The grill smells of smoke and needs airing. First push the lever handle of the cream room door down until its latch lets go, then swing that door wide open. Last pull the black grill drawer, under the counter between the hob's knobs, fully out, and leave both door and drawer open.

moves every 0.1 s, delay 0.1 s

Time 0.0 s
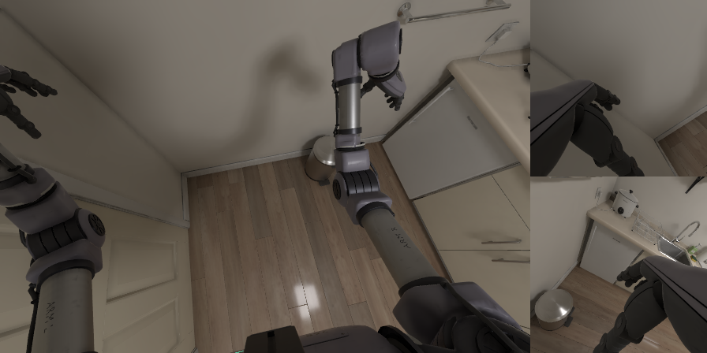C569 R586617363496599511599503513096t515488623i526605624m505606625r484606622l460602603e560617289 L377585324500600500519500402096t515512623i526395624m505394625r484394622l460398603e402602258

hold
R499500503500496500500t500503501i500497501m500496500r500496500l501497501 L501510498500500502500t500497501i500503501m500504500r500504500l501503501
R499499508501491501500t500507501i499493501m500493500r501493500l501495503 L503526495500500505500t500493501i499507501m500507500r501507500l501505503
R498498511502487502500t500510501i499490501m500490500r501490500l502493503 L506541491500500506500t500490501i499510501m500510500r501510500l502507503
R497497513502484502500t500511500i499490500m500489500r501490500l501494503 L508548488500500507500t500489500i499510500m500511500r501510500l501506503
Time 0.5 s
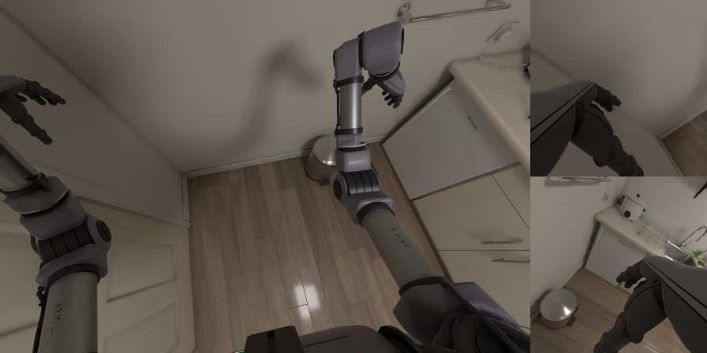C569 R586617365494599511598504522093t515493624i525600626m505601625r484601622l461598605e560617289 L378593322495600500519501402093t515507624i525400626m505399625r484399622l461402605e403607256

R496498514502482501500t500510500i499490500m500489500r501489500l501495502 L509551485500500508500t500490500i499510500m500511500r501511500l501505502
R496499514502482501500t500511500i499490500m500489500r501489500l501494502 L512550484500501507500t500489500i499510500m500511500r501511500l501506502
R495499513502481501500t500511500i499489500m500489500r501489500l502492502 L513550483500502505500t500489500i499511500m500511500r501511500l502508502
R495499512503482501500t500511500i499490500m500489500r501489500l502491502 L514548482500503504500t500489500i499510500m500511500r501511500l502509502
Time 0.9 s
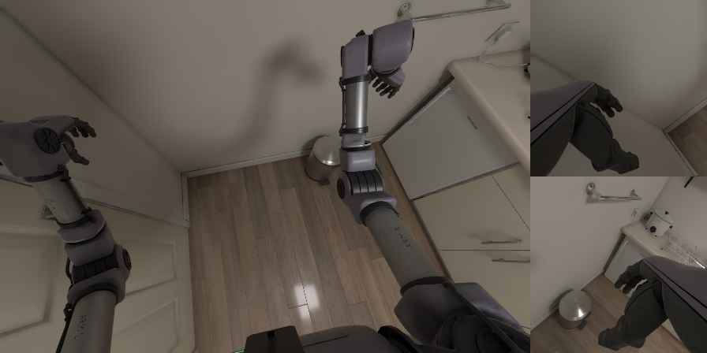C569 R583616372488599511586505551063t515508624i524585626m505586625r486585622l463589609e563616289 L383617315484599501517504402062t515492624i524415626m505415625r486415622l463411609e407629237

R494500512503482500500t500511500i499490500m500489500r501489500l502490501 L515547479500503504500t500489500i499510500m500511500r501511500l502510501
R494500511502482499500t500510500i499490500m500489500r501489500l502490500 L517548477500503503500t500490500i499511500m500511500r501511500l502510500
R494501510502482499500t500509500i499495500m500495500r500495500l502490500 L516546477500503502500t500491500i499505500m500505500r500505500l502510500
R493501510503481499500t500502500i499494500m500495500r500495500l501496500 L517545475500503502500t500498500i499505500m500505500r500505500l501504500
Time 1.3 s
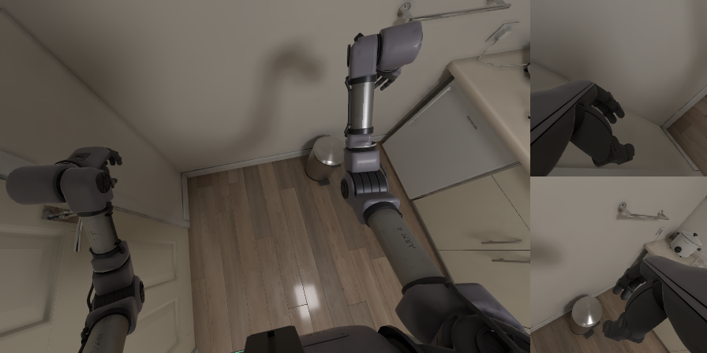C569 R581616377486598510572503570040t515519624i523574626m505574625r487573622l466578609e565617289 L389635307479598502513504401040t515481624i523426626m505427625r487426622l466422609e411638223

R493502509503482499500t500503500l501496500 L518544474500503501500t500497500l501504500
R493503508503482499500i500497499m500498499l501497500 L518544473500503499500i500504500m500501500l501503500
R492504507503482499500t501511498i499493498m500497499 L516542472499502499500t500490498i499507498m500503499
R491505506503482499500t500501500i500500499m500499500 L517542470499502499500t500499500i500500499m500501500
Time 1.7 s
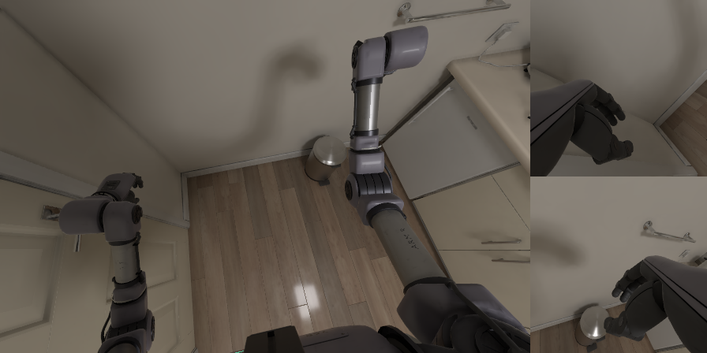C569 R578617381485598510549499587032t515523624i522569625m505570625r487570622l467572610e568618288 L396655295478598503509505400032t515477624i522430626m505429625r487430622l467428610e419646202

R492506505504482498500t500504499i500498500m500499500l500499500 L518540469499502498500i500498500l500501500
R493507504504482498500t499496501i500504501m500501501 L517539469499502498500
R492509504503482498500i500502501 L516539467499501497500
R492509503503483498500 L517538466499500497500
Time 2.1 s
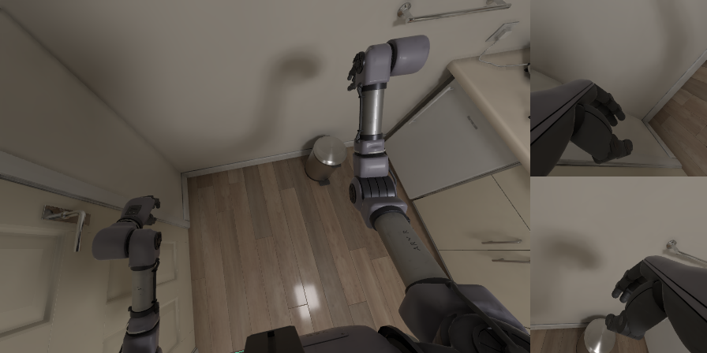C569 R574620383485598511523493597029t515526624i522569625m505570625r487570622l467571610e571619287 L404672281480598502506503400031t515476624i523430625m505430625r487430622l467429610e427648182

R491511501503482498500 L516537464498500497500
R493513500504482497500 L516536464498500497500
R492514500504482498500 L516535464498500497500
R492516498504482498500 L516535461498499497500
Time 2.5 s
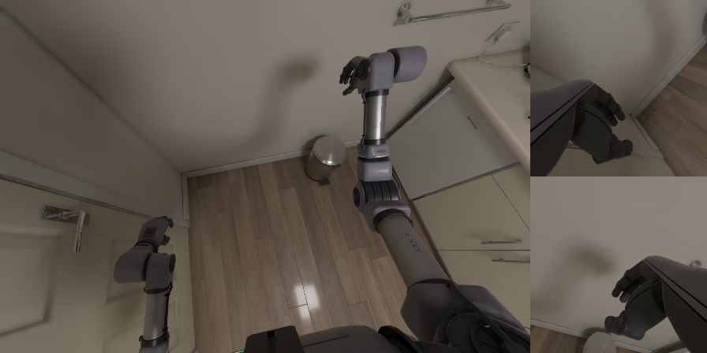C569 R570626383486598512492487599031t515524624i523570626m505570626r487570622l467571610e575622284 L412690263485599499506500400031t515476624i523430625m505430625r487430622l467429610e438644161

R493518497504482498500 L517533460498499496500
R493519496503483498500 L516530461498499497500
R492521494503483498500 L516529460498498497500
R493524492504482499500 L517529458497498497500
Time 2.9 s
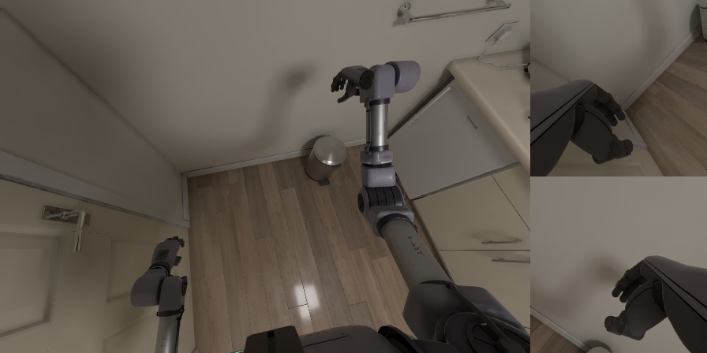C569 R567634382486598513465483592031t515524625i523570626m505570626r487570622l467571610e579625280 L420705245490599496509496400031t515476624i523430625m505430625r487430622l467429610e447637148

R494527490504483499500 L516526458497498497500
R494528489504482499500 L517526456497497497500
R494530486504482500500 L517524455497497497500
R496534483503482500500 L518522455497498497500
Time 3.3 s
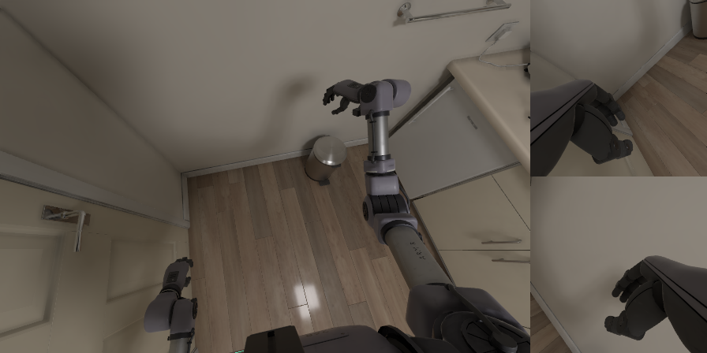C569 R564647377484597515441478578031t515524625i523570626m505570626r487570622l467571610e584629275 L427716226495599491512491401032t515476624i523430625m505430625r487430622l467429610e455629138

R496536480503483500500 L518519457497498497500
R496537478504483501500 L517517458497497497500
R498535478503485502500 L516514461498497497500
R499530480502487502500 L515512466498498498500
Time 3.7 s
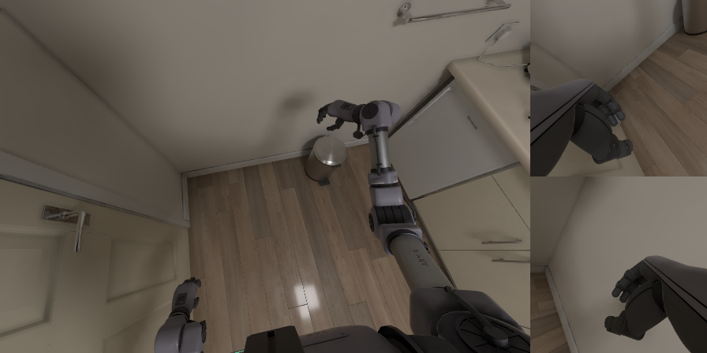C569 R562663367479597515424474559031t515524625i523570626m505570626r487570622l467571610e588633268 L435723207500599487515487402032t515476624i523430625m505430625r487430622l467429610e461622132

R499518487502492501500 L509507478498499499500
R500508495 L504503491
hold
hold
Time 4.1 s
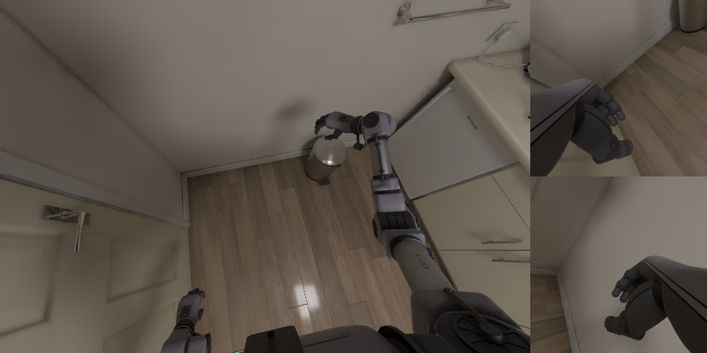C569 R562668364477596516420472553031t515524625i523570626m505570626r487570622l467571610e590634266 L437725201501599485516485402032t515476624i523430625m505430625r487430622l467429610e463619130

hold
B499501503
B497504511
B493507521
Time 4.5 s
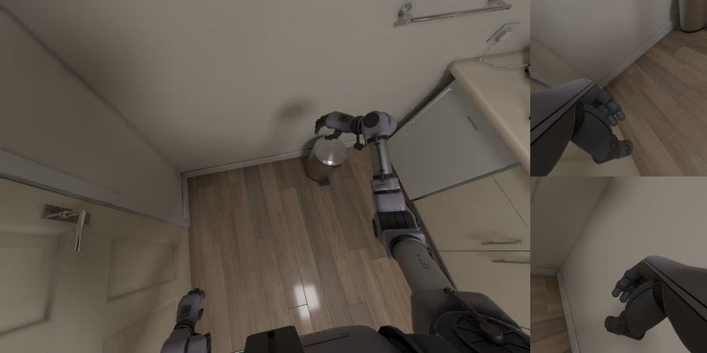C569 R562668364477596516420472553031t515524625i523570626m505570626r487570622l467571610e590634266 L438725202501599485516485402032t515476624i523430625m505430625r487430622l467429610e463620130

B490511531
B487514541
B484518551
B481520558
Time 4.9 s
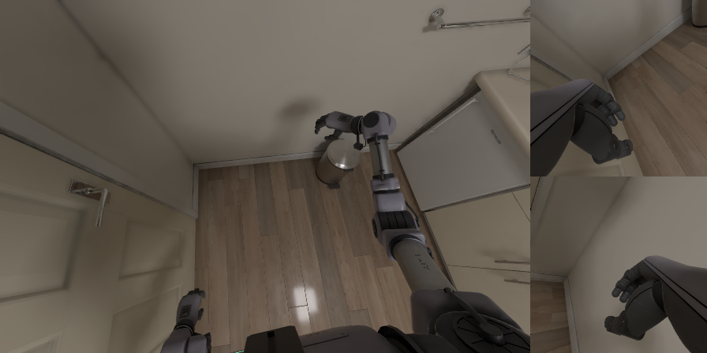C569 R562668364477596515420472553031t515524625i523570626m505570626r487570622l467571610e592634265 L437725202501599485516485402032t515476624i523430625m505430625r487430622l467429610e463620132

B478522565
B477523570
R500500499 B475525575
B474526577
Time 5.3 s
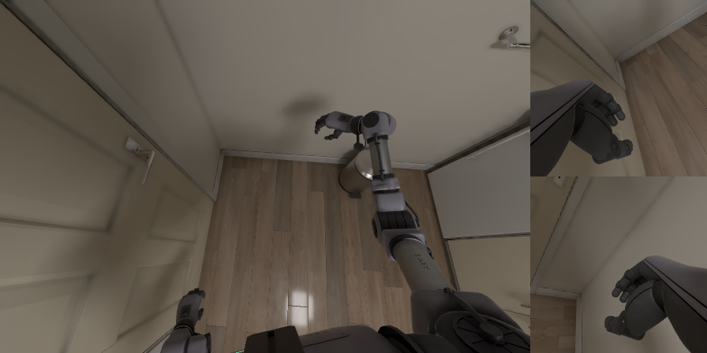C569 R562668364477596515420472553031t515524625i523570626m505570626r487570622l467571610e593634265 L437725201501599485516485402032t515476624i523430625m505430625r487430622l467429610e462620133

B474527579
B474526579
B475525576
B475524574
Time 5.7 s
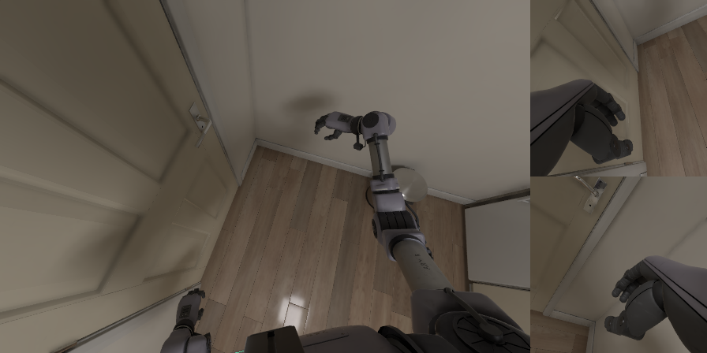C569 R562668364477596515420472553031t515524625i523570626m505570626r487570622l467571610e593634265 L437725202501599485516485402032t515476624i523430625m505430625r487430622l467429610e462620133

B477523568
B480521562
B482519555
B484517549
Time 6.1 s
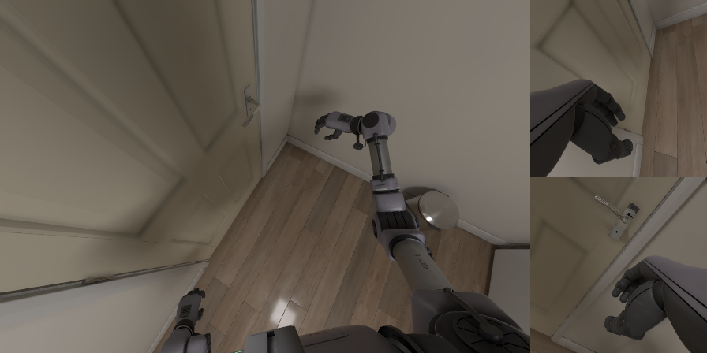C569 R562668364477596515420472553031t515524625i523570626m505570626r487570622l467571610e592634265 L437725201501599485516485402032t515476624i523430625m505430625r487430622l467429610e462620132

B488513539
B491510529
B494507519
B497503508
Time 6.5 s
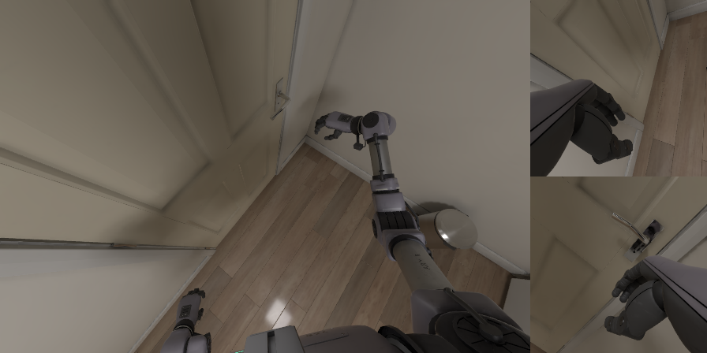C569 R562668364477596515420472553031t515524625i523570626m505570626r487570622l467571610e590634266 L437725201501599485516485402032t515476624i523430625m505430625r487430622l467429610e463620130

hold
hold
hold
hold
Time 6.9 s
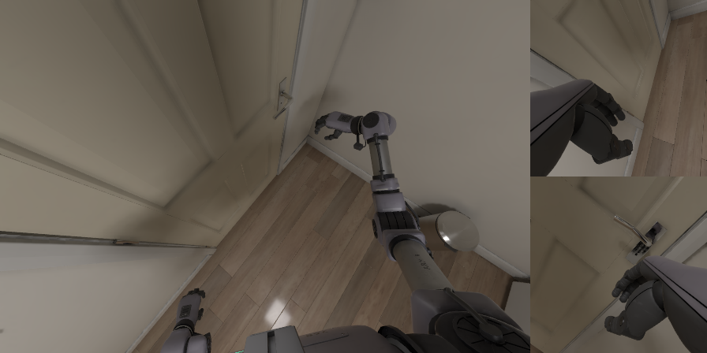C569 R562668364477596516420472553031t515524625i523570626m505570626r487570622l467571610e590634266 L437725201501599485516485402032t515476624i523430625m505430625r487430622l467429610e463620130

hold
hold
R500497500e500497500 L500497500e500497500
R500490500e500490500 L500490500e500490500
R500483500e500483500 L500483500e500483500
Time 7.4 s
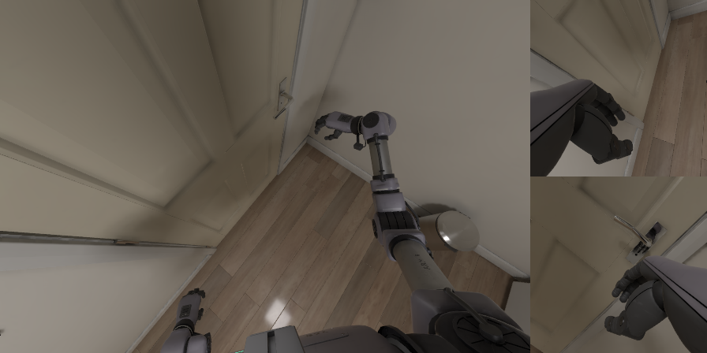C569 R562668364477596515420472553031t515524625i523570626m505570626r487570622l467571610e590634266 L437725201501599485516485402032t515476624i523430625m505430625r487430622l467429610e463620130

R500477500e501479500 L500477500e500478499
R500474500e501478500 L500474500e500476498
R500475500e501478500 L500476500e500477499
R500477500e500478500 L500477500e500478500
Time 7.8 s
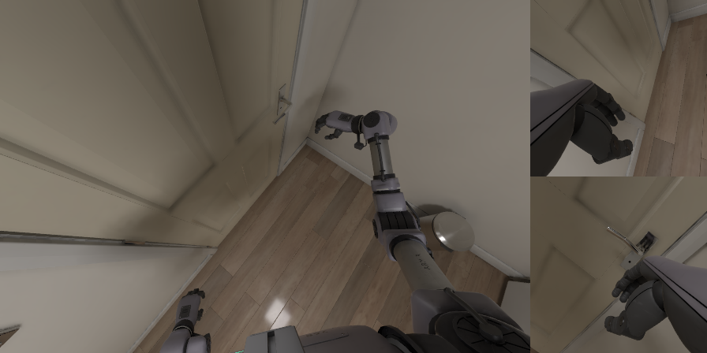C569 R562666364477596515420472553031t515524625i523570626m505570626r487570622l467571610e590634266 L437724201501599485516485402032t515476624i523430625m505430625r487430622l467429610e463619129

R500480500e500479500 L500480500e500480500
R500481500e500480500 L500481500e500480500
R500480500e500480500 L500480501e500481500
R500481500e500480500 L500481501e500481501
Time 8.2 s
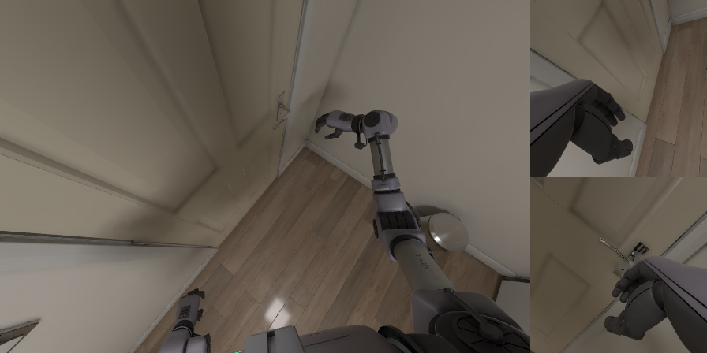C569 R562666364477596515420472553031t515524625i523570626m505570626r487570622l467571610e590634266 L437724201501599485516485402032t515476624i523430625m505430625r487430622l467429610e463619129

R500487500e498481500 L500487500e500484503
R500494500e498488500 L500493500e500491503
hold
L500500499
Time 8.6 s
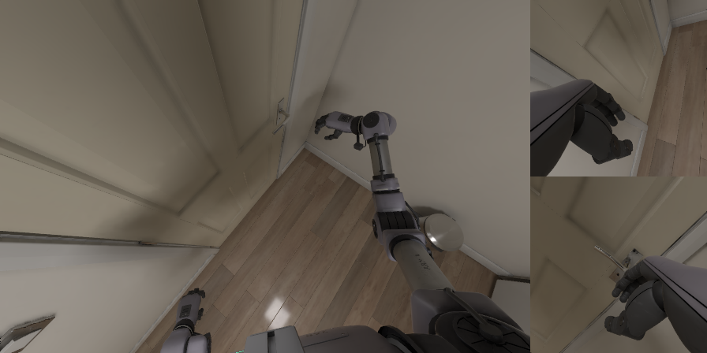C569 R562668364477596516420472553031t515524625i523570626m505570626r487570622l467571610e590634266 L437725202501599485516485402032t515476624i523430625m505430625r487430622l467429610e463620130

hold
R500499500
R498499500
R485497502
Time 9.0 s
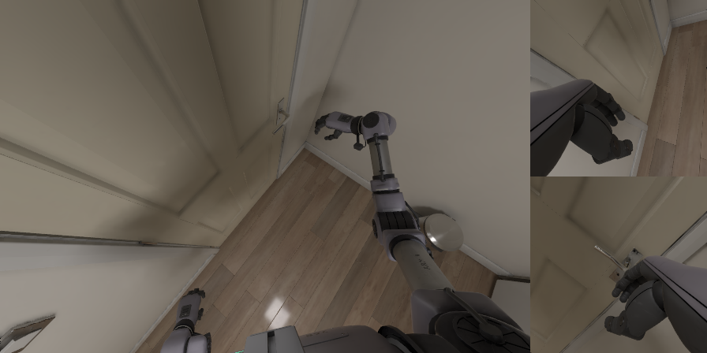C569 R562668364477596516420472553031t515524625i523570626m505570626r487570622l467571610e590634265 L437725201501599485516485402032t515476624i523430625m505430625r487430622l467429610e463620130

R469494504
R457492506
R451490507
R450490507
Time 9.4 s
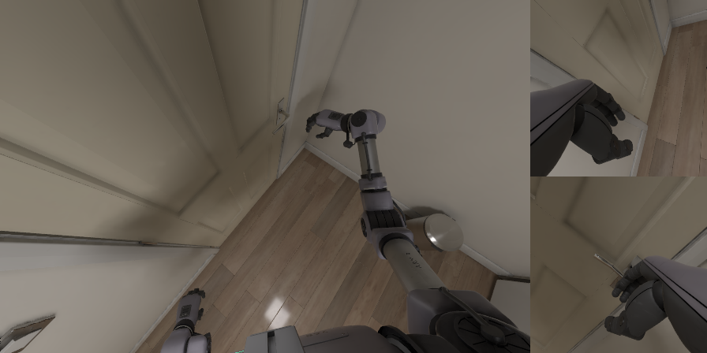C569 R550666365477596515420472553031t515524625i523570626m505570626r487570622l467571610e581636267 L437725201501599485516485402032t515476624i523430625m505430625r487430622l467429610e463620130

R451490507
R457492505
R467493504
R482497502
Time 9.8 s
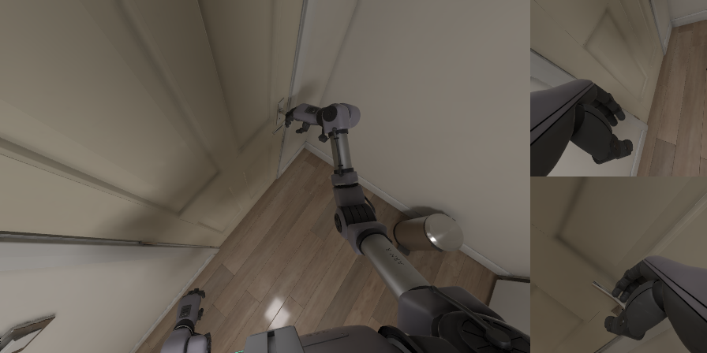C569 R529662368477596515420472553031t515524625i523570626m505570626r487570622l467571610e563636271 L437725201501599485516485402032t515476624i523430625m505430625r487430622l467429610e463620130

hold
R500500500
hold
hold
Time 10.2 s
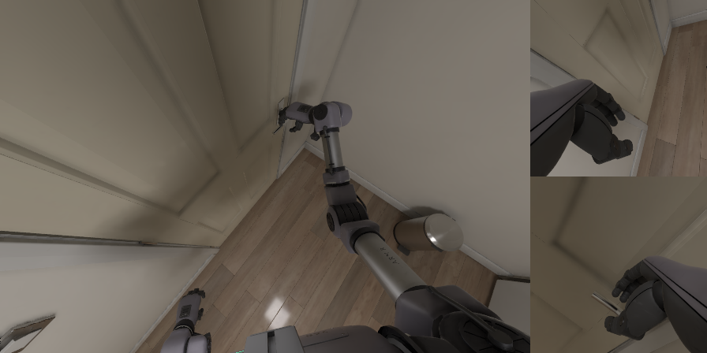C569 R524661369477596516420472553031t515524625i523570626m505570626r487570622l467571610e559635272 L437725201501599485516485402032t515476624i523430625m505430625r487430622l467429610e463620130

hold
hold
R501500500
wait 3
R486506501
R474513501
R476521502
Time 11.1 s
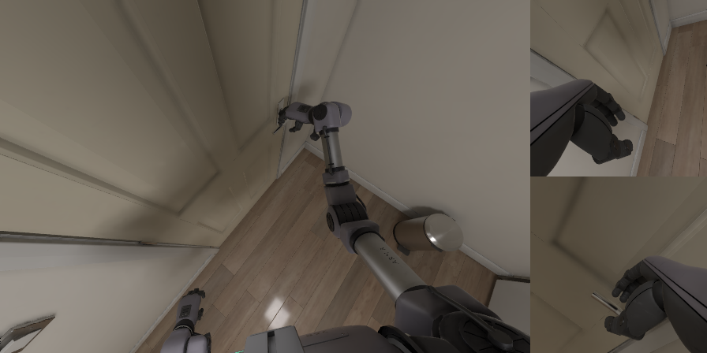C569 R522662369477596515420472553031t515524625i523570626m505570626r487570622l467571610e557635272 L438725201501599485516485402032t515476624i523430625m505430625r487430622l467429610e463620130

R487528504
R494531504
R496532502500500500500
R498532501
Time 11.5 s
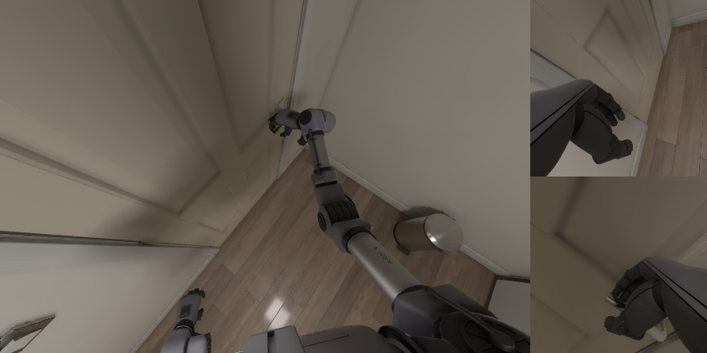C569 R515673371477596515420472553031t515524625i523570626m505570626r487570622l467571610e552634272 L437725201501599485516485402032t515476624i523430625m505430625r487430622l467429610e463620130

R498528501
R499524502502500498500
R500518503504500497500
R503515504508500494500
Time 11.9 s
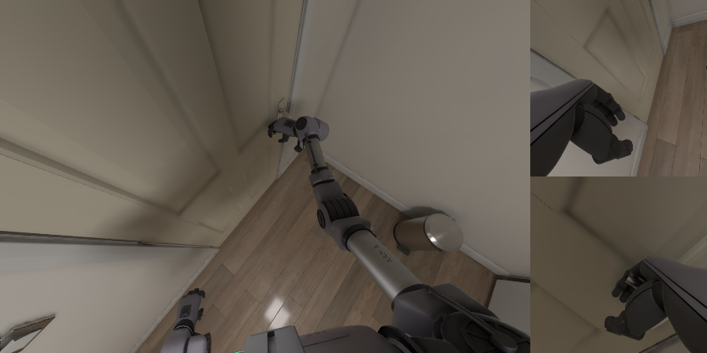C569 R514686371478596516420473553031t515524625i523570626m505570626r487570622l467571610e552632274 L437725201501599485516485402032t515476624i523430625m505430625r487430622l467429610e463620130

R505516504511500491500
R507519505513500489500
R508519507514500488500
R509518508514500488500
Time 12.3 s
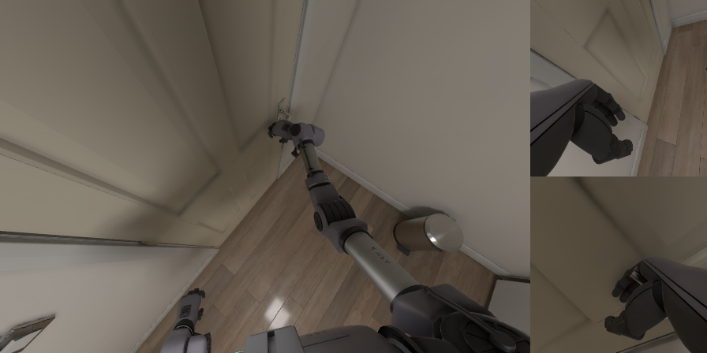C569 R517692375491594534416475548031t515524625i523570626m505570626r487570622l467571610e549634271 L437725201501599485516485402032t515476624i523430625m505430625r487430622l467429610e463620130

R510517509514500488500
R511516510514500488500
R511516510514500489500
R511514510512500490500
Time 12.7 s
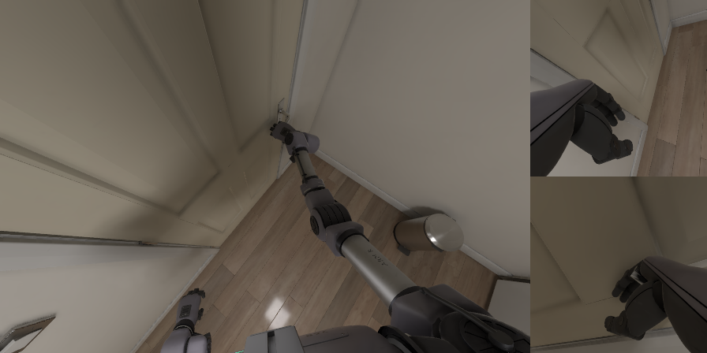C569 R520696380506585552412480544031t515524625i523570626m505570626r487570622l467571610e547635270 L437725201501599485516485402032t515476624i523430625m505430625r487430622l467429610e463620130

R511511507509501491500
R511508501505501495500
R512507496501501498500
R511507495
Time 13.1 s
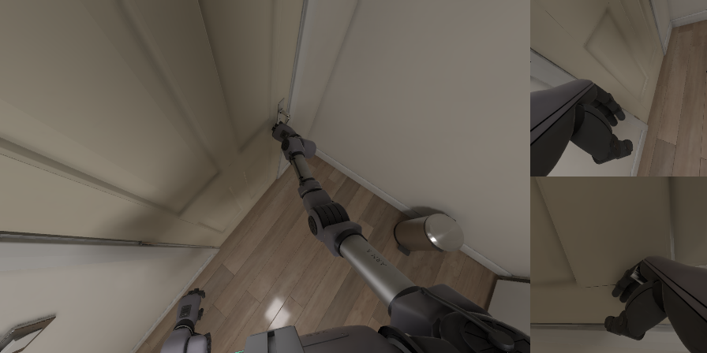C569 R523698384516575564411484542031t515524625i523570626m505570626r487570622l467571610e546634270 L437725202501599485516485402032t515476624i523430625m505430625r487430622l467429610e463620130

Ri500500499
R505505499499500501500
hold
R505505498
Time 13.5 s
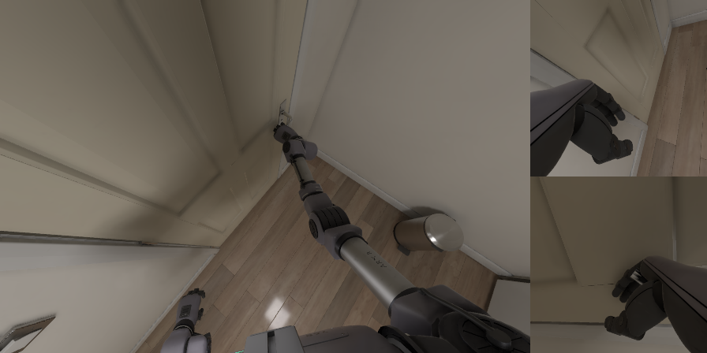C569 R525698383517575564411484542031t515524625i523570625m505570626r487570622l467571610e546636268 L437725201501599485516485402032t515476624i523430625m505430625r487430622l467429610e463620130

R511504490497502502500
R518503480496504503500
R522502471493505506500i500499501
R521500467490505509500
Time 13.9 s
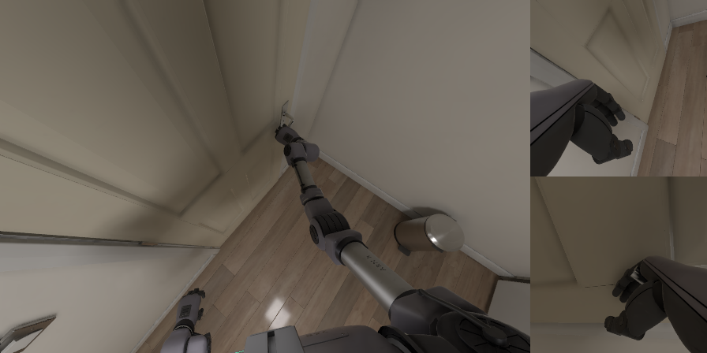C569 R528698379518576562413484546032t515524625i523570625m505570626r487570622l467571610e548640263 L437725202501599485516485402032t515476624i523430625m505430625r487430622l467429610e463620130

R514497470489504510500
R508496475489503511500
R505495479489503511500
R505494480489503511500
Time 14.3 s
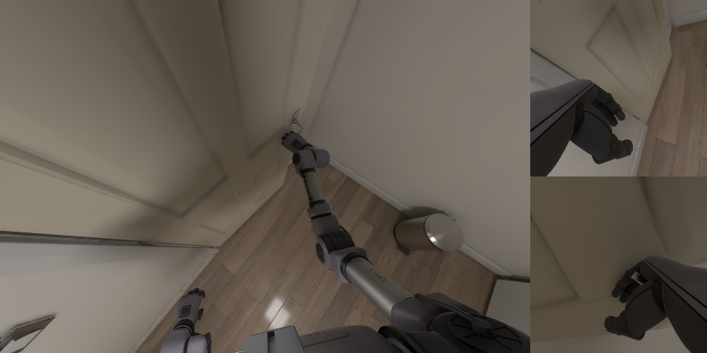C569 R533695364509587548419479555031t515524625i522569626m505569625r487570622l467571610e554647250 L437725201501599485516485402032t515476624i523430625m505430625r487430622l467429610e463620130

R505493480488503512500
R506493478488503512500
R508492476489503512500i500501500
R510492473490504512500
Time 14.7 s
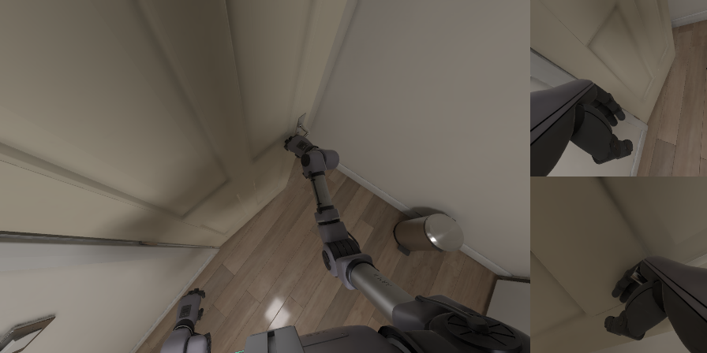C569 R534692357498594535425476561031t515524625i522569626m505570626r487570622l467571610e558648246 L437725201501599485516485402032t515476624i523430625m505430625r487430622l467429610e463620130

R516494468492506510500
R520496463495507509500
R522498458497508508500
R522499457499509507500i500499500
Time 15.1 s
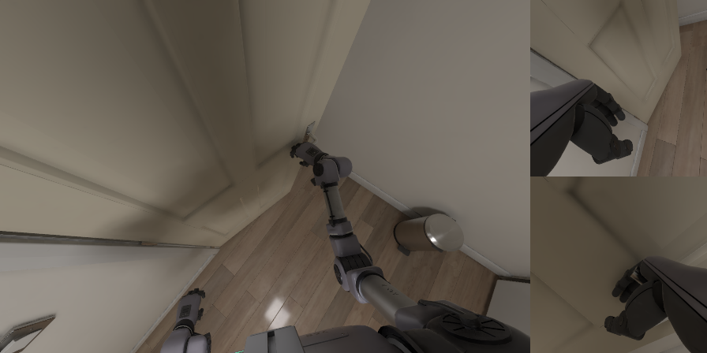C569 R540688342486596526435472571032t515524625i523571626m505570626r487570622l467571610e569652230 L437725202501599485516485402032t515476624i523430625m505430625r487430622l467429610e463620130

R521499457500509508500
R520498457501509508500
R519497454501510508500
R518495451502511508500
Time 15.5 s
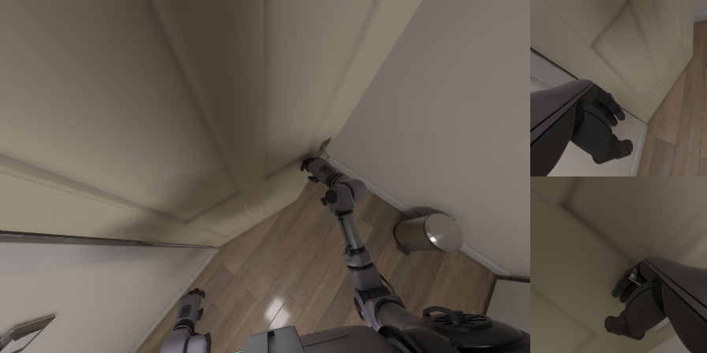C569 R549687323481594529449465578031t515524625i523570626m505570626r487570622l467571610e581650208 L437725202501599485516485402032t515476624i523430625m505430625r487430622l467429610e463620130

R518491450504511506500
R518486450505510504500
R517484451506510501500
R514485453506509499500
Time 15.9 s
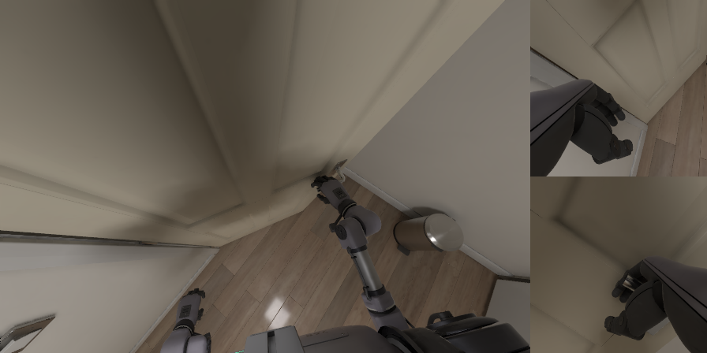C569 R557682302480590538464457583031t515524625i523570626m505570626r487570622l467571610e587641182 L437725201501599485516485402032t515476624i523430625m505430625r487430622l467429610e463620130

R510490457505508500500
R509493459504508500500
R507497466503507500500
R504498473502506500500
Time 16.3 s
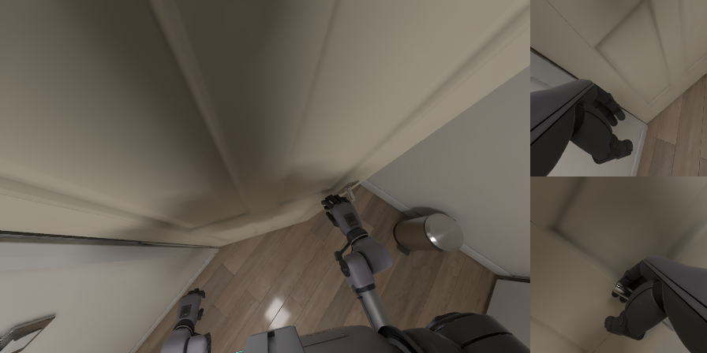C569 R561678286485588545473452584031t515524625i522570626m505570626r487570622l467571610e584632166 L437725201501599485516485402032t515476624i523430625m505430625r487430622l467429610e463620130

R503495481
R502489488500501501500
R502482492
R502477492
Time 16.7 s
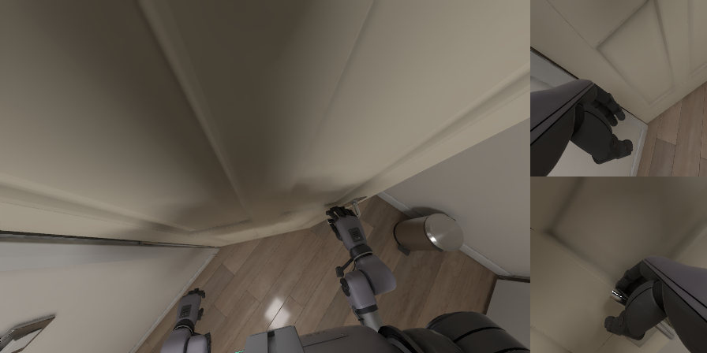C569 R563675278487587548478450584031t515524625i522570626m505570626r487570622l467571610e580624157 L437725201501599485516485402032t515476624i523430625m505430625r487430622l467429610e463620130

R503475490
R503474491m500502500
R501482495t501508499
R500494498t501507499
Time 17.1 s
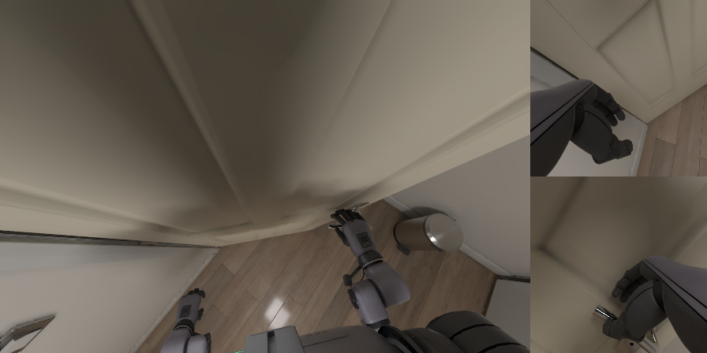C569 R564664273487587548478451584034t515521625i522570626m505570625r487570622l467571610e584616152 L437725201501599485516485402032t515476624i523430625m505430625r487430622l467429610e463619130

Rt500502500
hold
Rt500499500
Rt500499500 B497503498
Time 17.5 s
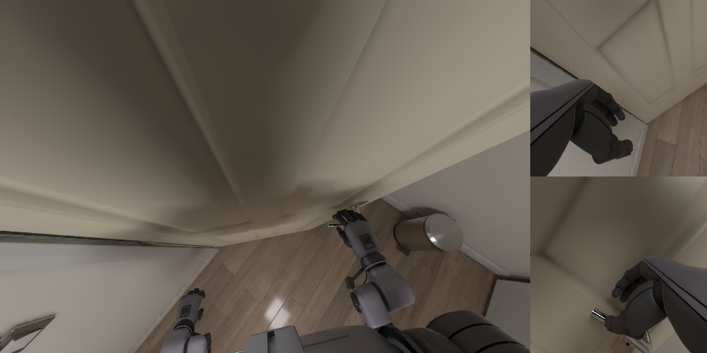C569 R564664273487587548478451584031t515525625i522570626m505570625r487570622l467571610e584616151 L437725201501599485516485402032t515476624i523430625m505430625r487430622l467429610e463620130

B492508495
B485515492
B479521489
B473527486
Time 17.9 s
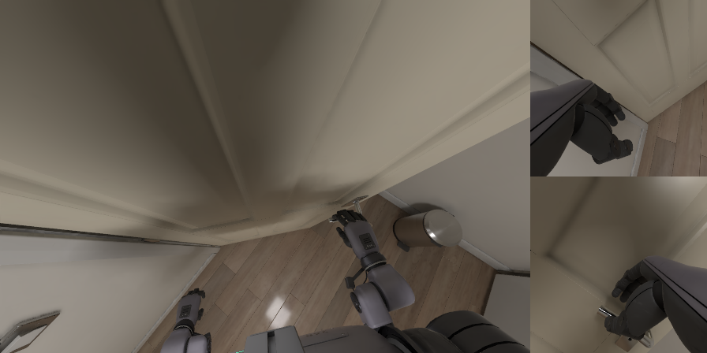C569 R564664273487587548478451584031t515524624i522570626m505570625r487570622l467571610e584616151 L438725202501599485516485402032t515476624i523430625m505430625r487430622l467429610e463620130

B468532484
B464537481
B462540479
B457544477
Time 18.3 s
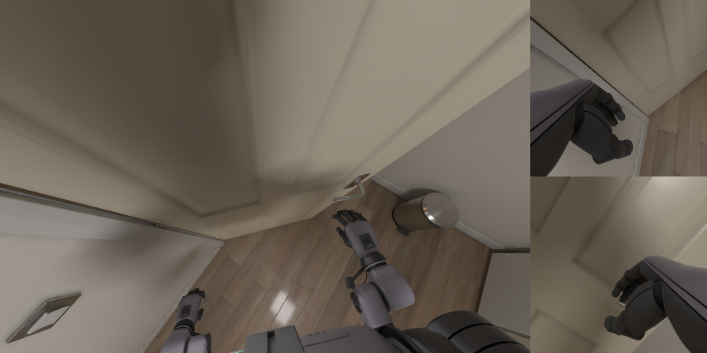C569 R564664273487587548478451584031t515524624i522570626m505570625r487570622l467571610e586616155 L438725201501599485516485402032t515476624i523430625m505430625r487430622l467429610e465620132

B454546476
B453548475
B454549475
R500500501 B452550474
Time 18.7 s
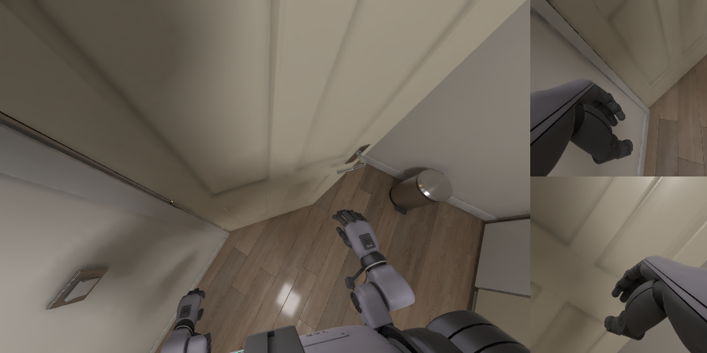C569 R564664273487587548478450584031t515524624i522570626m505570625r487570622l467571610e587616155 L438725202501599485516485402032t515476624i523430625m505430625r487430622l467429610e466620133

B453549475
B453548475
B456546476
B458543477
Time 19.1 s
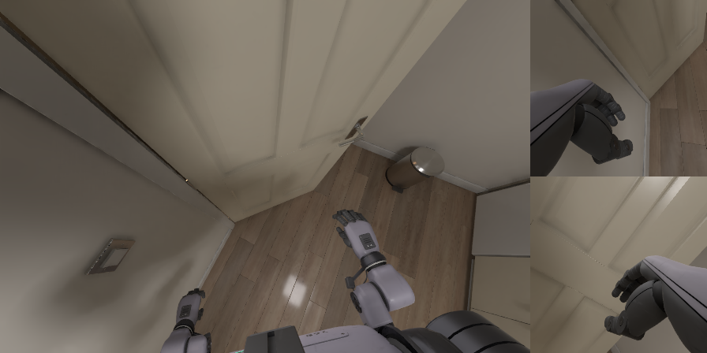C569 R564664273487587548478451584031t515524624i522570626m505570625r487570622l467571610e587616155 L437725201501599485516485402032t515476624i523430625m505430625r487430622l467429610e466620133

B461540479
B465535482
B470530484
B475526487
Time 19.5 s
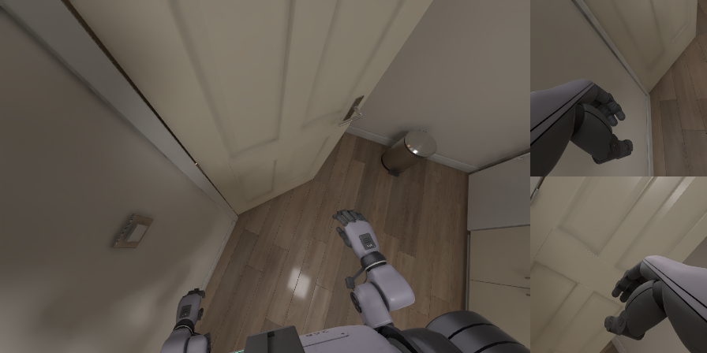C569 R564664273487587548478450584031t515524624i522570626m505570625r487570622l467571610e586616154 L437725201501599485516485402032t515476624i523430625m505430625r487430622l467429610e465620132

B481520490
B486514493
B492508495
hold
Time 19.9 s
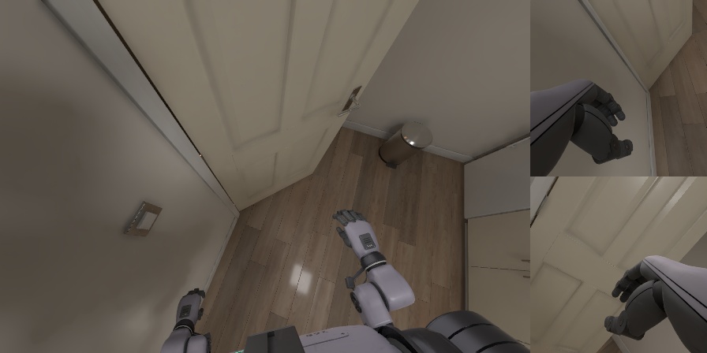C569 R564664272487587548478451584031t515524624i522570626m505570625r487570622l467571610e584616152 L437725201501599485516485402032t515476624i523430625m505430625r487430622l467429610e463619130

hold
hold
hold
hold
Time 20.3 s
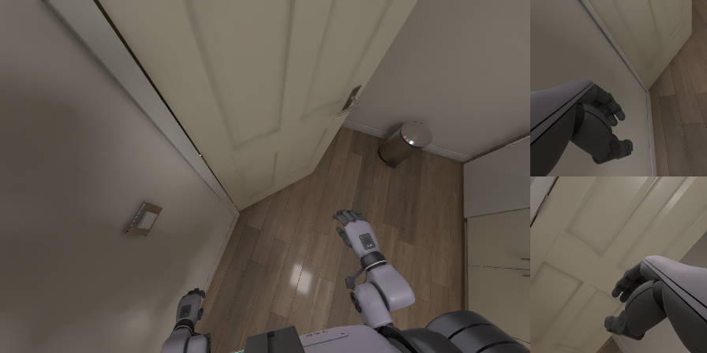C569 R564664273487587548478451584031t515524624i522570626m505570625r487570622l467571610e584616152 L437725201501599485516485402032t515476624i523430625m505430625r487430622l467429610e463620130

R504499517495499499500
R509498535490498497500
R514497548488498496500
R514497551488498496500
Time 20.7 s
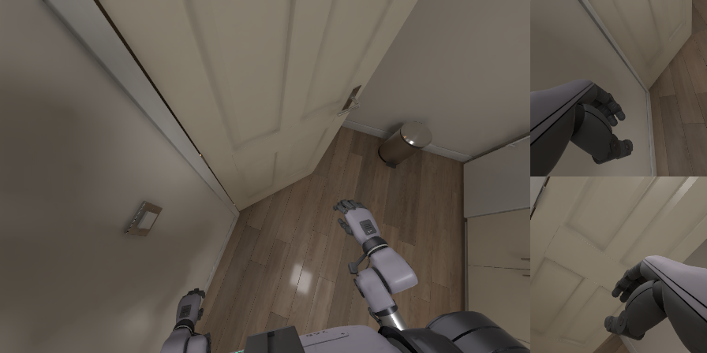C569 R566664282488591539475459588031t515524624i522570626m505570625r487570622l467571610e595622161 L437725202501599485516485402032t515476624i523430625m505430625r487430622l467429610e463620130

R515496554490498496500
R516497553494498497500
R516497552498497499500
R515497551
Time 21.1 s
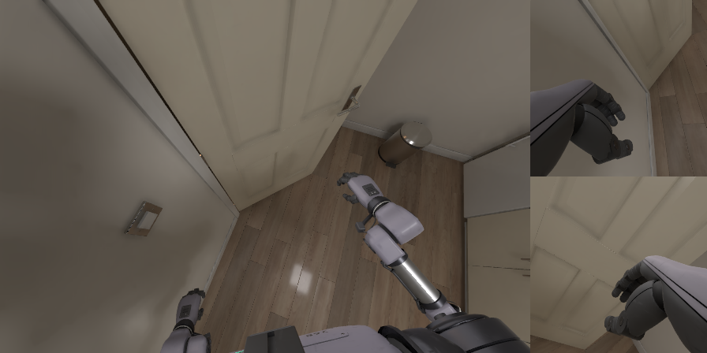C569 R574663308491596526470472591031t515524624i522570626m505570625r487570622l467571610e621627199 L437725201501599485516485402032t515476624i523430625m505430625r487430622l467429610e463619130

R516497552501498500500
R515498551502497500500
R516498552502497500500
R515498552502498500500
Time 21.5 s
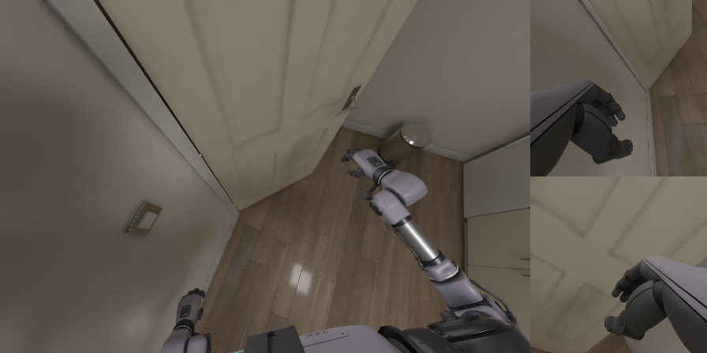C569 R580662328489596527467471590031t515524624i522570626m505570625r487570622l467571610e622628214 L437725201501599485516485402032t515476624i523430625m505430625r487430622l467429610e463619130

R514498550502498500500
R515498551502498501500
R515498552502498501500
R515498551502498500500
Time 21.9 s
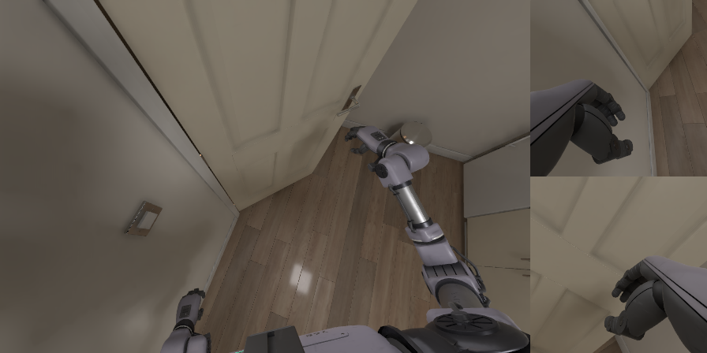C569 R587661351487595529464468588031t515524624i522570626m505570625r487570622l467571610e616633234 L437725201501599485516485402032t515476624i523430625m505430625r487430622l467429610e463619130

R515499551502498500500
R514500551502498499500
R508502551502498499500
R500505550
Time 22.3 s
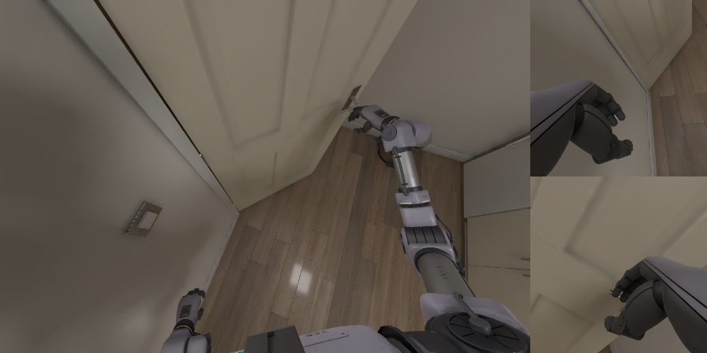C569 R593660373486594531461466586031t515524624i522570626m505570625r487570622l467571610e606632255 L437725201501599485516485402032t515476624i523430625m505430625r487430622l467429610e463619130

R492510544
R488515533500500499500
R489522521
R492527513
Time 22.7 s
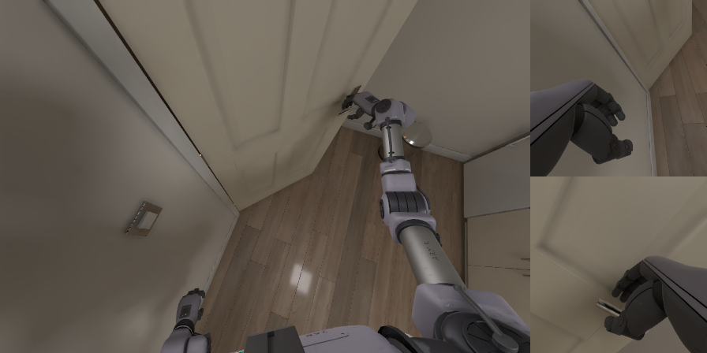C569 R590665391485594531460466585031t515524624i522570626m505570625r487570622l467571610e592624276 L437725201501599485516485402032t515476624i523430625m505430625r487430622l467429610e463620130

R495530507
R498527505
R499516503
R500505501
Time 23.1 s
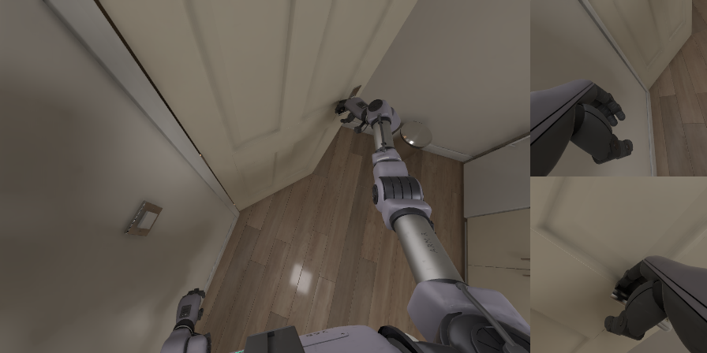C569 R588677394485594531460466585031t515524624i522570626m505570625r487570622l467571610e585617285 L437725201501599485516485402032t515476624i523430625m505430625r487430622l467429610e463620130

hold
hold
R504503493500501500500
R507505484500503500500
R511505472500506500500
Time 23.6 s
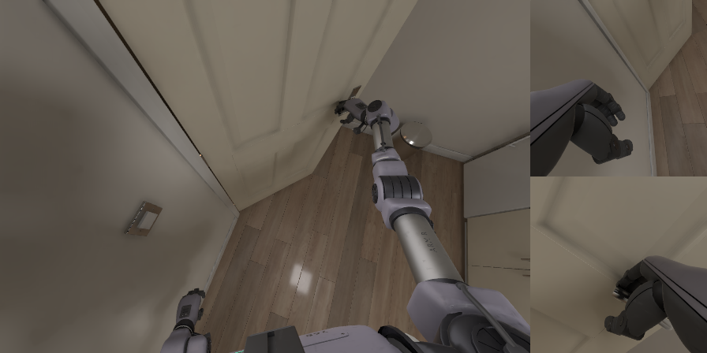C569 R588677393486594531460466585031t515524624i522570626m505570625r487570622l467571610e586619284 L437725202501599485516485402032t515476624i523430625m505430625r487430622l467429610e463620130

R515503462500508500500
R517503451500510500500l501494500
R517502447500511501500l501493500
R514501447500511501500l501494500
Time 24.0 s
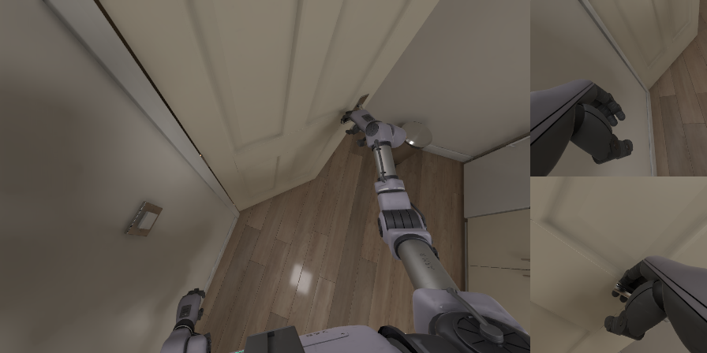C569 R595678376490594532471466590032t515524624i523570626m505570625r487570622l467573609e598636256 L437725201501599485516485402032t515476624i523430625m505430625r487430622l467429610e463620130

R512500447500512500500l501496500
R509501448500511500500
R508500447500511501500l500501500
R506500447500511501500l499502500
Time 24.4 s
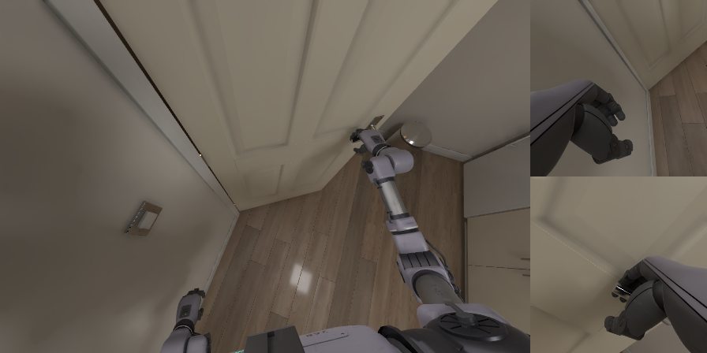C569 R599678356495594533485466593031t515524624i523570626m505570625r487570622l468568609e606639236 L437725201501599485516485402032t515476624i523430625m505430625r487430622l467429610e463620130

R504500447499511500500l500502500
R501500446499511500500
R500500445500511500500l500501500
R498501445500511501500
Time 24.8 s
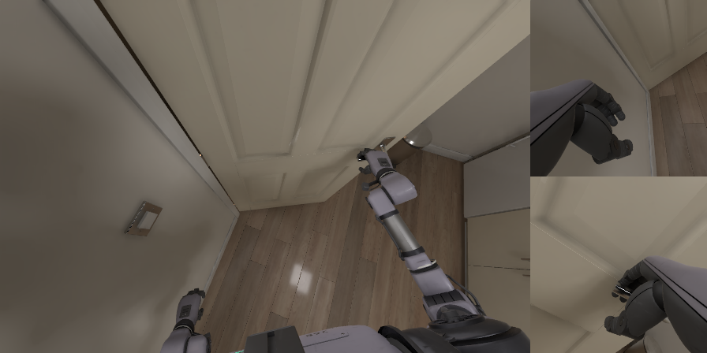C569 R601678333501594533500467594032t515524625i523570626m505570625r487570622l467572609e615635213 L437725201501599485516485402032t515476624i523430625m505430625r487430622l467429610e463620130

R496501446500511501500l500498500
R495501448500511500500
R492501448499510500500
R490501448499510500500
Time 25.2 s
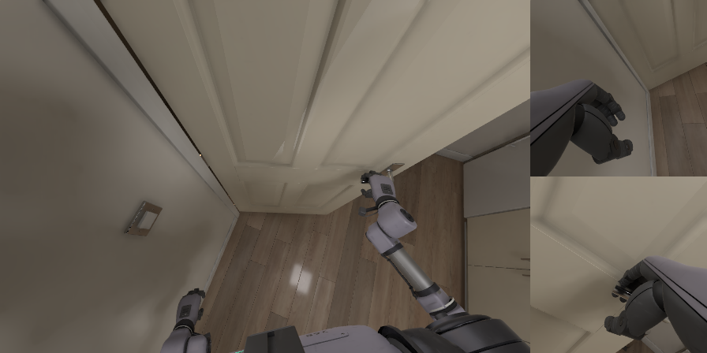C569 R600678309506594533516467593032t515524625i523570626m505570625r487570622l467571609e618627194 L437725201501599485516485402032t515476624i523430625m505430625r487430622l467429610e463620130

R489501449500511500500
R487501450500511500500
R485501452499510501500
R485500456499509501500l500498500
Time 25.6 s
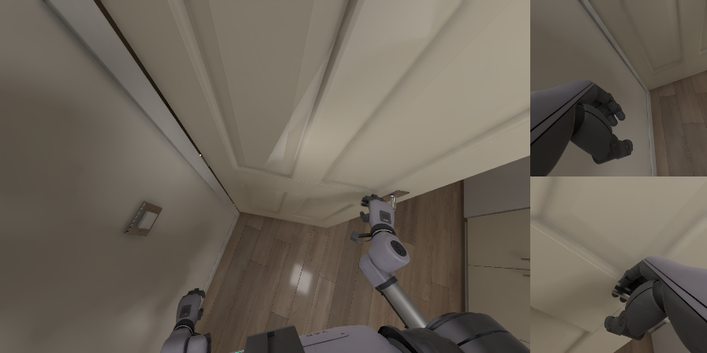C569 R595678286511594531531467589032t515524625i523570626m505570625r487570622l467572609e607625173 L437725201501599485516485402032t515476624i523430625m505430625r487430622l467429610e463620130

R485500461500508500500l500499500
R487501468500507500500
R489500475500505500500
R493495485500503501500
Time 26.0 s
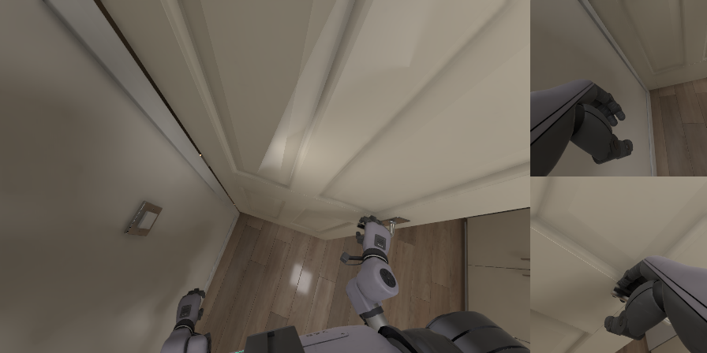C569 R589678269515595529542467585032t515524625i523570626m505570625r487570622l467570609e586621156 L437725201501599485516485402032t515476624i523430625m505430625r487430622l467429610e463620130

R496489491499502501500
R499481497
R499475499
R498473496
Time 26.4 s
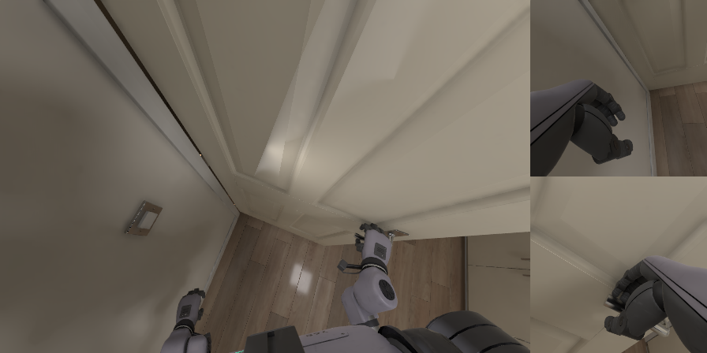C569 R586672264515595528545468583031t515524625i523570626m505570625r487570622l467570609e576617150 L437725201501599485516485402032t515476624i523430625m505430625r487430622l467429610e463620130

R496475495
R498484496
hold
hold
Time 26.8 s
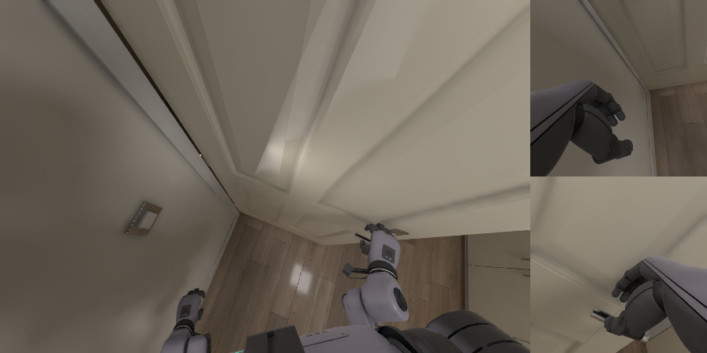C569 R585663262515595528545468583032t515523625i523570626m505570625r487570622l467570609e570615147 L437725201501599485516485402032t515476624i523430625m505430625r487430622l467429610e463620130

hold
hold
hold
R499500501
hold
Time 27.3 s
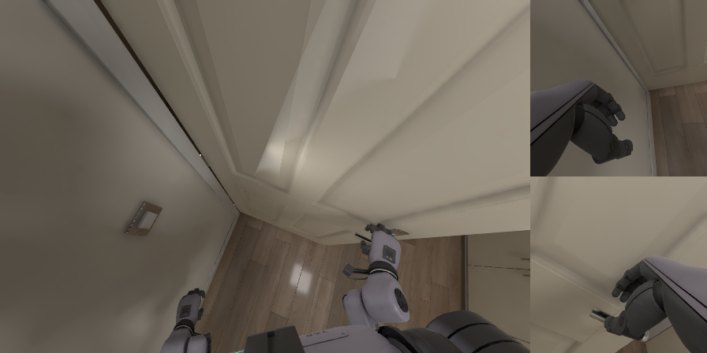C569 R586663262515595528545468583032t515523625i523570626m505570625r487570622l467570609e571615147 L437725201501599485516485402032t515476624i523430625m505430625r487430622l467429610e463620130

hold
hold
hold
B500498497
B499494491
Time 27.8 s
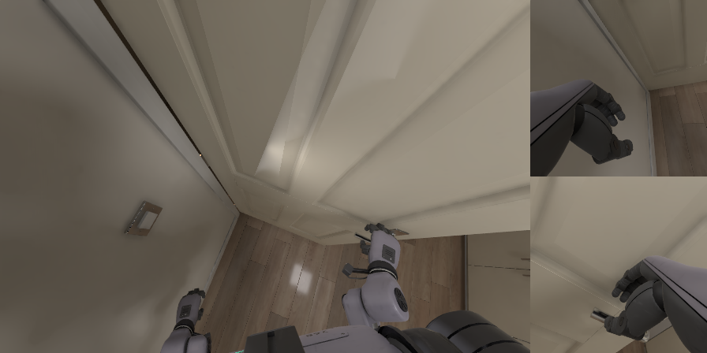C569 R585663262515595528545468583032t515523625i523570626m505570625r487570622l467570609e570615148 L437725201501599485516485402032t515476624i523430625m505430625r487430622l467429610e463620130

B497489485
B495485479
B494481473
B493477467
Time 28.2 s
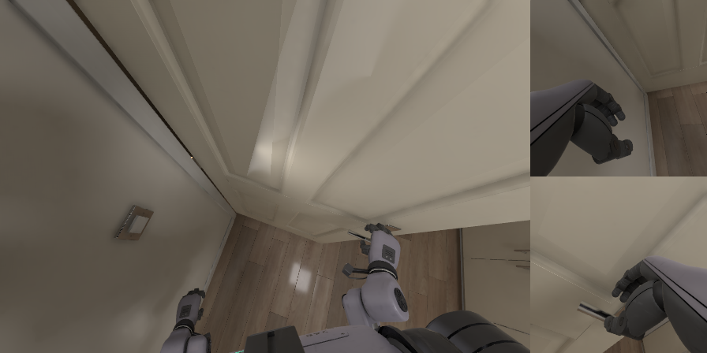C569 R585663262515595528545468583032t515523625i523570626m505570625r487570622l467570609e570615147 L437725201501599485516485402032t515476624i523430625m505430625r487430622l467429610e463620131

B491474462
B490471456
B489467451
B488464447
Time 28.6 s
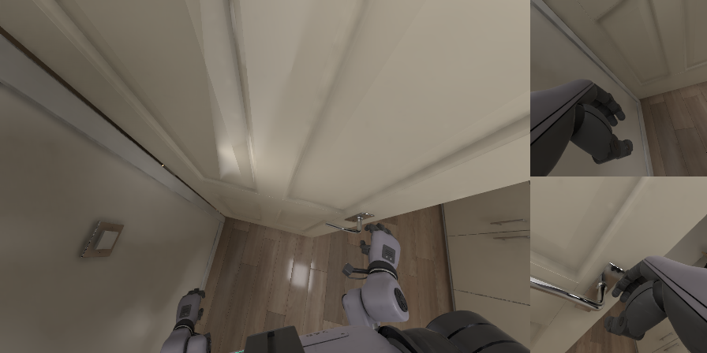C569 R585663262515595528545468583032t515523625i523570626m505570625r487570622l467570609e570615148 L437725201501599485516485402032t515476624i523430625m505430625r487430622l467429610e463620130

B486461442
B485457437
B484454432
B483453430
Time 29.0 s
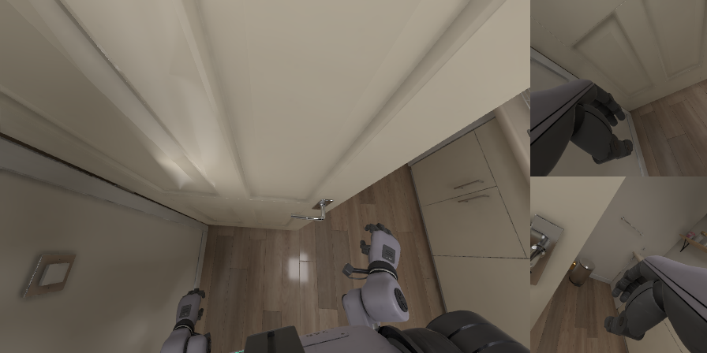C569 R585663262515595528545468583032t515523625i523570626m505570625r487570622l467570609e570615147 L437725201501599485516485402032t515476624i523430625m505430625r487430622l467429610e463620130

B482451426
B481449424
B481448423
B479445419
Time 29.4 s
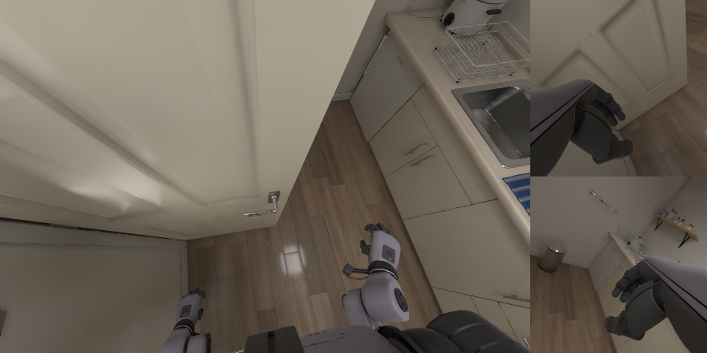C569 R585663262515595528545468583032t515523625i523570626m505570625r487570622l467570609e570615147 L437725201501599485516485402032t515476624i523430625m505430625r487430622l467429610e463620130

B479444416
B479444416
B479444415
B478443415
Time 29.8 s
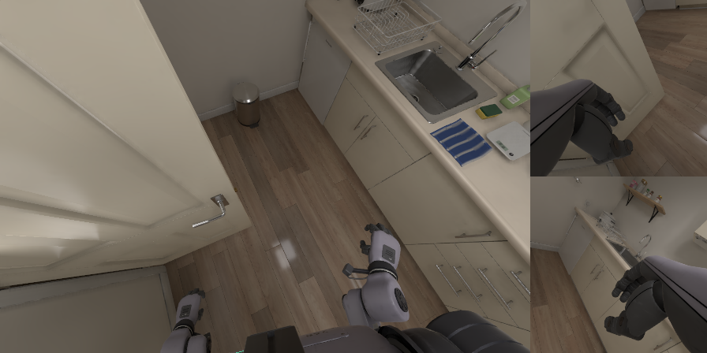C569 R585663262515595528545468583032t515523625i523570626m505570625r487570622l467570609e570615147 L437725201501599485516485402032t515476624i523430625m505430625r487430622l467429610e463620130

B479444417
B479445418
B480445418
B480446419
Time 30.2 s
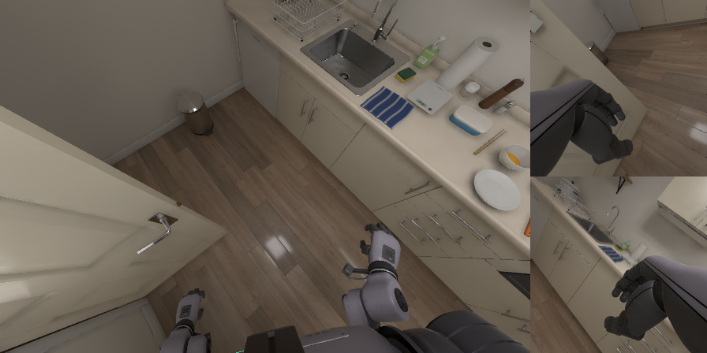C569 R585663262515595528545468583032t515523625i523570626m505570625r487570622l467570609e570615147 L437725202501599485516485402032t515476624i523430625m505430625r487430622l467429610e463620130

B480447420
B482450426
B483452429
B483453430
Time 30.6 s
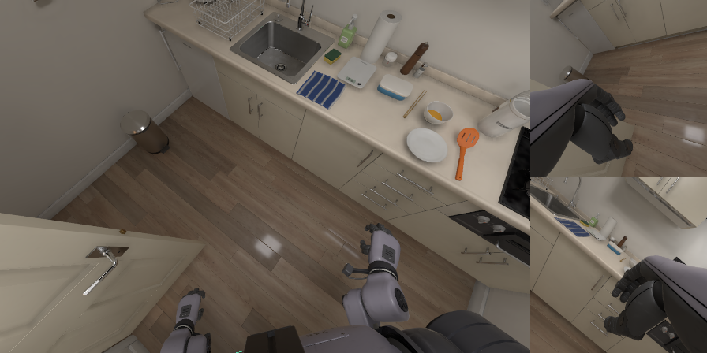C569 R585663262515595528545468583032t515523625i523570626m505570625r487570622l467570609e570615148 L438725201501599485516485402032t515476624i523430625m505430625r487430622l467429610e463620130

B484457435
B485459439
B487461442
B488464447
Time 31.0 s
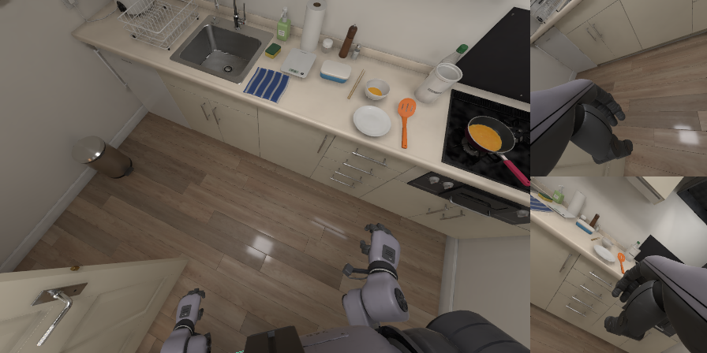C569 R585663262515595528545468583032t515523625i523570626m505570625r487570622l467570609e570615147 L437725201501599485516485402032t515476624i523430625m505430625r487430622l467429610e463620130

B489468452
B490472458
B492475463
B494479469
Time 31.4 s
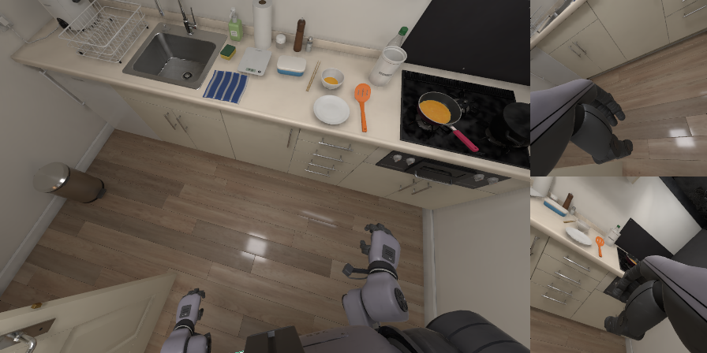C569 R585663262515595528545468583032t515523625i523570626m505570625r487570622l467570609e570615147 L438725201501599485516485402032t515476624i523430625m505430625r487430622l467429610e463620130

B495483475
B496487482
B497491487
B499495493
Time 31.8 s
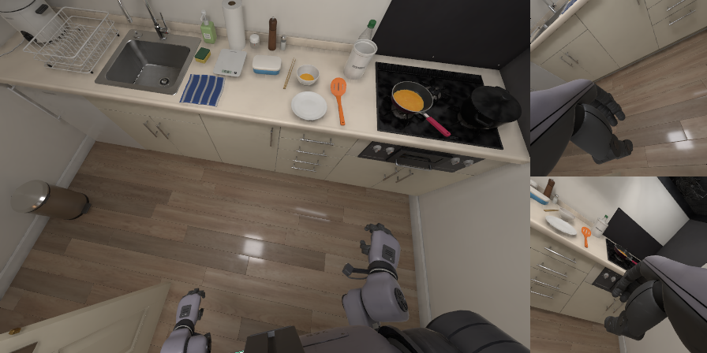C569 R585663262515595528545468583032t515523625i523570626m505570625r487570622l467570609e570615148 L437725201501599485516485402032t515476624i523430625m505430625r487430622l467429610e463620130

hold
hold
hold
hold
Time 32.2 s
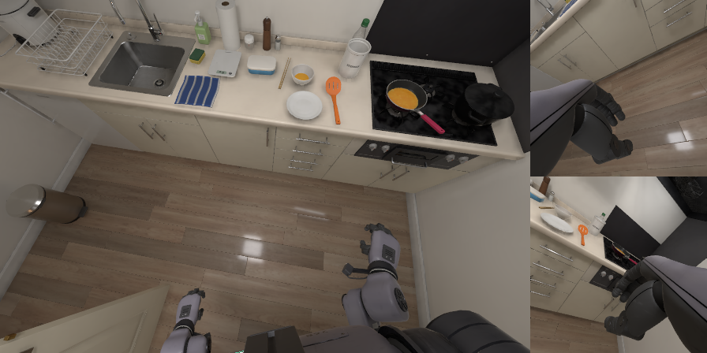C569 R585663262515595528545468583032t515523625i523570626m505570625r487570622l467570609e570615148 L437725201501599485516485402032t515476624i523430625m505430625r487430622l467429610e463620130

hold
B501498499
B502492495
B505484490
B508475484
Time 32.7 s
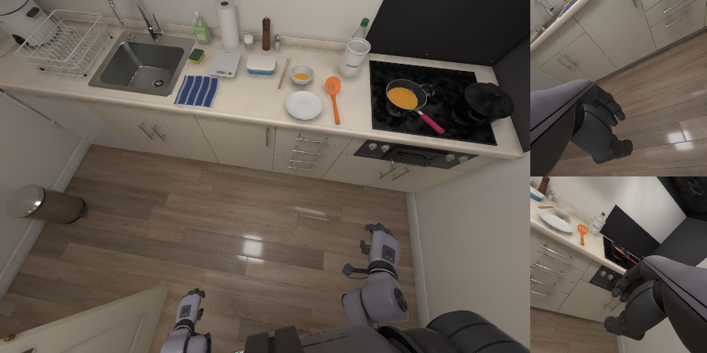C569 R585663262515595528545468583032t515523625i523570626m505570625r487570622l467570609e570615148 L437725201501599485516485402032t515476624i523430625m505430625r487430622l467429610e463619130

B510467479
B512460475
B514454471
B516448467
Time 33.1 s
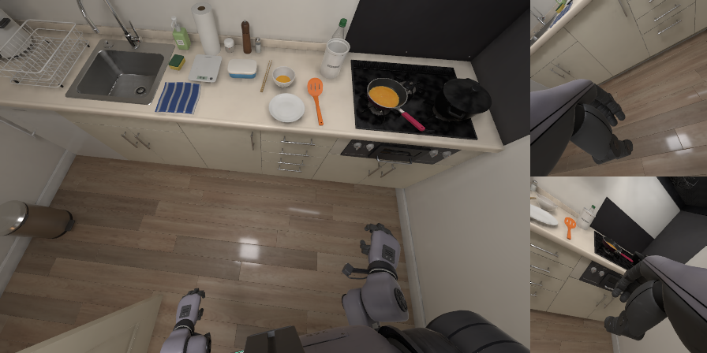C569 R585663262515595528545468583032t515523625i523570626m505570625r487570622l467570609e572615148 L437725201501599485516485402032t515476624i523430625m505430625r487430622l467429610e465619132

B517443465
B518439462
B518436459
B519435458
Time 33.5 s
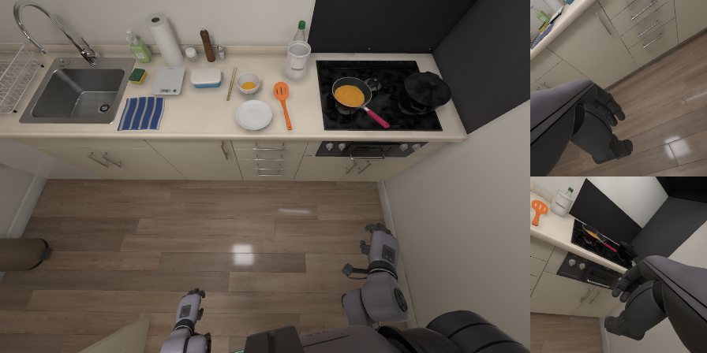C569 R585663262515595528545468583032t515523625i523570626m505570625r487570622l467570609e570615147 L437725201501599485516485402032t515476624i523430625m505430625r487430622l467429610e463620130

B519434458
B519434459
B518435460
B518438461
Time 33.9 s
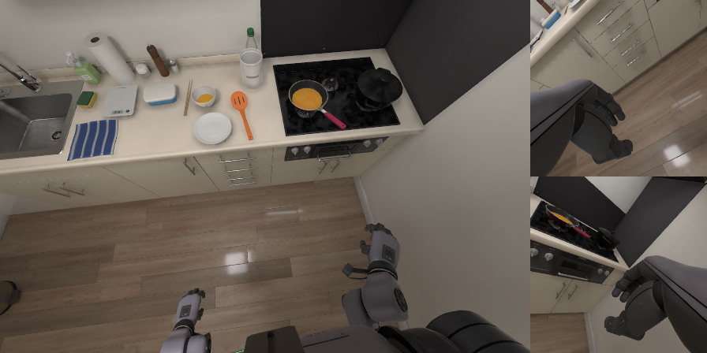C569 R585663262515595528545468583032t515523625i523570626m505570625r487570622l467570609e572615148 L437725201501599485516485402032t515476624i523430625m505430625r487430622l467429610e465620133

B517443464
B516448467
B514453471
B512460475
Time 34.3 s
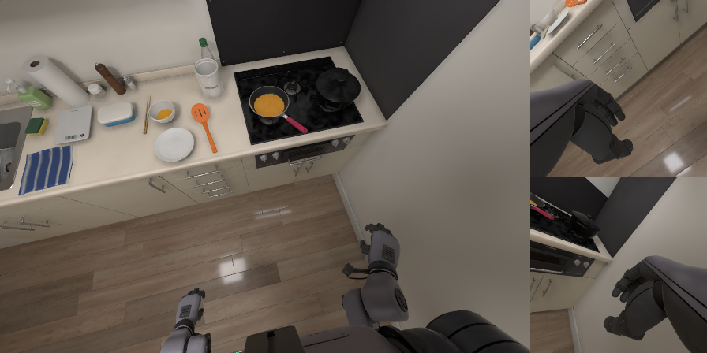C569 R585663262515595528545468583032t515523625i523570626m505570625r487570622l467570609e571615148 L438725201501599485516485402032t515476624i523430625m505430625r487430622l467429610e465620132

B509468480
B507476484
B505484489
B503493495
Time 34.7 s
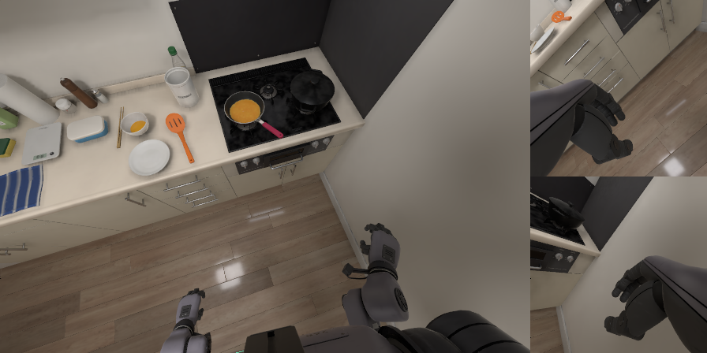C569 R585663262515595528545468583032t515523625i523570626m505570625r487570622l467570609e570615148 L438725201501599485516485402032t515476624i523430625m505430625r487430622l467429610e463620131

hold
hold
hold
hold
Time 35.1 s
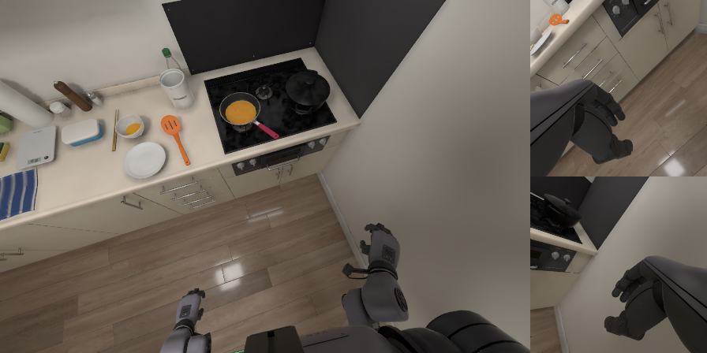C569 R585663262515595528545468583032t515523625i523570626m505570625r487570622l467570609e570615148 L437725201501599485516485402032t515476624i523430625m505430625r487430622l467429610e463620130

hold
R500502500 L500502500
R500505500e500505500 L500505500e500505500
R500509500e499511500 L500509500e500510499
R500514500e499515500 L500514500e500515499
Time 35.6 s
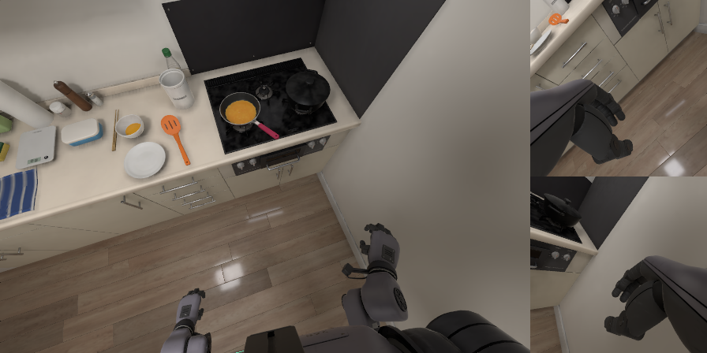C569 R585664262515595528545468583032t515523625i523570626m505570625r487570622l467570609e570616148 L437726201501599485516485402032t515476624i523430625m505430625r487430622l467429610e463620130

R500518500e500518500 L500518500e500518500
R500522500e502520500 L500522500e500521501
R500526500e504521501 L500525500e500523502
R500525500e503521501 L500524500e500523502
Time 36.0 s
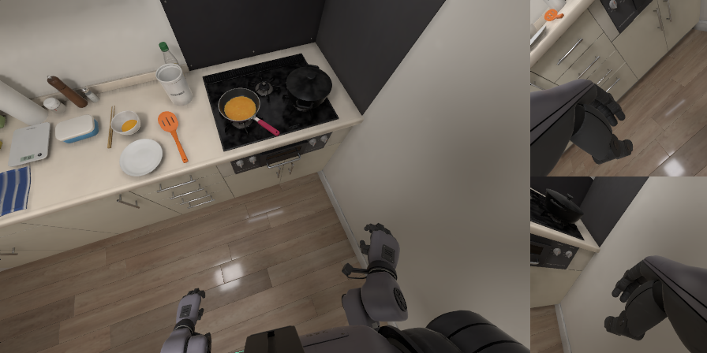C569 R585664262515595528545468583032t515523625i523570626m505570625r487570622l467570609e570616148 L437726201501599485516485402032t515476624i523430625m505430625r487430622l467429610e463621131

R500520500e501520500 L500521500e500521501
R500519500e500520500 L500520500e500520500
R500520500e500520500 L500520500e500520500
R500519500e500520500 L500519500e500520500
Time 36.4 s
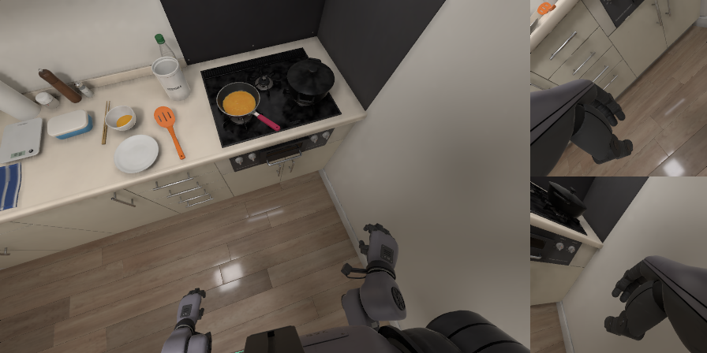C569 R585665262515595528545468583032t515523625i523570626m505570625r487570622l467570609e571615148 L437727201501599485516485402032t515476624i523430625m505430625r487430622l467429610e463621131

R500519500e500520500 L500519500e500520500
R500519500e500520500 L500519500e500520500
R500520500e500520500 L500520500e500520500
R500520500e500520500 L500520500e500520500
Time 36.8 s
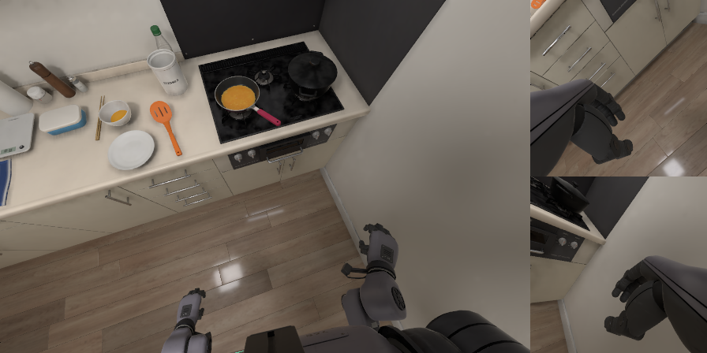C569 R585665262515595528545468583032t515523625i523570626m505570625r487570622l467570609e571616148 L437727201501599485516485402032t515476624i523430625m505430625r487430622l467429610e463622131

R500520500e500520500 L500520500e500520500
R500520500e501519500 L500520500e500520500
R500520500e500520500 L500520500e500520500
R500520500e500520500 L500520500e500520500
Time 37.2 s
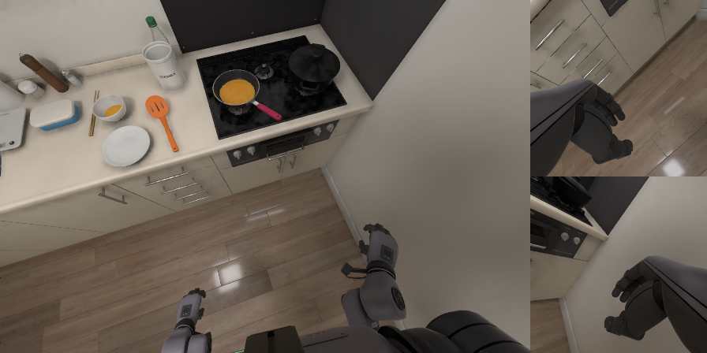C569 R585665262515595528545468583032t515523625i523570626m505570625r487570622l467570609e571615148 L437727201501599485516485402032t515476624i523430625m505430625r487430622l467429610e463621131

R500519500e499520500 L500519500e500520500
R500519500e500520500 L500519500e500520500
R500520500e500520500 L500519500e500520500
R500520500e500520500 L500520500e500520500
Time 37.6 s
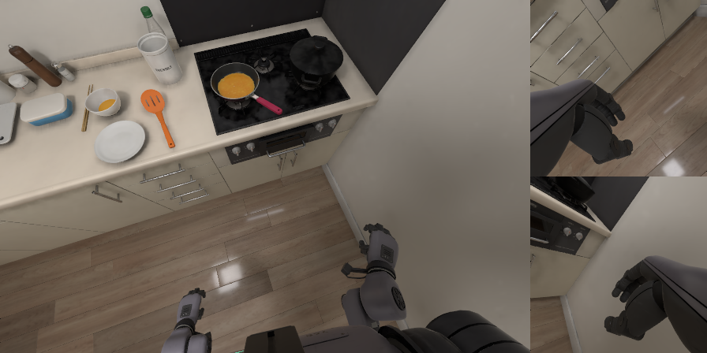C569 R585665262515595528545468583032t515523625i523570626m505570625r487570622l467570609e571615148 L437727201501599485516485402032t515476624i523430625m505430625r487430622l467429610e463620131

R500519500e500519500 L500520500e500520500
R500520500e500520500 L500520500e500520500
R500520500e500520500 L500520500e500520500
R500519500e500519500 L500519500e500520500
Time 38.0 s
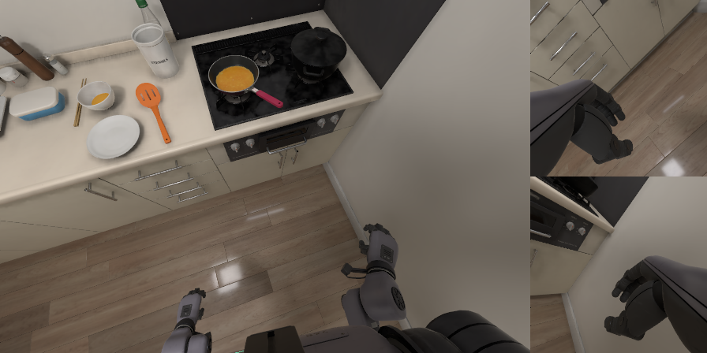C569 R585665262515595528545468583032t515523625i523570626m505570625r487570622l467570609e571615148 L437727201501599485516485402032t515476624i523430625m505430625r487430622l467429610e463621131

R500519500e500520500 L500519500e500520500
R500517500e498520499 L500516500e500518498
R500512500e496517499 L500512500e500515497
R500507499e497511499 L500507500e500509498
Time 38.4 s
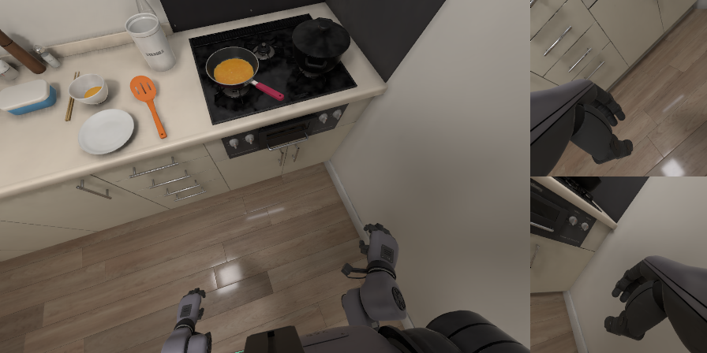C569 R585664262515595528545468583032t515523625i523570626m505570625r487570622l467570609e570615148 L437726201501599485516485402032t515476624i523430625m505430625r487430622l467429610e463620131

L500503500
hold
hold
hold
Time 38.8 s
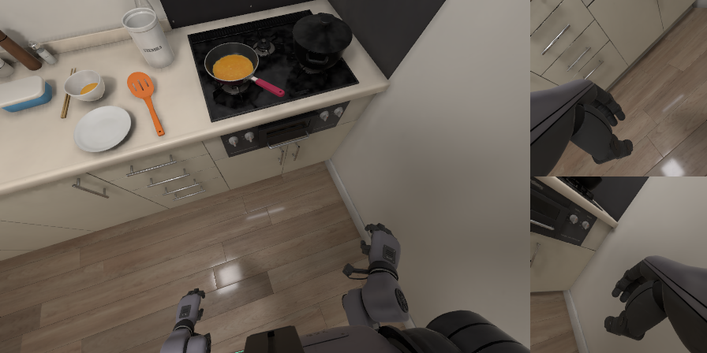C569 R585663262515595528545468583032t515523625i523570626m505570625r487570622l467570609e569615147 L437725201501599485516485402032t515476624i523430625m505430625r487430622l467429610e463619130

R493506514501496501500
R487512528502492503500
R482514538503490503500
R480514542504489503500
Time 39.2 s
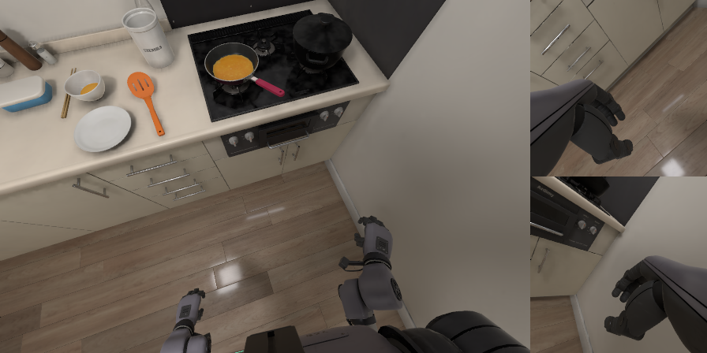C569 R581666270510595531539468586032t515523625i523570626m505570625r487570622l467570609e569621152 L437725201501599485516485402032t515476624i523430625m505430625r487430622l467429610e463619130

R478515544504488503500
R478513544504488502500
R479511543504488501500
R478511544504488501500
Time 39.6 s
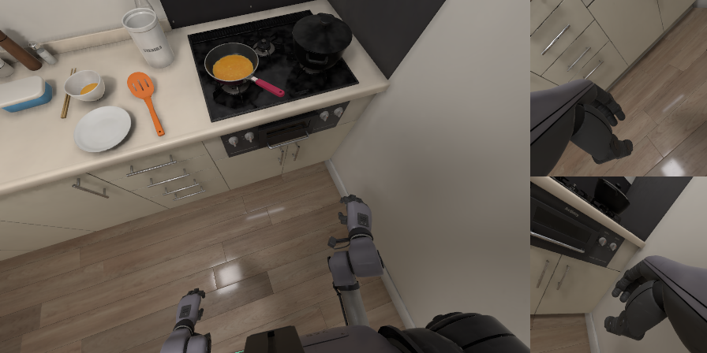C569 R570673292500592538522463590032t515523625i523570626m505570625r487570622l467570609e566639171 L437725201501599485516485402032t515476624i523430625m505430625r487430622l467429610e463619130

R478510544505488501500
R478509544505488501500
R477509545504488500500
R477508545504488499500
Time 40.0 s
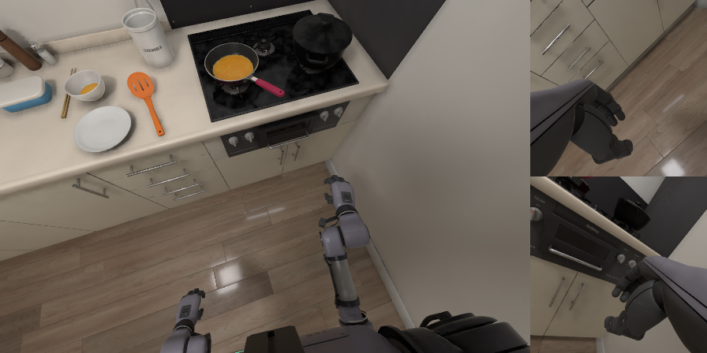C569 R561677310493590543508458590032t515523625i523570626m505570625r487570622l467570609e565646184 L437725201501599485516485402032t515476624i523430625m505430625r487430622l467429610e463619130

R477507545505488499500
R477507545505488499500
R477508545504489499500
R477508545504489499500
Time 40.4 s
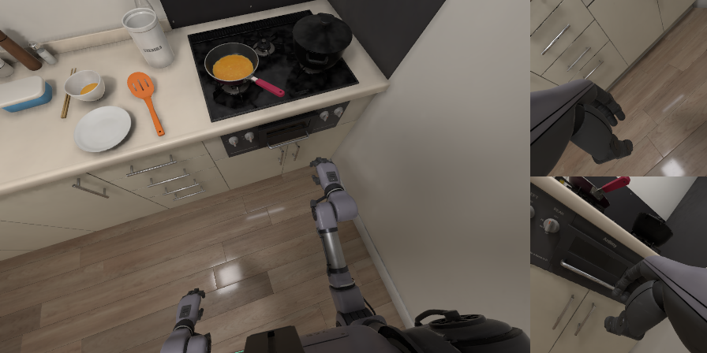C569 R551680330486587547491452587032t515523625i523570626m505570625r487570622l467570609e562652203 L437725201501599485516485402032t515476624i523430625m505430625r487430622l467429610e463619130

R477507544504489498500
R477508544503489498500
R477508544503489498500
R478508542503490498500
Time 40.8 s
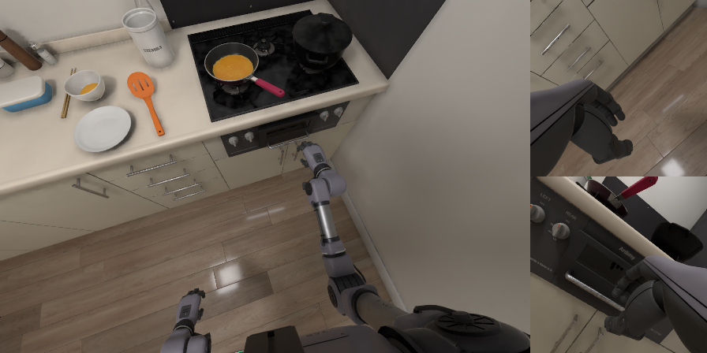C569 R540683350481585549475447581032t515523625i523570626m505570625r487570622l467570609e560653224 L437725201501599485516485402032t515476624i523430625m505430625r487430622l467429610e463619130

R482508535502492498500
R486507526502493499500
R493504513
R498502503500499500500
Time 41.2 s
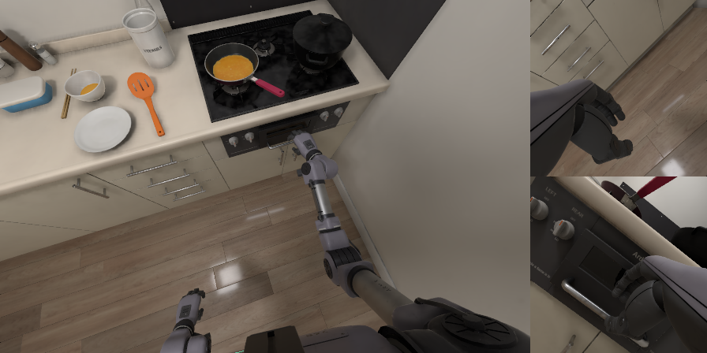C569 R533686364477584550465445576032t515523625i523570626m505570625r487570622l467570609e558650241 L437725202501599485516485402032t515476624i523430625m505430625r487430622l467429610e463619130

hold
hold
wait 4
R500500499
hold
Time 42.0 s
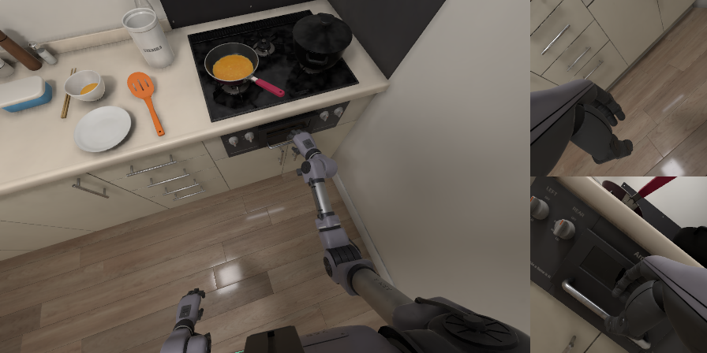C569 R532686364477584549465445576032t515523625i523570626m505570625r487570622l467570609e558650243 L437725201501599485516485402032t515476624i523430625m505430625r487430622l467429610e463619130

hold
hold
R496507510
R492515518
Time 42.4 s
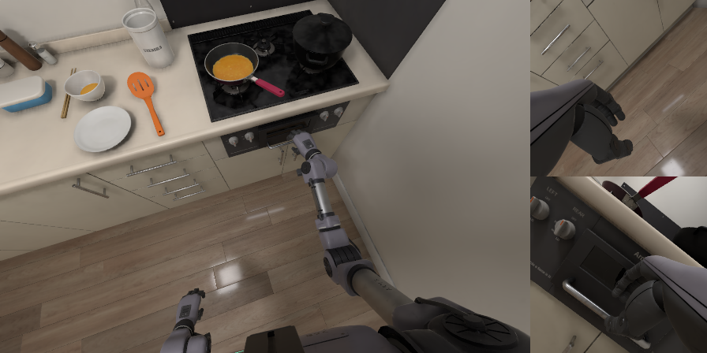C569 R532688365477584549464445576032t515523625i523570626m505570625r487570622l467570609e557649244 L437725201501599485516485402032t515476624i523430625m505430625r487430622l467429610e463619130

R492519517500500499500
R496522509
R499526503
R501525500
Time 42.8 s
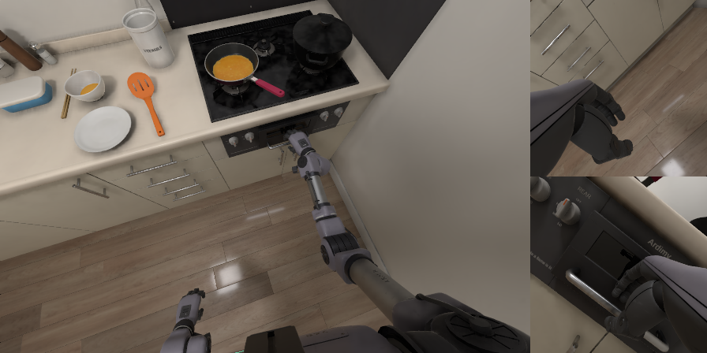C569 R530696370477584549464446576032t515523625i523570626m505570625r487570622l467570609e556647251 L437725201501599485516485402032t515476624i523430625m505430625r487430622l467429610e463619130

R500522500
R501518498
R504510490
R507503479
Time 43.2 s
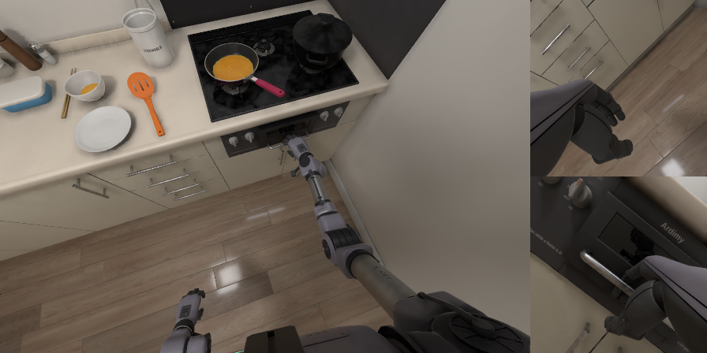C569 R530705369477584550464445576033t515523625i523573626m505570625r487570622l467571609e557646253 L437725202501599485516485402032t515476624i523430625m505430625r487430622l467429610e463620130

R512503463
R517504447i499494499
R519504440i499493499
R519504440i499492499l501496500
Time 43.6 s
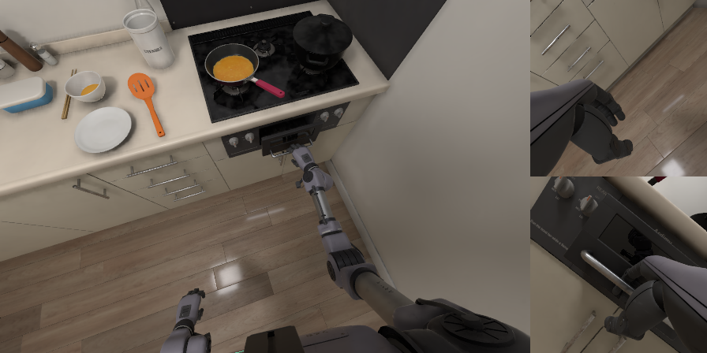C569 R536704352478584549464446576034t515524625i523575626m505570625r487570622l466573609e562652233 L437725202501599485516485402032t515476624i523430625m505430625r487430622l467429610e463620130

R519504442i499491499
R519504442
R519504441i499490498l501496499
R519504441i499490498
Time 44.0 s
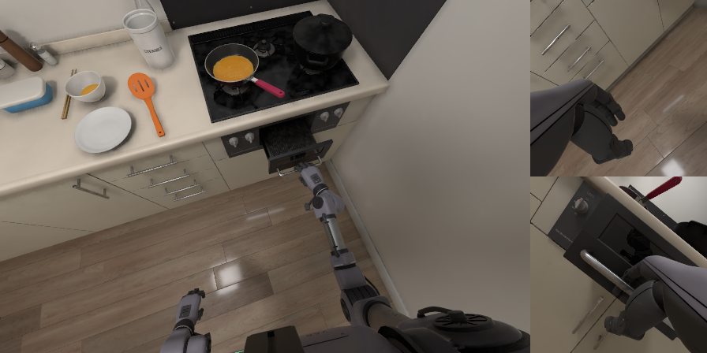C568 R543704329478584550464446576033t515524625i523573626m505570625r487570622l467572609e570652210 L437725202501599485516485402032t515476624i523430625m505430625r487430622l467429610e463620130

R519504443i499490498l501496499
R517504447i499491499
R514503456i499491499l501497500
R511503467
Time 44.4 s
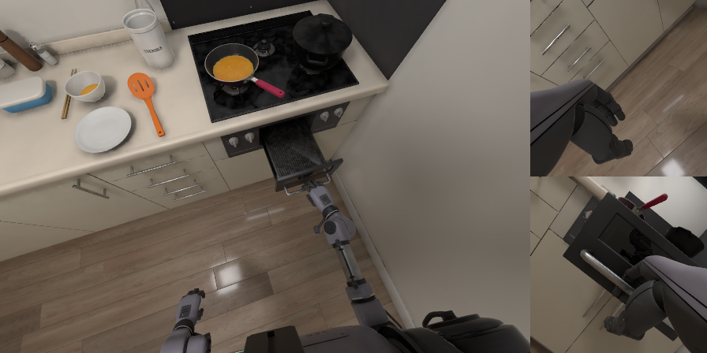C569 R549705311478584550464446576032t515524625i523570625m505570625r487570622l467570609e577649195 L437725202501599485516485402032t515476624i523430625m505430625r487430622l467429610e463620130

R506503481
Ri499492499l500498501
hold
Rl500499501
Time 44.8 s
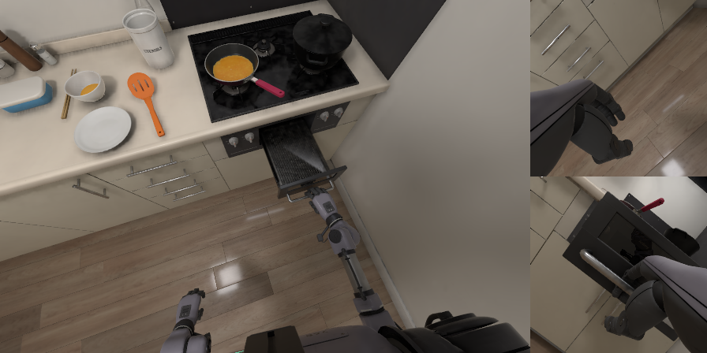C569 R551705305477584550464445576031t515524625i522569625m505570625r487570622l467569609e580646189 L437725202501599485516485402032t515476624i523430625m505430625r487430622l467429610e463620130

R502502494
R502503492l500499500
R503503490i499493499
R504503489
R503503489i499493499l500499499
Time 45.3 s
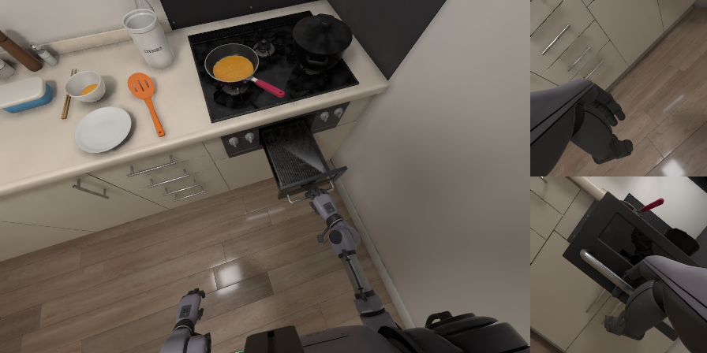C568 R551705304477584550464446576032t515524625i522569625m505570625r487570622l467570610e581646188 L437725202501599485516485402032t515476624i523430625m505430625r487430622l467429610e463620130

R503502489i499493499
R503502489
R503503488l500499500
R504503487l500499500
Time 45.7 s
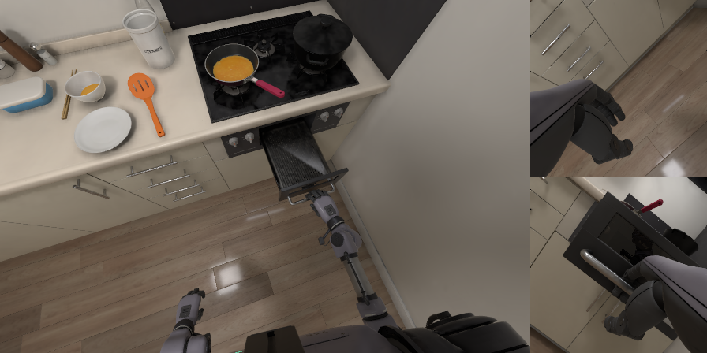C568 R552705303477584549464446576033t515524625i523571626m505570625r487570622l467571609e582645187 L437725202501599485516486402032t515476624i523430625m505430625r487430622l467429610e463620130

R501501497
R500501497i499488498
Ri499489498
hold
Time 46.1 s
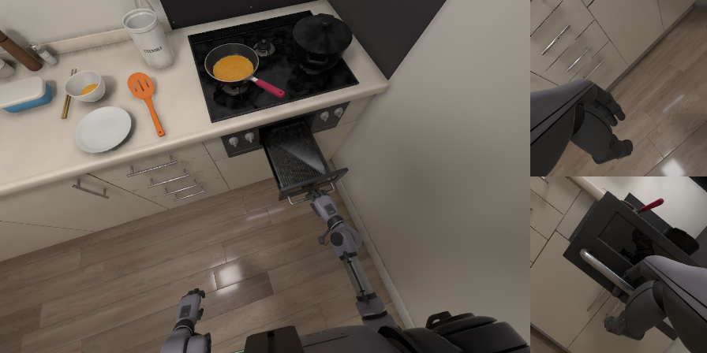C569 R552705303477584549464446576032t515524625i523571626m505570625r487570622l467571609e582645187 L437725202501599485516485402032t515476624i523430625m505430625r487430622l467429610e463619130

Rl500499501
hold
R501500495t500498500i499493499m500502500r500502500l500501501
R500489496500500501500t500494500i500498499m500505500r499506500l499504500
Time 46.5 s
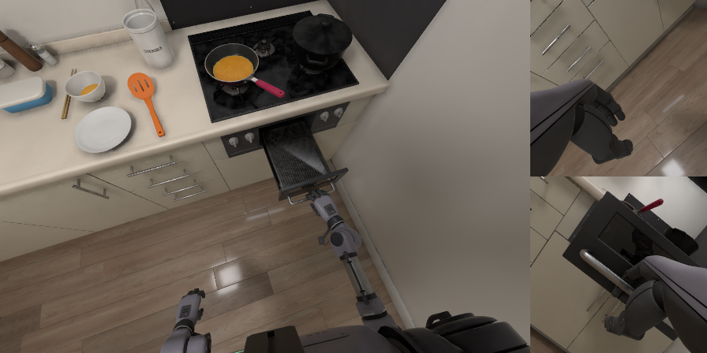C569 R552705303477584549464446576032t515524625i522569625m505570625r487570622l467571610e582645187 L437725202501599485516485402032t515476624i523430625m505430625r487430622l467429610e463620130

R500475496t500491500i500503500m500508500r499509500l498509500
R502464494499500500500t500492500i501507500m500508500r499508500l498509499
R505462489498500499500i501508500
R511470478496500498500i501507500
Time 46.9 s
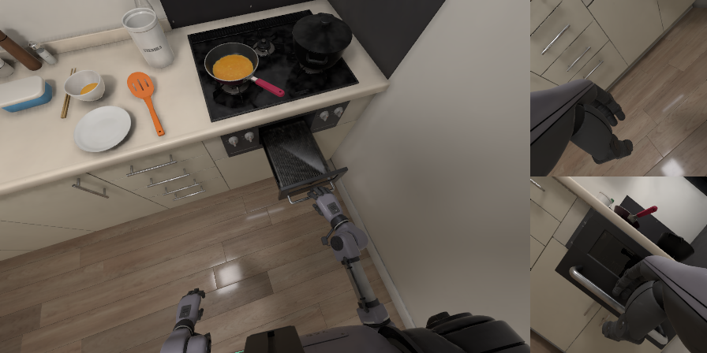C569 R553691300478585547464448577048t515515625i523575625m505580625r486580622l465580609e582642181 L437725201501599485516485402032t515476624i523430625m505430625r487430622l467429610e463619130

R516480468493500497500i500505500r500501500
R517484464492500497500t500499500
R516485467493500497500
R513488473494500497500
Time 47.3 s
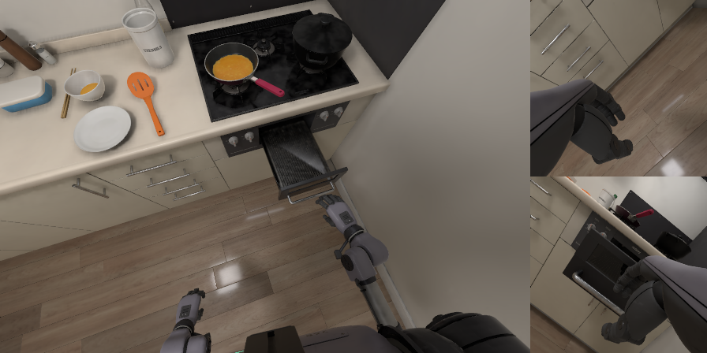C569 R559684287481590539462457582052t515514625i523579625m505580625r486580622l465581609e589635173 L437725201501599485516485402032t515476624i523430625m505430625r487430622l467429610e463619130

R509492480496500497500
R504496490498500499500
hold
hold
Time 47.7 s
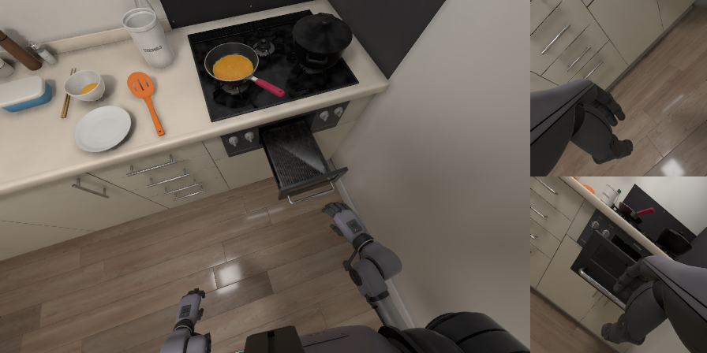C569 R562681280484593534461462584052t515513625i523580625m505580625r486580622l465581609e596627166 L437725201501599485516485402032t515476624i523430625m505430625r487430622l467429610e463619130

hold
hold
hold
hold
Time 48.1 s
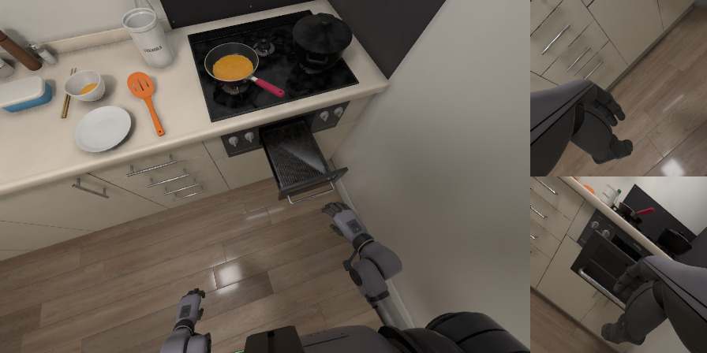C569 R562681280484593534461462584052t515513625i523580625m505580625r486580622l465581609e596627166 L437725201501599485516485402032t515476624i523430625m505430625r487430622l467429610e463619130

hold
hold
hold
hold
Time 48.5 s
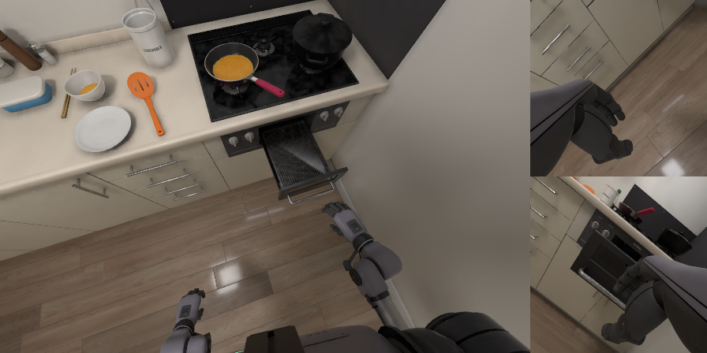C569 R562681280484593534461462584052t515513625i523580625m505580625r486580622l465581609e596627166 L437725201501599485516485402032t515476624i523430625m505430625r487430622l467429610e463619130

done
